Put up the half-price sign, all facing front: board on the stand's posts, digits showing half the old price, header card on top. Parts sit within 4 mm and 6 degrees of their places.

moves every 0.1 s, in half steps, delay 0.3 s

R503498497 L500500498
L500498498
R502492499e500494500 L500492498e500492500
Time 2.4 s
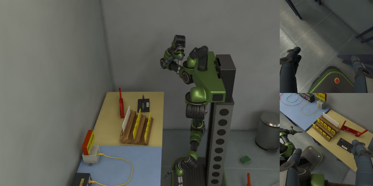C533 R544744703446578467440492579126t500425646i512574647m488574647e542769779 L530894550462587470442502581126t500575645i512426647m488426647e588837633

R500482498e500484500 L502484499e500484500
R500472498e500474500 L502474499e500472500
R503464497e500466500 L502466499e500464500
R503456497e502458500 L500456498e500456500
R503448497e500450500 L500450498e500452500
R503440497e500442500 L500442498e500450500
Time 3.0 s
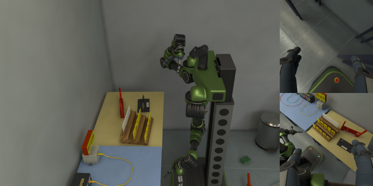C533 R544740703446578467440492579126t500425646i512574647m488574647e542765779 L530890549462587470441502581126t500575645i512426647m488426647e587833634

R503438497e500440502 L500440498e500450500
R503444497e500444500 L500444498e500450500
R501448496e500450500 L502450500e500450500
R500450498e500452500 L502452499e500450502
R502450499e500452500 L502450499e500450500
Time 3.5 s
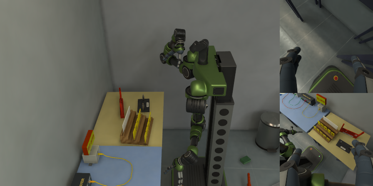C533 R545728703446578467439492579126t500425646i512574647m488574647e542752779 L530878549462587470441502581126t500575645i512426647m488426647e588822633

R503448497e502450500 L500448498e500450500
R503450497e502452500 L500450498e500450500
R503452497e500454500 L500454498e500450500
R503450497e500452500 L502452499e500450500
R503450497e500452500 L502452499e500450500
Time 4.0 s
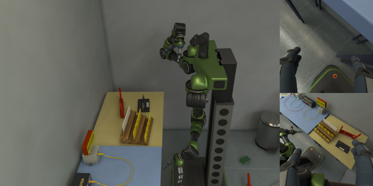C533 R544718703446578467439492579126t500425646i512574647m488574647e542744779 L530868549462587470441502581126t500575645i512426647m488426647e588813634

R503450497e500452500 L502452499e500450500
R503448497e500450500 L500450498e500450500
R501448496e500450500 L500448498e500450500
R501448496e500452500 L500450498e500450500
R502452499e500454500 L500452498e500450500
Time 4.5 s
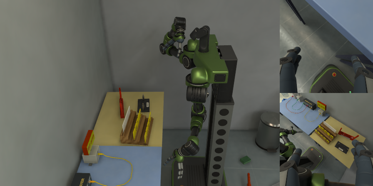C533 R545706703446578467439492579126t500425646i512574647m488574647e542730779 L530856549462587470441502581126t500575645i512426647m488426647e587800634

R502450499e502452500 L502450499e500450500
R503450497e502452500 L502450499e500450500
R503450497e500452500 L502452499e500450500
R503450497e500450500 L500452498e500450500
R503450497e500452500 L500452498e500450500
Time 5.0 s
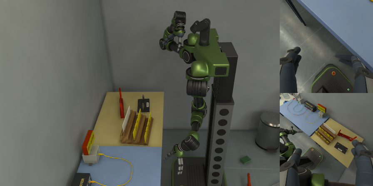C533 R544695703446578467439492579126t500425646i512574647m488574647e542719779 L530845549462587470442502581126t500575645i512426647m488426647e588789634

R503450497e500452500 L500450498e500450500
R503450497e500452500 L502450499e500450500
R503450497e500452500 L502452499e500450500
R503448497e500450500 L502450499e500450500
R503448497e500450500 L500450498e500450500
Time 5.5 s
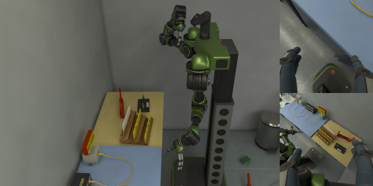C533 R544685703446578467439492579126t500425646i512574647m488574647e542710779 L530835550462587470441502581126t500575645i512426647m488426647e588780634

R503450497e500452500 L500450498e500450500
R503450497e500452500 L500452498e500450500
R503450497e500452500 L502452499e500450500
R503450497e500452500 L502452499e500450500
R503454497e500458500 L502456499e500450500
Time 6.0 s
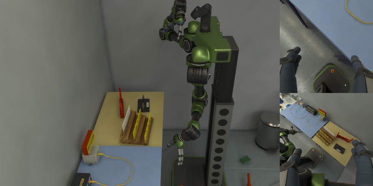C533 R544674703446578467439492579126t500425646i512574647m488574647e542699779 L530824550462587470441502581126t500575645i512426647m488426647e588769634

R501462496e500464498 L503462497e500450500
R501470496e500474498 L501472496e498460500
R503480497 L501480496e500474500
hold
hold
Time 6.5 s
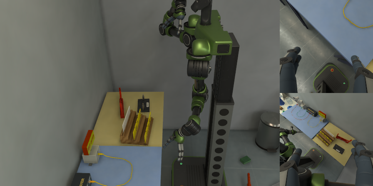C533 R544663703446578467440492579126t500425646i512574647m488574647e542688778 L530813550462587470441502581126t500575645i512426647m488426647e587756633

L502498499
hold
hold
hold
hold
R501498496
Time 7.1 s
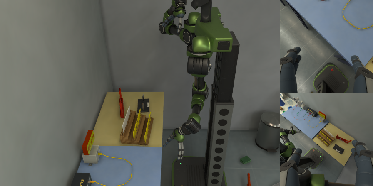C533 R544662703446578467440492579126t500425646i512574647m488574647e543687779 L530811550462587470441502581126t500575645i512426647m488426647e587755633

R501496494498496501500
R500496492493494502500
R499496489489490503500
R497496489486488505500
R497496487484486504500
R498494485481484503500
R500492484475482502500
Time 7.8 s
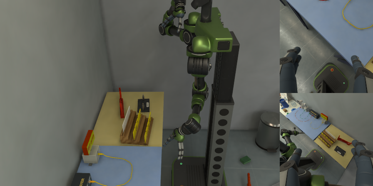C533 R544661702447575460435495576126t500425646i512574647m488574647e542691778 L530811550462587470441502581126t500575645i512426647m488426647e587755633

R504490483470480496500
R513490481464478487500
R523488483461476476500
R531482485458472464500
R535476491454468455500
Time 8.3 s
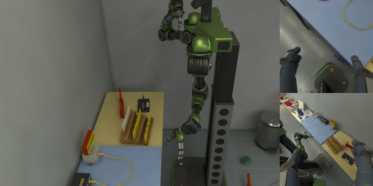C533 R544660699453566442427508568126t500425646i512574647m488574647e540700774 L530811550462587470441502581126t500575645i512426647m488426647e587755633

R537472499451466450500
R535468509450464446500
R532464521448460443500
R525460533447454439500
R515460547446450437500
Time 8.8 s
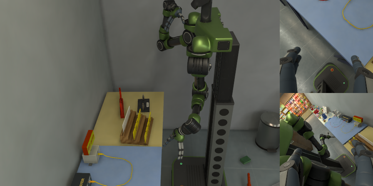C533 R552654697492547412425555536126t500425646i512574647m488574647e537723761 L530811550462587470441502581126t500575645i512426647m488426647e587755633

R503462561447446435500
R487466575445444432500
R471474588446440430500
R452486597446436428500
R434504605444432428500
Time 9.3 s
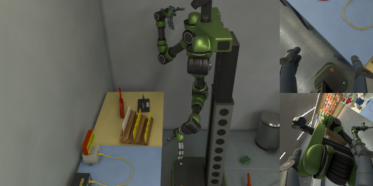C533 R555644709541499409459589481126t500425646i512574647m488574647e539744742 L530811550462587470441502581126t500575645i512426647m488426647e587755634

R415524606444430428500
R397548606442428427500
R380574599442424429500
R368604590440424429500
R361634576439424431500
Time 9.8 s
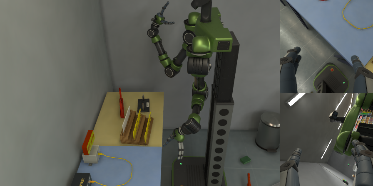C533 R539645733561437451530575441126t500425646i512574647m488574647e553761718 L530811550462587470441502581126t500575645i512426647m488426647e587755634

R358664556437424430500
R344686522442436419500
R327686472469466397500
R317676432507498378500
R323680416538514367500
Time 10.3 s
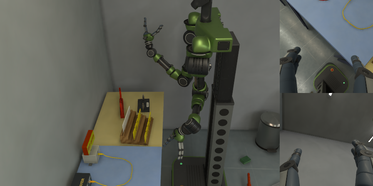C533 R506675751522404518589512455126t500425646i512574647m488574647e578770698 L530811549462587470441502581126t500575645i512426647m488426647e587755634

R343702419556518364500
R374732428561514365500
R414752443565512368500
R452742461574512374500
R485696486582510389500
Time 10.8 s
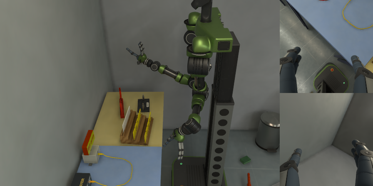C533 R467720735433426501561444444126t500425646i512574647m488574647e593769691 L530811549462587470441502581126t500575645i512426647m488426647e588755634

R504636509585506408500
R513594528582502422500
R523574541576500431500
R531564549571498433500
R540556554566498436500
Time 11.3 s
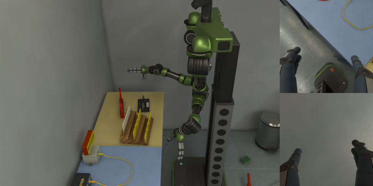C533 R461762732401503486512461409126t500425646i512574647m488574647e596769689 L530811549462587470441502581126t500575645i512426647m488426647e588755634

R547550558559500439500
R555542558553500439500
R558534556548500442500
R558526554543500447500
R559522550538502450500
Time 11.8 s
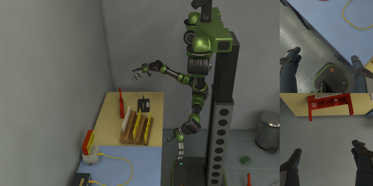C533 R470777744415553499505506400126t500425646i512574647m488574647e593769690 L530811549462587470441502581126t500575645i512426647m488426647e588755634

R558516546530502454500
R554510541527502457500
R551504536522502462500
R544502530519502468500
R539500524515502473500
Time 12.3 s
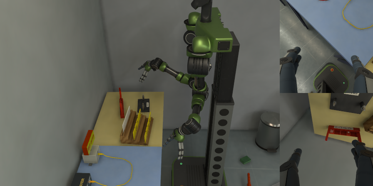C533 R484782756441579518511530405126t500425646i512574647m488574647e591769691 L530811549462587470441502581126t500575645i512426647m488426647e588755634

R532500519512502478500
R526498513508500484500
R516498508507500489500
R509498504503500495500
hold
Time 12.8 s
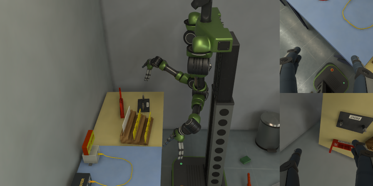C533 R492783761458586528517538409126t500425646i512574647m488574647e590770691 L530811549462587470441502581126t500575645i512426647m488426647e588755634

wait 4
R503498497
hold
hold
hold
B500499501
B498496506
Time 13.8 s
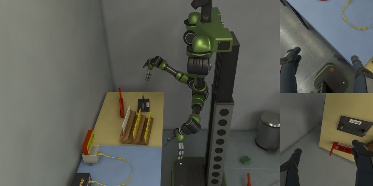C533 R493783762460587529518539410126t500425646i512574647m488574647e590770691 L530811549462587470441502581126t500575645i512426647m488426647e588755634

B495489516
B492481527
B489473536
B487466545
B485460554
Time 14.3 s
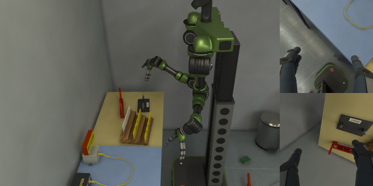C533 R490782760459587528523539411126t500425646i512574647m488574647e590770695 L536812550464588469438502578126t500575645i512426647m488426647e590755637

R501500504 B483455562
B482450567
B481446572
B481444576
B480443578
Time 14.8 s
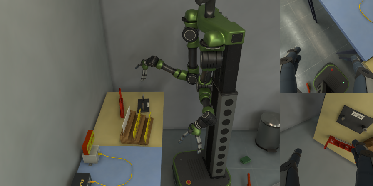C533 R476782757454587518541539417126t500425646i512574647m488574647e588770714 L567812562471588461423502563126t500575645i512426647m488426647e600755658

B480443578
B480443577
B481445575
B481448571
B482452565
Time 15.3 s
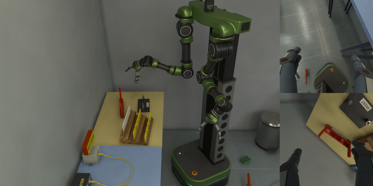C533 R460783749451587505561539431126t500425646i512574647m488574647e580770734 L599811584482587455409502541126t500575645i512426647m488426647e605755682

B484457559
B486463551
B488469543
B491476533
B494483523
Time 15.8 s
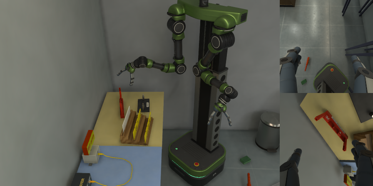C533 R446783737451587492578539450126t500425646i512574647m488574647e564770756 L624811615495587452401502515126t500575645i512426647m488426647e603755714

B496491513
hold
hold
hold
hold
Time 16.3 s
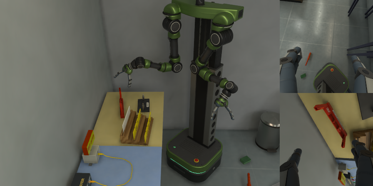C533 R442783732452587488581539456126t500425646i512574647m488574647e559770761 L630811625499587451400502507126t500575645i512426647m488426647e602755722

hold
hold
R498512501505496495500t500507500i500493500m500493500
R494530499513490491500t500512500i500488500m500488500
R486558497525482482500t500511500i500489500m500489500
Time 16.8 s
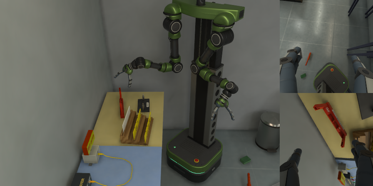C533 R443783731452587488581539456126t500425646i512574647m488574647e559770761 L630811624499587452400502507126t500575645i512426647m488426647e602755722

R480584497536476474500t500511499i500490499m500490499
R474606495542468465500t500511500i500489500m500489500
R470620494545464460500t500511500i500489500m500489500
R470628496544462456500t500512500i500488500m500488500
R472628497540464457500t500511500i500489500m500489500
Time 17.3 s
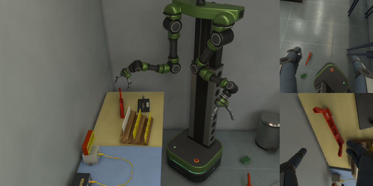C533 R439797731467594500592532476097t500442646i512557647m488557647e552770758 L630811624499587452400502507126t500575645i512426647m488426647e602755722

R478614496530470462500t500503500i500498500m500498500
R485596496522476469500t500513499i500490500m500490500
R492572498513484481500t500502500i500498500m500498500
R498552500506492491500t500513498i500489499m500489499
R500532500t500498500i500500499m500500499
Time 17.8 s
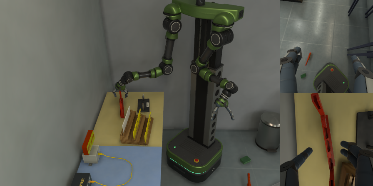C533 R434824731494597523600504506071t500456646i512544647m488544647e535768751 L629811624499587452400502507126t500575645i512426647m488426647e602755722

R502520500500500500500i500501500m500501500
R502508500
hold
hold
hold
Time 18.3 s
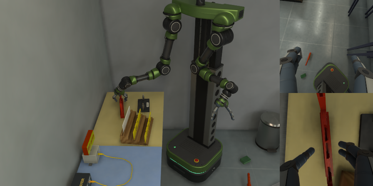C533 R433832731498597526600500510064t500459645i512540647m488540647e532767750 L630811624499587452400502507126t500575645i512426647m488426647e601755722

R502532500t500504500i500496500m500496500
R502566500t500505500i500495500m500495500
R502582500t500505500i500495500m500495500
R502574500t500505500i500495500m500495500
R504558501t500505500i500495500m500495500
R504544501t500505500i500495500m500495500
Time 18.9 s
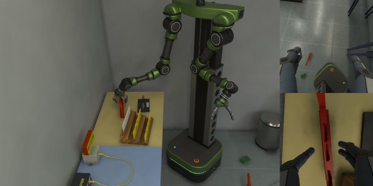C533 R433839731498597526600500510058t500462645i512537647m488537647e530767749 L630811624499587452400502507126t500575645i512426647m488426647e602755722

R502528500t500505500i500495500m500495500
R502516500t500505500i500495500m500495500
Rt500505500i500495500m500495500
R502502500t500505500i500495500m500495500
Rt500505500i500495500m500495500
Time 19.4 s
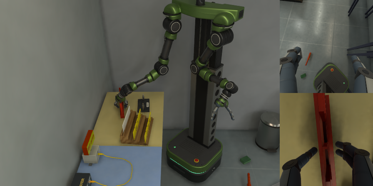C533 R433850731498597526600500510046t500468645i512531647m488531647e527766748 L630811624499587452400502507126t500575645i512426647m488426647e601755722

Rt500505500i500495500m500495500
Rt500505500i500495500m500495500
Rt500505499i500496499m500496499
Rt500516494i500488496m500488496
R502496500t500525488i500480492m500480492
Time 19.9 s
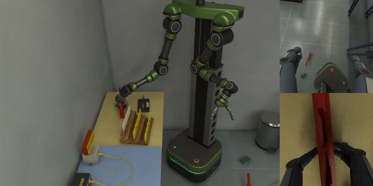C533 R433852731498597526600500510031t500476646i512524647m488524647e527766748 L630811624499587452400502507126t500575645i512426647m488426647e601755722

R502484500t500528487i500478492m500478492
R502466500i500477491m500477491
R504440499
R508418500
R526404503500502500500
R549400509
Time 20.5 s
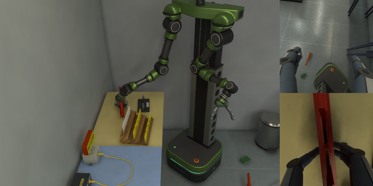C533 R433849731498597526600500510028t500478644i512523647m488523647e528766748 L629811624499587452400502507126t500575645i512426647m488426647e601755722

R573408513500504500500
R589420517500506500500
R601434518500508500500
R607444517500508498500
R613456519500508498500
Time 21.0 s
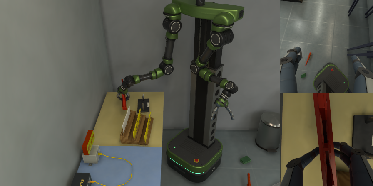C533 R444827733498597526600500507028t500478644i512523647m488523647e543769754 L630811624499587452400502507126t500575645i512426647m488426647e601755722

R615466519500508498500
R618482522500508500500
R614498521500508500500
R596522519
R573540513500506498500
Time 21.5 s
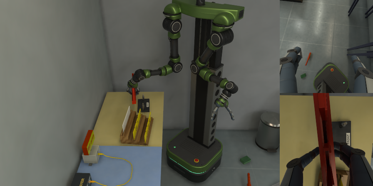C533 R466818736499597525600500502028t500478644i512523647m488523647e558770761 L630811624499587452400502507126t500575645i512426647m488426647e602755722

R544546507
R520540503
R504528499
R500520500
hold
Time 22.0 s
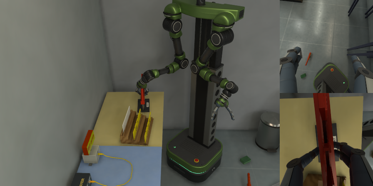C533 R483825740501597526600500498028t500478644i512523647m488523647e573767771 L630811624499587452400502507126t500575645i512426647m488426647e602755722

hold
hold
hold
hold
hold
hold
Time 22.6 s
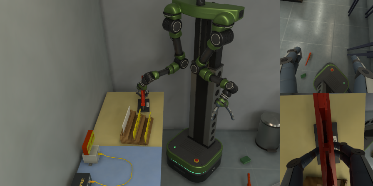C533 R483828740501597526600500498028t500478644i512523647m488523647e573767771 L630811624499587452400502507126t500575645i512426647m488426647e602755722

R502500500
R502502500500500498500
R500506500
R498506500501502496500
R500508500
R500510500
R502512500
R502510500
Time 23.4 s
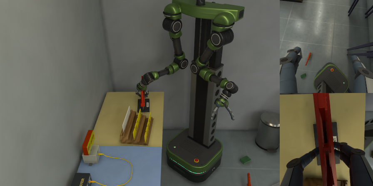C533 R483830740503596526600498497028t500478644i512523647m488523647e572767770 L630811624499587452400502507126t500575645i512426647m488426647e602755722

R502510500
R502510499
R502510499
R502510500
R500510500
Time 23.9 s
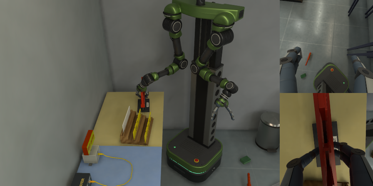C533 R483832740503596526600497497028t500478644i512523647m488523647e571767770 L630811624499587452400502507126t500575645i512426647m488426647e602755722

R500512500t500525489i500476491m500476491
R502512500
R502510500
R502506500
hold
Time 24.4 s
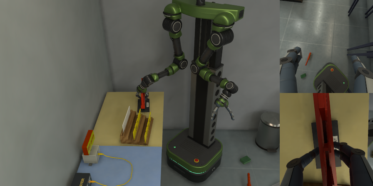C533 R483836740503596526600497497028t500478644i512523647m488523647e571767770 L630811624499587452400502507126t500575645i512426647m488426647e602755722

hold
hold
Rt500520493i500482494m500482494
Rt500507498i500494498m500494498
Rt500499500i500501500m500501500
Rt500498500i500502500m500502500
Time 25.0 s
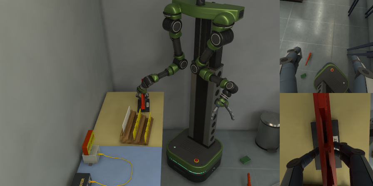C533 R483837740503596526600498497028t500478644i512523647m488523647e571767770 L630811624499587452400502507126t500575645i512426647m488426647e602755722

R500496500t500497500i500503500m500503500
R500490500t500497500i500504500m500504500
R500474500i500503500m500503500
R502452500t500498500
R502418500t500498500
R502388500
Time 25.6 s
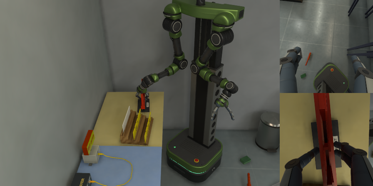C533 R483835740503596526600498497038t500473645i512528647m488528647e571767770 L630811624499587452400502507126t500575645i512426647m488426647e602755722

R502364500t500498501
R502356500498502500500
R501366496491508502500
R501386490481520503500
R499420479466534506500
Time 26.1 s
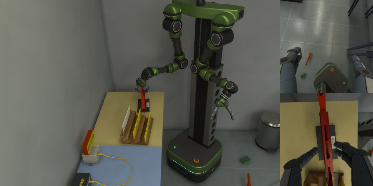C533 R483814740503597526600498497041t500471645i512528647m488528647e572767770 L630811624499587452400502507126t500575645i512426647m488426647e602755722

R497450472453548507500
R496472468445556506500
R495480464443560504500
R495482462442562502500
R496484460443562498500
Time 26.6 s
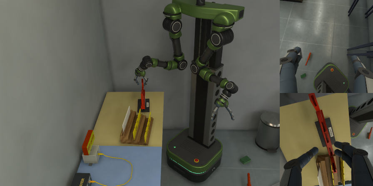C533 R482794734502600498596498470041t500470646i512528647m488528647e570768767 L630811624499587452400502507126t500575645i512426647m488426647e602755722

R496486460444562494500
R496488458444562492500
R497490456445562488500
R497492454446562484500
R496492451447562480500
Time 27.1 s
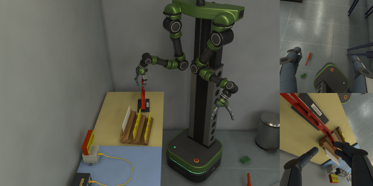C533 R481790724492590456572475435041t500470646i512528647m488528647e573767766 L630811624499587452400502507126t500575645i512426647m488426647e602755722

R496494451448562478500
R494494449449562474500
R495496447450562471500
R495498445453562465500
R494500443454560463500
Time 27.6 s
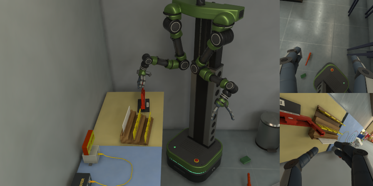C533 R480788713476569431531438428041t500470646i512528647m488528647e575767766 L630811624499587452400502507126t500575645i512426647m488426647e602755722

R495504441459560459500
R495506441462560455500
R493508438465560452500
R493510438468558448500
R494516436473558446500
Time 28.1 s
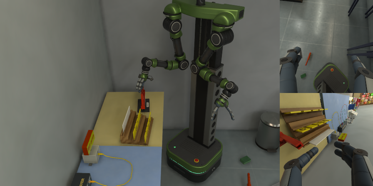C533 R478788700459554426478416451041t500470646i512528647m488528647e572767767 L630811624499587452400502507126t500575645i512426647m488426647e602755722

R494520436479558443500
R493528438484556440500
R491534438491554438500
R491546440498552435500
R492556442505550433500
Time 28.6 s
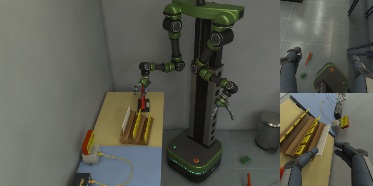C533 R476792687451558435435426484041t500470646i512528647m488528647e564769765 L630811624499587452400502507126t500575645i512426647m488426647e602755722

R493574449515546434500
R493586455520540437500
R494588467524528448500
R497580481520516462500
R500562494514508477500
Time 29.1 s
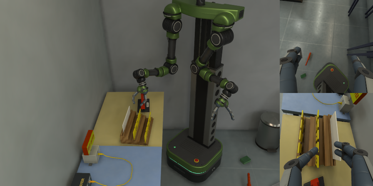C533 R474807674466584457406470517041t500470646i512528647m488528647e544769752 L630811624499587452400502507126t500575645i512426647m488426647e602755722

R500546500507502487500
R501530502503500495500
R502520500
R502510500
hold
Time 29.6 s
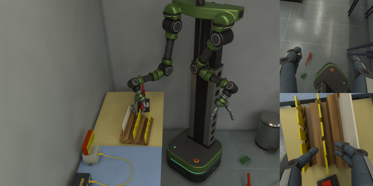C533 R474821671480593469403487522041t500470646i512528647m488528647e536768745 L630811624499587452400502507126t500575645i512426647m488426647e601755722

hold
hold
R502514500t500506500i500494500m500494500
R504530499
R504536499t500506500i500494500m500494500
R504534499t500506500i500494500m500494500
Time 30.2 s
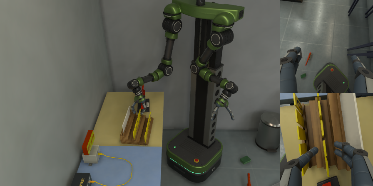C533 R474824671480593469403487522039t500471646i512527647m488527647e536767745 L630811624499587452400502507126t500575645i512426647m488426647e601755722

R504526499t500506500i500494500m500494500
R504518501t500506500i500494500m500494500
R502512500t500506500i500494500m500494500
Rt500506500i500494500m500494500
R502502500t500506500i500494500m500494500
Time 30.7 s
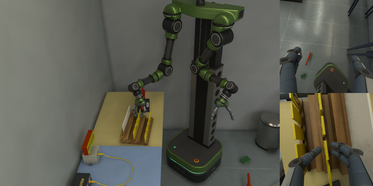C533 R474831671480593469403487521020t500481646i512518647m488518647e536767745 L630811624499587452400502507126t500575645i512426647m488426647e601755722

Rt500506500i500494500m500494500
Rt500506500i500494500m500494500
Rt500506500i500494500m500494500
Rt500505497i500496498m500496498
Rt500513493i500490495m500490495
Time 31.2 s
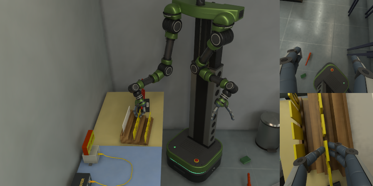C533 R474832671480593469403487521004t500489646i512510647m488510647e535767745 L630811624499587452400502507126t500575645i512426647m488426647e601755722

Rt500520489i500485492m500485492
R500496500t500521488i500484492m500484492
R502478500i500483492m500483492
R502456500
R501424502500500502500
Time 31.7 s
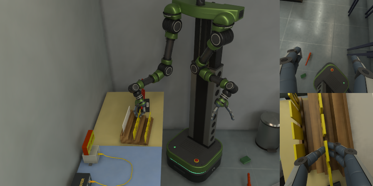C533 R474832671480593469403487521000t500491645i512509647m488509647e535767745 L630811624499587452400502507126t500575645i512426647m488426647e602755722

R501404502497500503500
R501424502
R502460500t500518491i500482491m500482491
R502488500
hold
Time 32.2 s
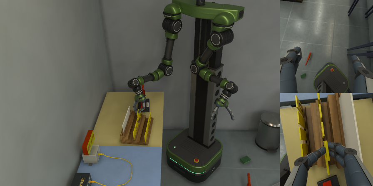C533 R474818671479592468403486522000t500492644i512509647m488509647e536768746 L630811624499587452400502507126t500575645i512426647m488426647e601755722

hold
R487456509491496518500
R470416521482492537500
R447396536478484552500
R432402547483478558500
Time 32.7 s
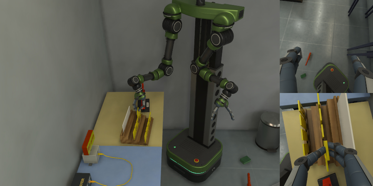C533 R473814671477591466404484521000t500492644i512509647m488509647e537768746 L630811624499587452400502507126t500575645i512426647m488426647e602755722

R418418555490470562500
R408430559498466564500
R412446562507460562500
R418456562516456560500
R429464558521452557500
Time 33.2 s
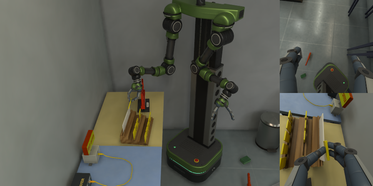C533 R457793681450570449416446508000t500492644i512509647m488509647e542769752 L630811624499587452400502507126t500575645i512426647m488426647e602755722

R440470557526450552500
R453476554529448547500
R462482552535446542500
R474488547538444539500t500517492i500481490m500481490
R484490546539444535500
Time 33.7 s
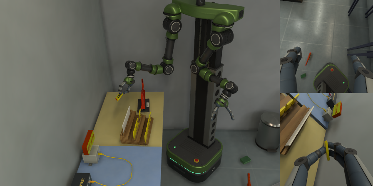C533 R441785693445556438449419472000t500492644i512509647m488509647e538769753 L630811624499587452400502507126t500575645i512426647m488426647e602755722

R493492542540444529500
R503492538543442525500
R513496536544442524500
R520498534545440520500
R529500530546440516500
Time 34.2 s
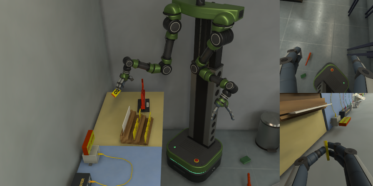C533 R437784702456561434486423438000t500492645i512509647m488509647e535768753 L630811624499587452400502507126t500575645i512426647m488426647e602755722

R536502528546440514500
R544504524545440509500
R548506523546440508500
R555508520546440506500
R560510517547438504500
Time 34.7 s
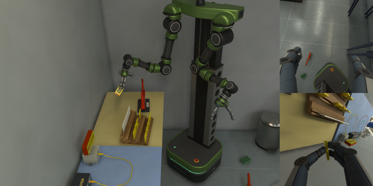C533 R443784710479580443534452419000t500492645i512509647m488509647e535768752 L630811624499587452400502507126t500575645i512426647m488426647e602755722

R564510516546438499500
R566512515546438497500
R571516512545440495500
R572518510545440493500
R574520509546440491500
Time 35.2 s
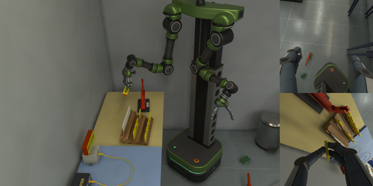C533 R456787715498595470571480432000t500492645i512509647m488509647e540769752 L630811624499587452400502507126t500575645i512426647m488426647e602755722

R575522507546438489500
R575526505545438487500
R573530504543440486500
R563536504539448485500
R551540503535458484500
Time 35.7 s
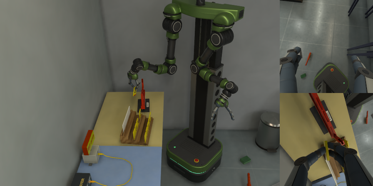C533 R471792717510599503593492463000t500492645i512509647m488509647e546770754 L630811624499587452400502507126t500575645i512426647m488426647e602755722

R532540502524474488500t500516493i500481490m500481490
R516538500512488493500
R506530500
R502520500
R502510500
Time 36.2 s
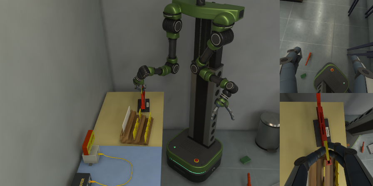C533 R482801718514593534599487493000t500492645i512509647m488509647e551770757 L630811624499587452400502507126t500575645i512426647m488426647e602755722

hold
hold
hold
hold
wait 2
R501498502500500502500
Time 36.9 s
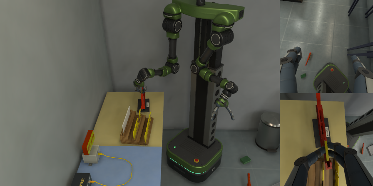C533 R483804718515593534599487493000t500492645i512509647m488509647e551770757 L630811624499587452400502507126t500575645i512426647m488426647e602755722

R503498503501498504500
R503500503500498506500
R503500503500498508500
R503502503
R502506500499498504500
R502510500
R502512500
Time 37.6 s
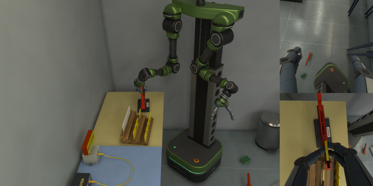C533 R483804719510594534599491494000t500492645i512509647m488509647e553770759 L630811624499587452400502507126t500575645i512426647m488426647e602755722

R502512500
R502512500
R502512500
R502514500
R502514500
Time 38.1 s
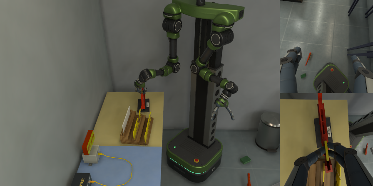C533 R483807718510594534600491495000t500492645i512509647m488509647e554770759 L630811624499587452400502507126t500575645i512426647m488426647e602755722

R502514500
R502512500
R502512500
R502512500
R502512500
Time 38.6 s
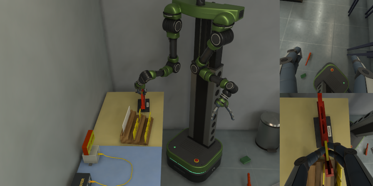C533 R483810718510594534600491495000t500492645i512509647m488509647e554770760 L630811624499587452400502507126t500575645i512426647m488426647e602755722

R502512500
R502512500
R502512500
R501512502
R501512502
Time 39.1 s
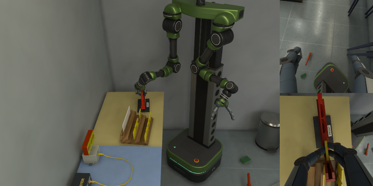C533 R483812718510594534600491495000t500492645i512509647m488509647e554770760 L630811624499587452400502507126t500575645i512426647m488426647e602755722

R502512500
R502510500
hold
hold
hold
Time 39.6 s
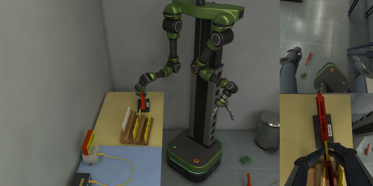C533 R483816718510594534600491495000t500492645i512509647m488509647e554770760 L630811624499587452400502507126t500575645i512426647m488426647e602755722

R502498500t500512495i500485493m500485493
R502496500t500504499i500495498m500495498
Rt500499500i500501500m500501500
Rt500498500i500502500m500502500
R502496500t500497500i500503500m500503500
R502490500t500496499i500504499m500504499
R502474500t500490500i500509500m500510500
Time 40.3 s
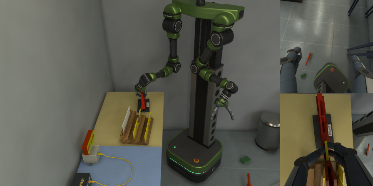C533 R483816718510594534600492495004t500490645i512511647m488511647e555770760 L630811624499587452400502507126t500575645i512426647m488426647e602755722

R502452500i500508500m500508500
R500422500497502503500i500506500
R501402496490506506500
R498412483473518510500
R495436470456530511500
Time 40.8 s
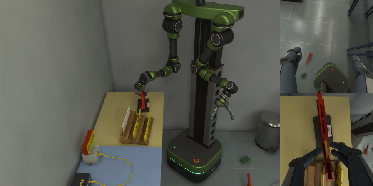C533 R483808718509594533600492495023t500480645i512519647m488520647e554770760 L630811624499587452400502507126t500575645i512426647m488426647e602755722

R492462459444540510500
R492476452440546507500
R491486446441550504500
R492492442442552500500
R491496440442552493500
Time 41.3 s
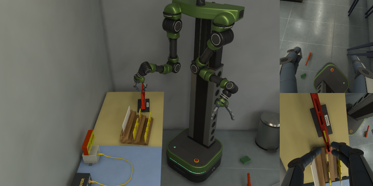C533 R481795711506600500596494474025t500479646i512521647m488520647e554770760 L630811624499587452400502507126t500575645i512426647m488426647e602755722

R491500440443554489500
R489502439446554486500
R489506437447554482500
R490508435448554478500
R490510435451556475500
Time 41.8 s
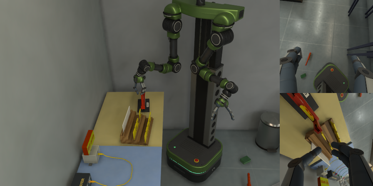C533 R479794698502591460581475447025t500479646i512521647m488520647e555770761 L630811624499587452400502507126t500575645i512426647m488426647e602755722

R488510433454556472500
R489510431455556468500
R491512432458556464500
R491514432460556461500
R491516432463554460500
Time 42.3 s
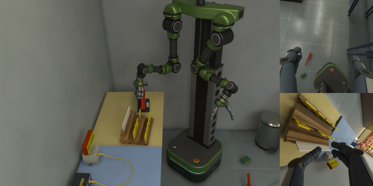C533 R476796682492570429547440435025t500479646i512521647m488520647e555770760 L630811624499587452400502507126t500575645i512426647m488426647e602755722

R489516429466554456500
R489518429468554455500
R489518429473556452500
R491520430476554450500
R492520428478554447500
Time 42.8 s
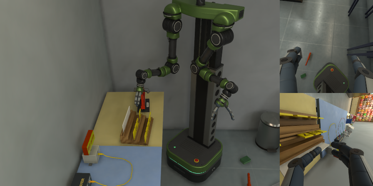C533 R473799666478552418498415447025t500479646i512521647m488520647e551770757 L630811624499587452400502507126t500575645i512426647m488426647e602755722

R491522430483554446500
R489520429485552445500
R489522431490552444500
R489524431495550441500
R490524433499550440500
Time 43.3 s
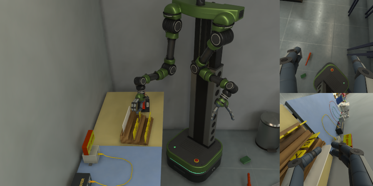C533 R470804648462551423442422476025t500479646i512521647m488520647e542769748 L630811624499587452400502507126t500575645i512426647m488426647e602755722

R490526435503548439500
R489530437507548440500
R491534440513546439500
R491540448519540443500
R492542459521532450500
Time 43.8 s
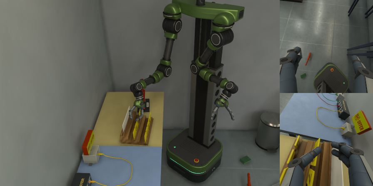C533 R467811633463569438410457506025t500479646i512521647m488520647e530764733 L630811624499587452400502507126t500575645i512426647m488426647e601755722

R494540474518522463500
R499534487512512478500
R502526499506504491500
R502518500
hold
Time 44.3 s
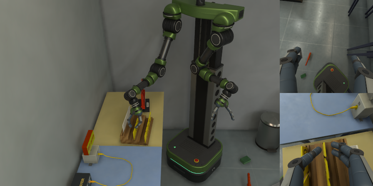C533 R466821625477587456404487524025t500479646i512521647m488520647e517753718 L630811624499587452400502507126t500575645i512426647m488426647e601755722

hold
hold
R501518502t500504500i500495500m500495500
R502536500t500505500m500494500
R501542502t500505500i500494500m500494500
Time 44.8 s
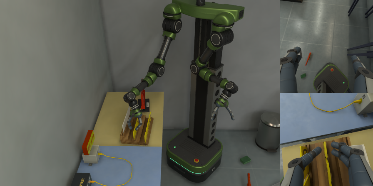C533 R466823625478587457404488524025t500479646i512521647m488520647e516752717 L630811624499587452400502507126t500575645i512426647m488426647e601755722

R502536500t500505500i500494500m500494500
R501524502t500505500i500494500m500494500
R502512500t500505500i500494500m500494500
Rt500505500i500494500m500494500
R504500501t500505500i500494500m500494500
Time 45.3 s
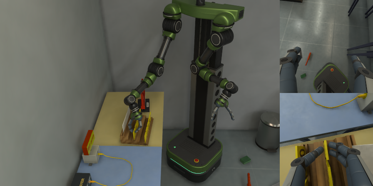C533 R466831625478587457404487524009t500486646i512513647m488512647e514750714 L630811624499587452400502507126t500575645i512426647m488426647e601755722

Rt500504498i500497498m500496498
R501498502t500511494i500491495m500490495
R501480502t500518490i500486493m500485492
R501456502500500502500t500520489i500484492m500483491
R502430507488496515500
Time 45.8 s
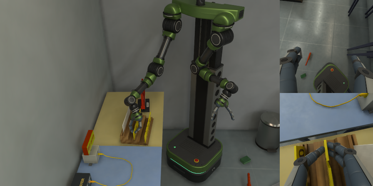C533 R466832625478587457404487524002t500489645i512508647m488508647e514750714 L630811624499587452400502507126t500575645i512426647m488426647e601755722

R506412516474492530500
R511400536467480547500
R513392553468470562500
R514396568473462572500
R516408576483456576500
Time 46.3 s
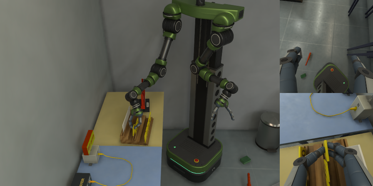C533 R466817627468577446405476521000t500491644i512508646m488507647e524760726 L630811624499588452400502507126t500575645i512426647m488426647e601755722

R516422583493454577500
R515434586501452577500
R514442590508452574500
R515450593514450574500
R515456593519450571500
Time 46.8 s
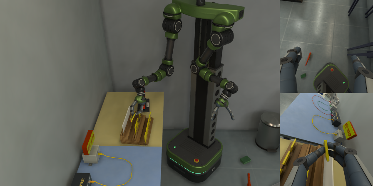C533 R469797643455547424429429498000t500491644i512508646m488507647e541768746 L630811624499587452400502507126t500575645i512426647m488426647e602755722

R515460593525450570500
R515464595532450568500
R514466597537450565500
R514472597542450560500
R516476597545450557500
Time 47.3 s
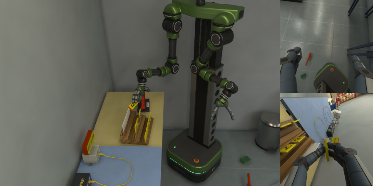C533 R472787663465537414483407467000t500491644i512508646m488507647e553770759 L630811624499587452400502507126t500575645i512426647m488426647e602755722

R517478595550450554500
R515480595555450549500
R515484595559450544500
R515488593562450541500
R515492593565448535500
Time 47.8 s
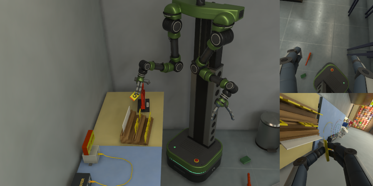C533 R475782685479555419538429441000t500491644i512508646m488507647e561769764 L630811624499587452400502507126t500575645i512426647m488426647e602755722

R514494590567448529500
R515498588571448522500
R515504586572450516500
R514510584574450509500
R512516582574450502500
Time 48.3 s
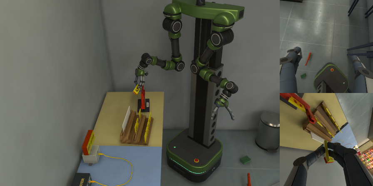C533 R478781704487582444574470439000t500491644i512508646m488507647e563769765 L630811624499587452400502507126t500575645i512426647m488426647e602755722

R513522578576452495500
R512530573575452488500
R511540569575456480500
R510550565573458473500
R508560550564466469500
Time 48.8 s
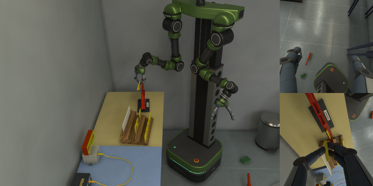C533 R481785725498600499595502468000t500491644i512508646m488507647e561769765 L630811624499587452400502507126t500575645i512426647m488426647e602755722

R506568534552476468500
R503562519533486477500
R504550509518494488500
R503534503
R504522501
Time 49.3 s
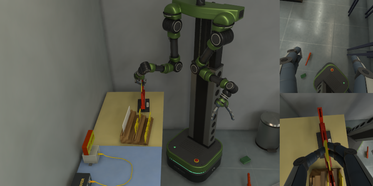C533 R483798737514589544599489490000t500491644i512508646m488507647e558770762 L630811624499587452400502507126t500575645i512426647m488426647e602755722

R502512500
hold
hold
hold
hold
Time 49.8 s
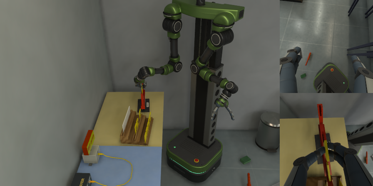C533 R483803737515587546599488491000t500491644i512508646m488507647e558770763 L630811624499587452400502507126t500575645i512426647m488426647e602755722

Rt500518491m500483491
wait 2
R502502500500498498500
R502504500
R501506502499498498500
R503508503499498498500
R503510503
R504510501
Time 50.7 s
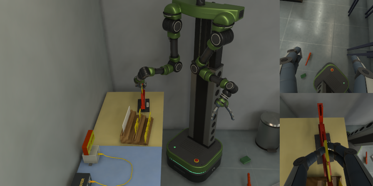C533 R483804737515587547599487492000t500491644i512508646m488507646e558770763 L630811624499587452400502507126t500575645i512426647m488426647e602755722

R502512500
R502512500
R502512500
R502512500
R502512500
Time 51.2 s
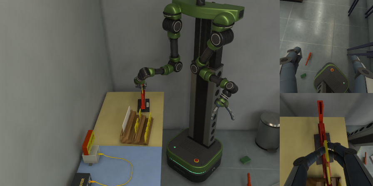C533 R483807737516587546599486493000t500491644i512508646m488507646e559770763 L630811624499587452400502507126t500575645i512426647m488426647e602755722

R502514500
R502512500
R502512500
R502512500
R502514500
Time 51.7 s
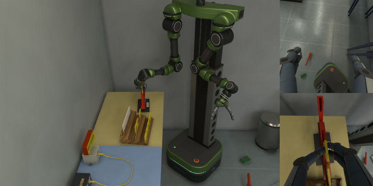C533 R483810737516587546599486493000t500491644i512508646m488507646e559769763 L630811624499587452400502507126t500575645i512426647m488426647e602755722

R502512500
R500512500
R500512500
R502512500
R502512500
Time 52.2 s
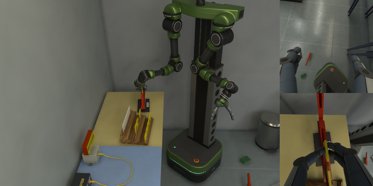C533 R483813737516587546599486493000t500491644i512508646m488507646e559769764 L630811624499587452400502507126t500575645i512426647m488426647e602755722

R502512500
R502512500
R502512500
R502510500
hold
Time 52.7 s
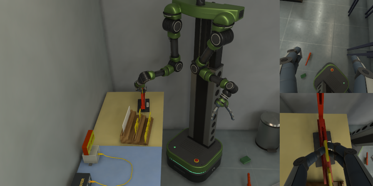C533 R483815737516587546599486493000t500491644i512508646m488507646e559769764 L630811624499587452400502507126t500575645i512426647m488426647e602755722

hold
R502500500
hold
hold
Rt500509496i500492496m500491496
R502496500t500499500i500499500m500499500
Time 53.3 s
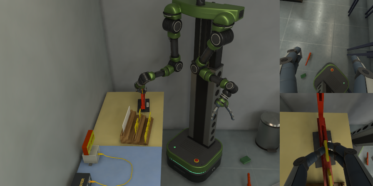C533 R483817737516587546599486493000t500491644i512508646m488507646e559769764 L630811624499587452400502507126t500575645i512426647m488426647e602755722

Rt500499500i500501500m500501500
R500496500t500498500i500503500m500503500
R500496500t500497500i500504500m500504500
R502490500t500492500i500509500m500510500
R502476500t500491500i500509500m500510500
R502456499498500501500t500494500i500507500
R502436492485504511500i500504500
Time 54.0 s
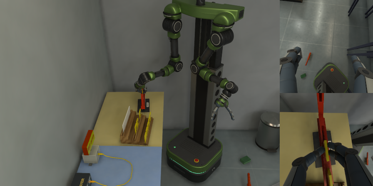C533 R483817737516587546599486493008t500486645i512512646m488511647e559769764 L630811624499587452400502507126t500575645i512426647m488426647e602755722

R504424485470512521500
R506426470456522526500
R507436458446532525500
R505450448441538522500
R504462443438540517500
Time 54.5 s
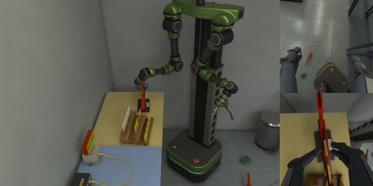C533 R483805735510593535599493490024t500479645i512520647m488520647e562769766 L630811624499587452400502507126t500575645i512426647m488426647e602755722

R504472437439542511500
R502478435438544507500
R503484431438546501500
R504488429439546497500
R504492427440546491500
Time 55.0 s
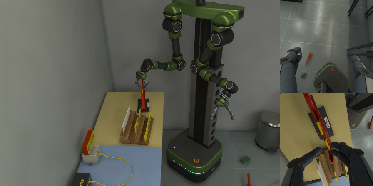C533 R484796722500599489593496462024t500479645i512520647m488520647e567768768 L630811624499587452400502507126t500575645i512426647m488426647e602755722

R505496425441546487500
R505500425443548481500
R503502422444548477500
R504504420445548472500
R504506419448548468500
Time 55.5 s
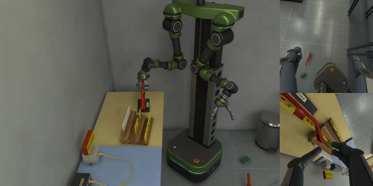C533 R484794704493585447574469440024t500479645i512520647m488520647e569768770 L630811624499587452400502507126t500575645i512426647m488426647e602755722

R505508417451548465500
R505510417454548463500
R505512417455546459500
R505514417458546456500
R505518417463546451500
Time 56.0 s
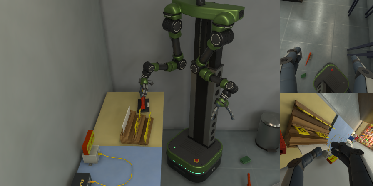C533 R485795685484561422538431439024t500479645i512520647m488520647e566768769 L630811624499587452400502507126t500575645i512426647m488426647e602755722

R505518415468548448500
R505520415470548447500
R505522415473546446500
R505524417478546443500
R503524416482546442500
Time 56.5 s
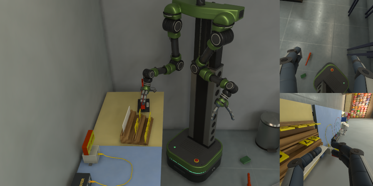C533 R486798668473545415494411455024t500479645i512520647m488520647e561769767 L630811624499587452400502507126t500575645i512426647m488426647e602755722

R505528417487546439500
R505530417491544438500
R504532420495544439500
R503534422499544438500
R503540424506544437500
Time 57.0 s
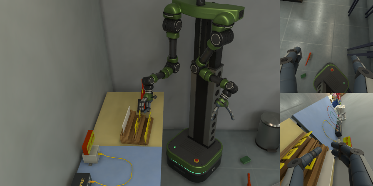C533 R486804647461547420440422484024t500479645i512520647m488520647e549770755 L630811624499587452400502507126t500575645i512426647m488426647e602755722

R502544426510542438500
R501552430516540438500
R502558436521538441500
R501564449526532449500
R501564463527522459500
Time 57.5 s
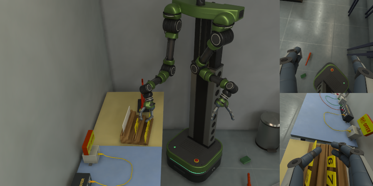C533 R486814630463567435409459509024t500479645i512520647m488520647e538766737 L630811624499587452400502507126t500575645i512426647m488426647e602755722

R501554482521512474500
R501540494514506487500
R502528500
R502518500
hold
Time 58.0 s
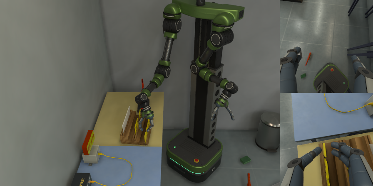C533 R486828621477587455404486522024t500479645i512520647m488520647e528758720 L630811624499587452400502507126t500575645i512426647m488426647e601755722

hold
hold
R501518502499500498500t500503501i500496500m500495500
R501534502t500504501i500495500m500494500
R501540504t500504500i500495500m500494500
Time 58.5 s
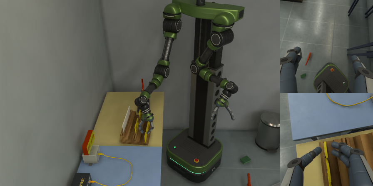C533 R487831621478588457404487523024t500479645i512520647m488520647e527758719 L630811624499587452400502507126t500575645i512426647m488426647e601755722

R501534502t500506500i500495500m500494500
R501524502t500506500i500495500m500494500
R502514500t500505500i500495500m500494500
Rt500506500i500495500m500494500
Rt500506500i500495500m500494500
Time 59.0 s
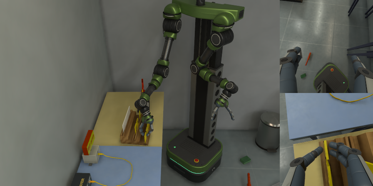C533 R487838621479588456403488523012t500485646i512514647m488513647e525756717 L630811624499587452400502507126t500575645i512426647m488426647e601755722

Rt500500499i500495500m500499499
R501496502t500505497i500497498m500494497
R501480502t500513494i500491496m500489495
R501456502t500521489i500487493m500484492
R502422500t500522489i500485493m500482492
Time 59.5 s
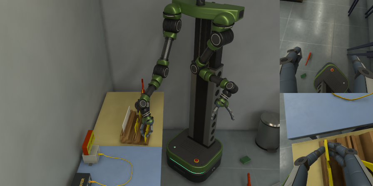C533 R487839621479588456403488523003t500488646i512509647m488509648e525756716 L630811624499587452400502507126t500575645i512426647m488426647e601755722

R501402502t500520489
R501422502
R501458502
hold
hold
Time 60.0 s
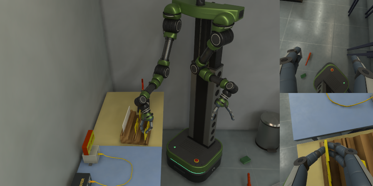C533 R487826621479587456403488523000t500491645i512509646m488508647e528759721 L630811624499587452400502507126t500575645i512426647m488426647e601755722

hold
R499458506497498505500
R496420515493494513500
R486414538484484529500
R474432560480474546500
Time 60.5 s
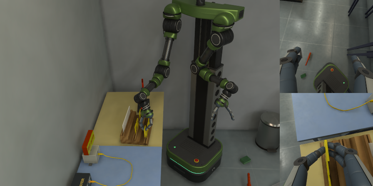C533 R487823621479588456403488523000t500491645i512509646m488508647e528759721 L630811624499588452400502507126t500575645i512426647m488426647e601755722

R466450576479466557500
R462456583482462561500
R463460588486460564500
R465462590492458564500
R466464591498458565500
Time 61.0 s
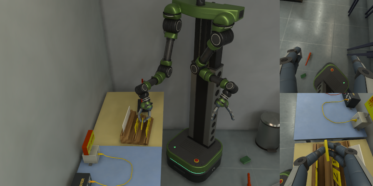C533 R481807631465573441408463510000t500491645i512509646m488508647e537766737 L630811624499587452400502507126t500575645i512426647m488426647e601755722

R468462591504458565500
R472464594508458564500
R474464594513458561500
R478464595520458561500
R480464594524458560500
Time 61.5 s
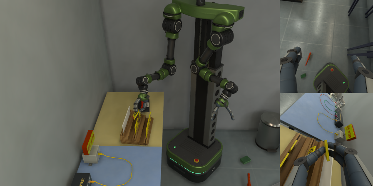C533 R474799649457552426433427488000t500491645i512509646m488508647e545769750 L630811624499587452400502507126t500575645i512426647m488426647e602755722

R484466595529458557500
R486468595532456554500t500519490i500484492m500482491
R490468595536456553500
R495468594539456549500
R497470592542458546500
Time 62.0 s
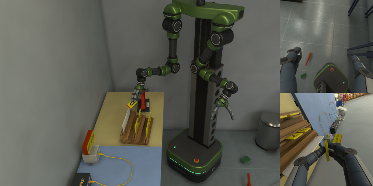C533 R468790672462544419485410459000t500491645i512509646m488508647e555770760 L630811624499587452400502507126t500575645i512426647m488426647e602755722

R499472591547458543500
R504474590550458540500
R506474590553456536500
R511478587554456530500
R513480586557458527500
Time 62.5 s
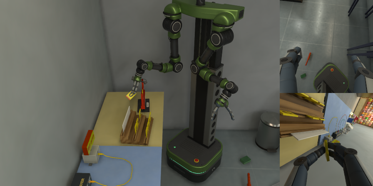C533 R467784692471557423533431436000t500491645i512508646m488508647e560769762 L630811624499587452400502507126t500575645i512426647m488426647e602755722

R517482585560458524500
R519484585561458520500
R522490582562458514500
R525494581564458508500
R527498579564458502500
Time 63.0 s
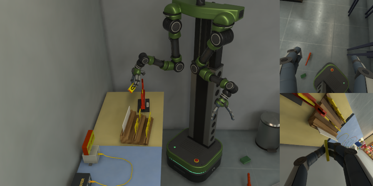C533 R469780713479581445567471432000t500491645i512508646m488508647e563769763 L630811624499587452400502507126t500575645i512426647m488426647e602755722

R528502577565458498500
R529510573564458492500
R530516570563458487500
R530526568563460481500
R531536564562460477500
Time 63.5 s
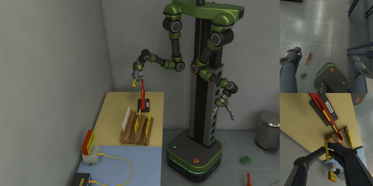C533 R475780731488598483588503452000t500491645i512508646m488508647e565769764 L630811624499587452400502507126t500575645i512426647m488426647e602755722

R529550555559464470500
R527564548554468466500
R518572534544476466500
R511572521530484471500
R506560510517492482500
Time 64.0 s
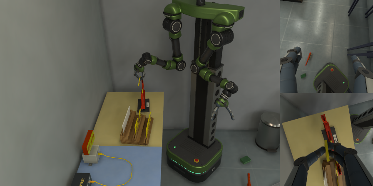C533 R481788746503596528599502483000t500491645i512508646m488508647e566768766 L630811624499587452400502507126t500575645i512426647m488426647e602755722

R503546503509496490500
R502532500
R502520500
R502510500
hold
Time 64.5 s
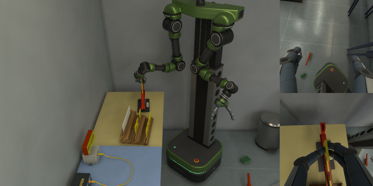C533 R483802751515587547599487492000t500491645i512508646m488508647e565769766 L630811624499587452400502507126t500575645i512426647m488426647e602755722

Rt500518491
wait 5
R502500500
R502504500498500500500
R502508500498498500500
R502508499
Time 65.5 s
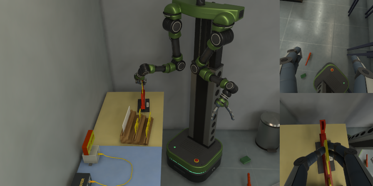C533 R483804751515587547599487492000t500491645i512508646m488508647e566769766 L630811624499587452400502507126t500575645i512426647m488426647e602755722

R502510499
R502510500
R502512500
R502512500
R502512500
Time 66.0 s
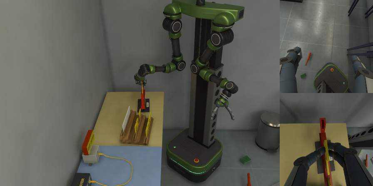C533 R484806751515587546599487493000t500491645i512508646m488508647e566768766 L630811624499587452400502507126t500575645i512426647m488426647e602755722

R502512500
R502512500
R502514500
R502514500
R502512500
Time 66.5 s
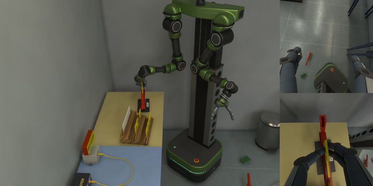C533 R484809751515587546599487493000t500491645i512508646m488508647e567768766 L630811624499587452400502507126t500575645i512426647m488426647e602755722

R500512500
R500512500
R502512500
R502512500
R502512500
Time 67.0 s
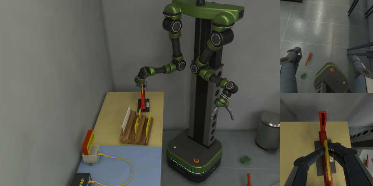C533 R483812751515587546599487493000t500491645i512508646m488508647e567768767 L630811624499587452400502507126t500575645i512426647m488426647e602755722

R502514500
R502514500
R502512500
R500512500
R502512500
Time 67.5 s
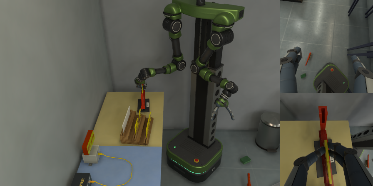C533 R484815751515587546599487493000t500491645i512508646m488508647e567768767 L630811624499587452400502507126t500575645i512426647m488426647e602755722

R502510500
hold
hold
hold
Rt500513494i500487494m500486493
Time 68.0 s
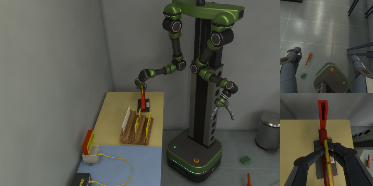C533 R484817751515587546599487493000t500491645i512508646m488508647e567768767 L630811624499587452400502507126t500575645i512426647m488426647e602755722

Rt500505498i500496498m500495498
R500496500t500499500i500501500m500501500
Rt500498500i500502500m500502500
R502494500t500497500i500503500m500503500
R502492500t500497500i500504500m500504500
R502476500t500490500i500510500m500511500
R500458498498502501500t500492500i500508500
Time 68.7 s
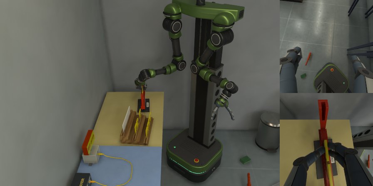C533 R483817751515587546599487493005t500488645i512510647m488510647e567768767 L630811624499587452400502507126t500575645i512426647m488426647e602755722

R498444491485512511500i500506500
R494442482472524520500t500498500
R492450473461538523500
R488460466455546524500m500500499
R485470461451552521500
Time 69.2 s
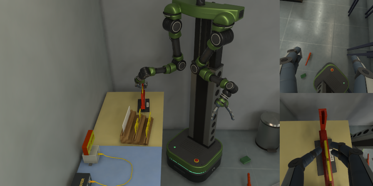C533 R483810750514590541599490489024t500479645i512520646m488520647e568768767 L630811624499587452400502507126t500575645i512426647m488426647e602755722

R484476457450554516500
R483480454449554514500
R483482454449554512500
R483484452450556510500
R484486450449556506500
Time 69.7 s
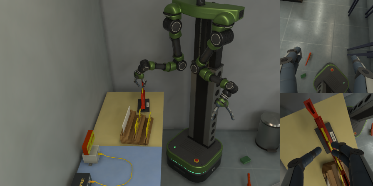C533 R480802740506600503590496456025t500479645i512520647m488520646e568768765 L630811624499587452400502507126t500575645i512426647m488426647e602755722

R482490448450558502500
R481492446451558500500
R479492443452558496500
R480494441452558494500
R480494439453558490500
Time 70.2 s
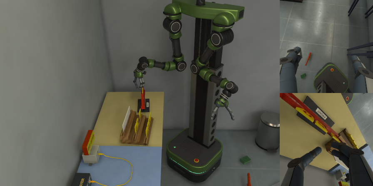C533 R475799728494593465564477427025t500479645i512520647m488520646e567768764 L630811624499587452400502507126t500575645i512426647m488426647e602755722

R480496439454560488500
R479496437454560484500
R480498435457560481500
R479498431458560477500
R477500430461560474500
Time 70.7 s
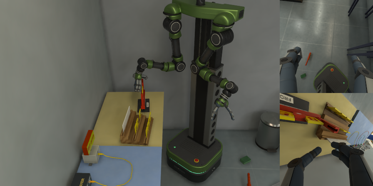C533 R470798714477577440525445420025t500479645i512520647m488520646e565769763 L630811624499587452400502507126t500575645i512426647m488426647e602755722

R477500428464560470500
R475500428467560467500
R476502426470560465500
R474504423473560462500
R476506424477560459500
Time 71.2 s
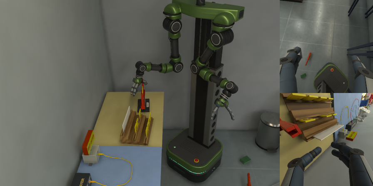C533 R465798698460564434479424439025t500479645i512520647m488520646e557770761 L630811624499587452400502507126t500575645i512426647m488426647e602755722

R474506423482560456500
R474508425487558453500
R474508425492558450500
R475512428498556450500
R475514428505554448500
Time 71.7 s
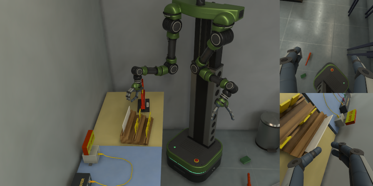C533 R458799681451566444435429473025t500479645i512520647m488520646e543769752 L630811624499587452400502507126t500575645i512426647m488426647e602755722

R476520432512550445500
R477522438518548445500
R480528447524540448500
R484534459526530453500
R492534475521518466500
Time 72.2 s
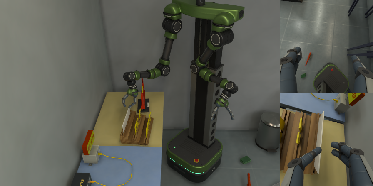C533 R453803667459583463410457503025t500479645i512520647m488521646e528765739 L630811624499587452400502507126t500575645i512426647m488426647e602755722

R499530489513510481500
R502524499506504491500
R501516502
R501510502
hold
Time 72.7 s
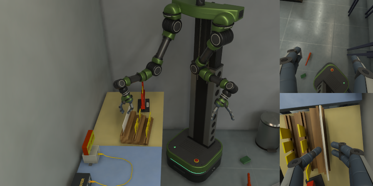C533 R450811659483597485403486520025t500479645i512520647m488521646e510753724 L630811624499587452400502507126t500575645i512426647m488426647e601755722

R502500500
hold
hold
R504516501t500505500i500495500m500496500
R504536501
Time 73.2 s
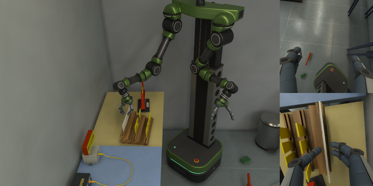C533 R450813659483598486403486520025t500479645i512520647m488521646e510753724 L630811624499587452400502507126t500575645i512426647m488426647e601755722

R504542501i500495500m500496500
R502536500500498502500t500505500i500495500m500496500
R502522500i500495500m500496500
R502514500t500505500i500495500m500496500
Rt500505500i500495500m500496500
Rt500505500i500495500m500496500
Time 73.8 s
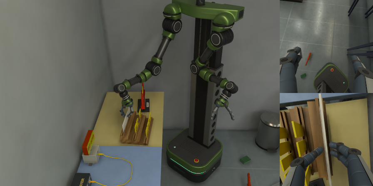C533 R450820659483598486403486519014t500484645i512515647m488516646e510752724 L630811624499587452400502507126t500575645i512426647m488426647e601755722

Rt500505500i500495500m500496500
Rt500499500i500499500m500496500
Ri500500499m500495500
R502496500t500506498i500494498m500498499
R502480500t500515493i500488495m500493496
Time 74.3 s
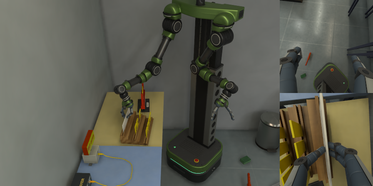C533 R450822659483597486403486519003t500490646i512509648m488510647e510752724 L630811624499587452400502507126t500575645i512426647m488426647e601755722

R502458500498500501500t500522489i500484493m500488494
R505434503488498515500t500522488i500482491m500486493
R512416511476492531500t500520489
R525402523467480547500
R534396536465466557500
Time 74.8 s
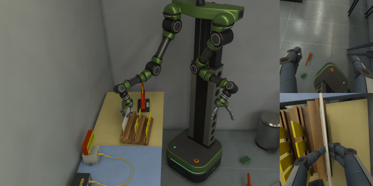C533 R450819659483597485403486519000t500492645i512508647m488509646e510753724 L630811624499587452400502507126t500575645i512426647m488426647e601755722

R542402546470454562500
R545414551476446562500
R547428558487442561500
R546440561493438560500
R548450564500436558500
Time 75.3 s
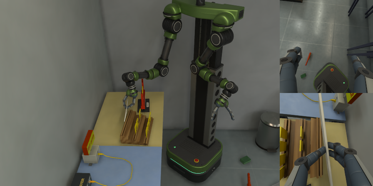C533 R455796664455578456412453506000t500492645i512508647m488509646e533767743 L630811624499587452400502507126t500575645i512426647m488426647e601755722

R547458566506434555500
R544464569513434555500
R542468571517434554500
R541472573522434551500
R539476572527434548500
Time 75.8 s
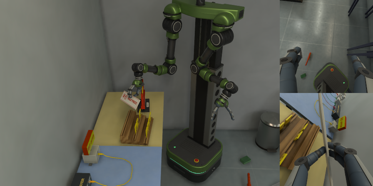C533 R465784677454556431446420472000t500492645i512508647m488509646e550770756 L630811624499587452400502507126t500575645i512426647m488426647e602755722

R535480573532434545500
R531482572536434544500
R529484571539434541500
R529488571542434538500
R525490570545434534500
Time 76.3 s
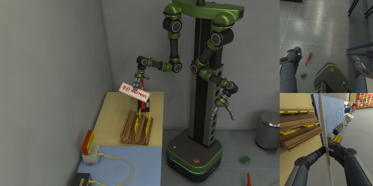C533 R473778693472555421501418442000t500492645i512508647m488509646e560769762 L630811624499587452400502507126t500575645i512426647m488426647e602755722

R521492569545434532500
R519492569548434529500
R518496568551434526500t500519490i500481491m500485493
R514498568553434520500
R512498565554434516500
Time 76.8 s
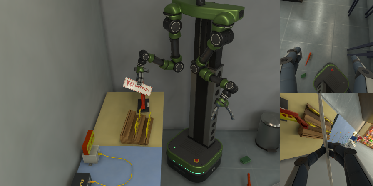C533 R479776708490572431549443434000t500492645i512508647m488509646e562769762 L630811624499587452400502507126t500575645i512426647m488426647e602755722

R510500565555436512500
R510504565558436509500
R508508564557436502500
R507510562558436498500
R505514555553442493500
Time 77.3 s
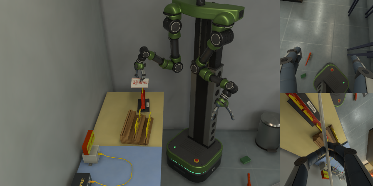C533 R482776723505593464585477453000t500492645i512508647m488509646e560769761 L630811624499587452400502507126t500575645i512426647m488426647e602755722

R503518546546450491500
R503524530531468493500
R502528515516484496500
R503526505
R502520500
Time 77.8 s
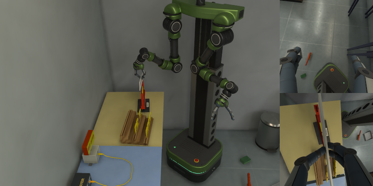C533 R483780738514598512599487492000t500492645i512508647m488509646e558770761 L630811624499587452400502507126t500575645i512426647m488426647e602755722

R502512500500500500500
hold
hold
hold
hold
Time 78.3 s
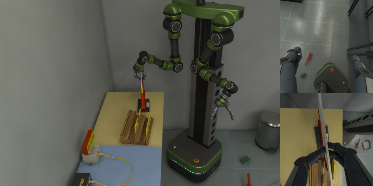C533 R483785739514598517599486495000t500492645i512508647m488509646e560769762 L630811624499587452400502507126t500575645i512426647m488426647e602755722

hold
Rt500518491i500481490
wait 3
R502502499502502499500
hold
R500504498502502499500
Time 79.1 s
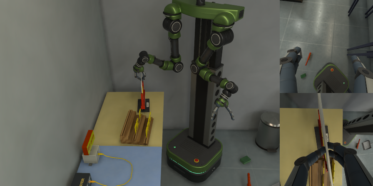C533 R483785739514598517599486495000t500492645i512508646m488509646e560769762 L630811624499587452400502507126t500575645i512426647m488426647e602755722

R500506498502502499500
R502510499
R502512500
R502512500
R502512500
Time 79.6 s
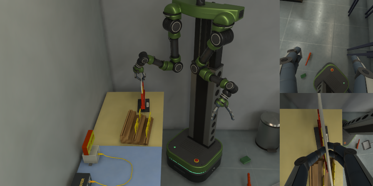C533 R483786739516597518599485493000t500492645i512508646m488509646e560769762 L630811624499587452400502507126t500575645i512426647m488426647e602755722

R502512500
R502512500
R502512500
R502512500
R502514500
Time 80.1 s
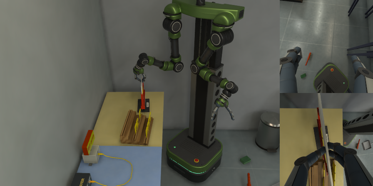C533 R483789739516597518599485493000t500492645i512508647m488508646e561769763 L630811624499587452400502507126t500575645i512426647m488426647e602755722

R502514500
R502514500
R502514500
R502514500502500500500
R502514500
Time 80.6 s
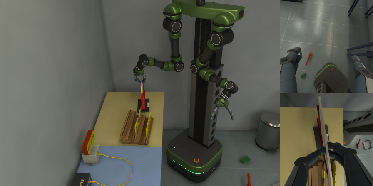C533 R483792739516597518599485494000t500492645i512508647m488508645e563769763 L630811624499587452400502507126t500575645i512426647m488426647e602755722

R502514500
R502498500500500500500
R502498499
hold
hold
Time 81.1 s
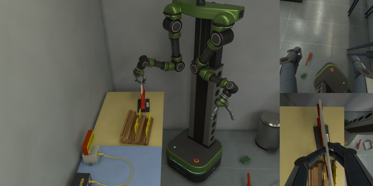C533 R483794739515597518599485494000t500492645i512508647m488508645e563769764 L630811624499587452400502507126t500575645i512426647m488426647e602755722

R500498500502500500500
hold
Rt500517492i500480489
R502490499
R502478499
R502464499
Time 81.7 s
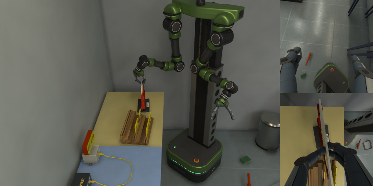C533 R483794739515597518599485494000t500492645i512508647m488508645e563769764 L630811624499587452400502507126t500575645i512426647m488426647e602755722

R502456500
R502452500
R502454500
R502462500
R502476500
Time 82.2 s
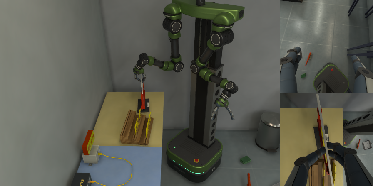C533 R483787739515597518599486494000t500492645i512507646m488509646e561769763 L630811624499587452400502507126t500575645i512426647m488426647e602755722

R500486500
hold
hold
hold
hold
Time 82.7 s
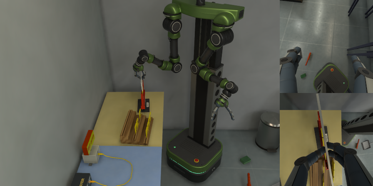C533 R483781739515597518599485494000t500492645i512507646m488509646e557770761 L630811624499587452400502507126t500575645i512426647m488426647e602755722

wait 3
R502502500502500500500
R504506501503502503500
R504510501505502503500
R504510499507502504500
R502510499507502504500
R502512499507502506500
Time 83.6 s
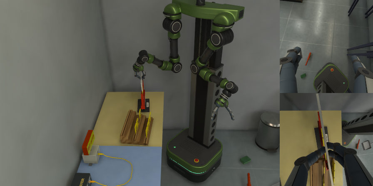C533 R483782739515597520599487493000t500492645i512507646m488509646e558770761 L630811624499587452400502507126t500575645i512426647m488426647e602755722

R502512500507502506500
R502512500507502506500
R502512500505502503500
R502512500
R502512500
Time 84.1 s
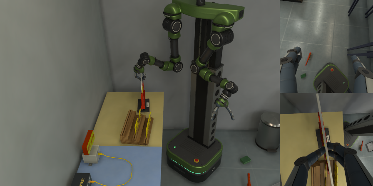C533 R483785739511596525599491490000t500492645i512507646m488509646e560769763 L630811624499587452400502507126t500575645i512426647m488426647e602755722

R502512500
R502514500i500481490m500484492
R502514500
R502512500
R502512500
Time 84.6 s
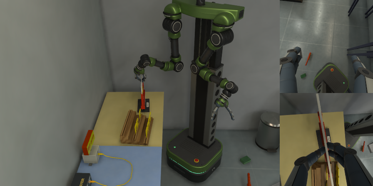C533 R483788739511596526599491490000t500492645i512507646m488509646e561769763 L630811624499587452400502507126t500575645i512426647m488426647e602755722

R502512500
R502512500
R502512500
R502512500
R502512500
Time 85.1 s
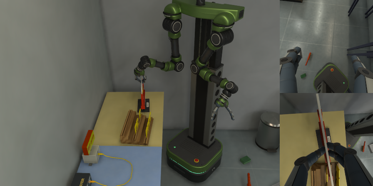C533 R483791739511596526599491490000t500492645i512507646m488509646e562769764 L630811624499587452400502507126t500575645i512426647m488426647e602755722

R502512500
R502512500
R502512500
R502510500
hold
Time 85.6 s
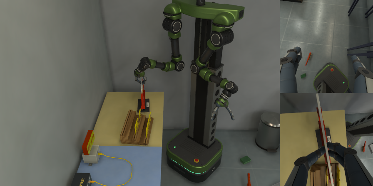C533 R483794739511596526599492490000t500492645i512507646m488509646e563769765 L630811624499587452400502507126t500575645i512426647m488426647e602755722

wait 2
Rt500513494i500485493m500488494
R502496500t500505498i500495498m500496498
Rt500499500i500501500m500501500
Rt500498500i500502500m500502500
R502496500t500497500i500503500m500503500
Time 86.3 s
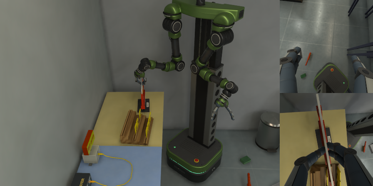C533 R483795739511596526599492490000t500491645i512508646m488509646e564769765 L630811624499587452400502507126t500575645i512426647m488426647e602755722

R502492500t500496500i500504500m500504500
R502478500t500488500i500512500m500512500
R505462497t500481500i500519500m500519500
R520446485497496503500t500475500i500525500m500525500
R539440467495492505500t500478500i500523500m500522500
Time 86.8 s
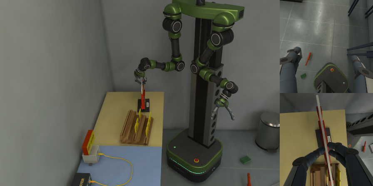C533 R483794739511596526599492490009t500487645i512512647m488513646e564769765 L630811624499587452400502507126t500575645i512426647m488426647e602755722

R565450448493488502500m500514500
R583464435492484500500
R594478425493480496500
R594490423496476493500
R592500424499476489500
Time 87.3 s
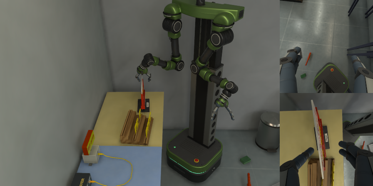C533 R491784732507597523600494495067t500458646i512541647m488542647e563769766 L630811624499587452400502507126t500575645i512426647m488426647e602755722

R584510431503478488500
R563516448505484489500
R539520467506490491500
R521516483
hold
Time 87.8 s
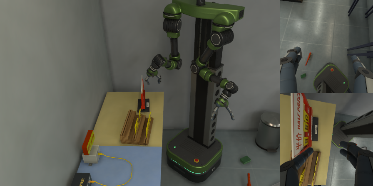C533 R511783715509597525598488513069t500456646i512543647m488543647e559769771 L630811624499587452400502507126t500575645i512426647m488426647e602755722

hold
hold
hold
hold
hold
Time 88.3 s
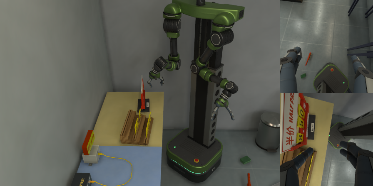C533 R514785713510596527598485515069t500456646i512543647m488543647e558769770 L630811624499587452400502507126t500575645i512426647m488426647e602755722

hold
hold
hold
hold
hold
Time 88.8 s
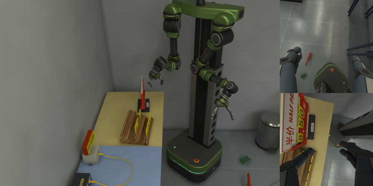C533 R514785713511596526598485515069t500456646i512543647m488543647e558769770 L630811624499587452400502507126t500575645i512426647m488426647e602755722

done
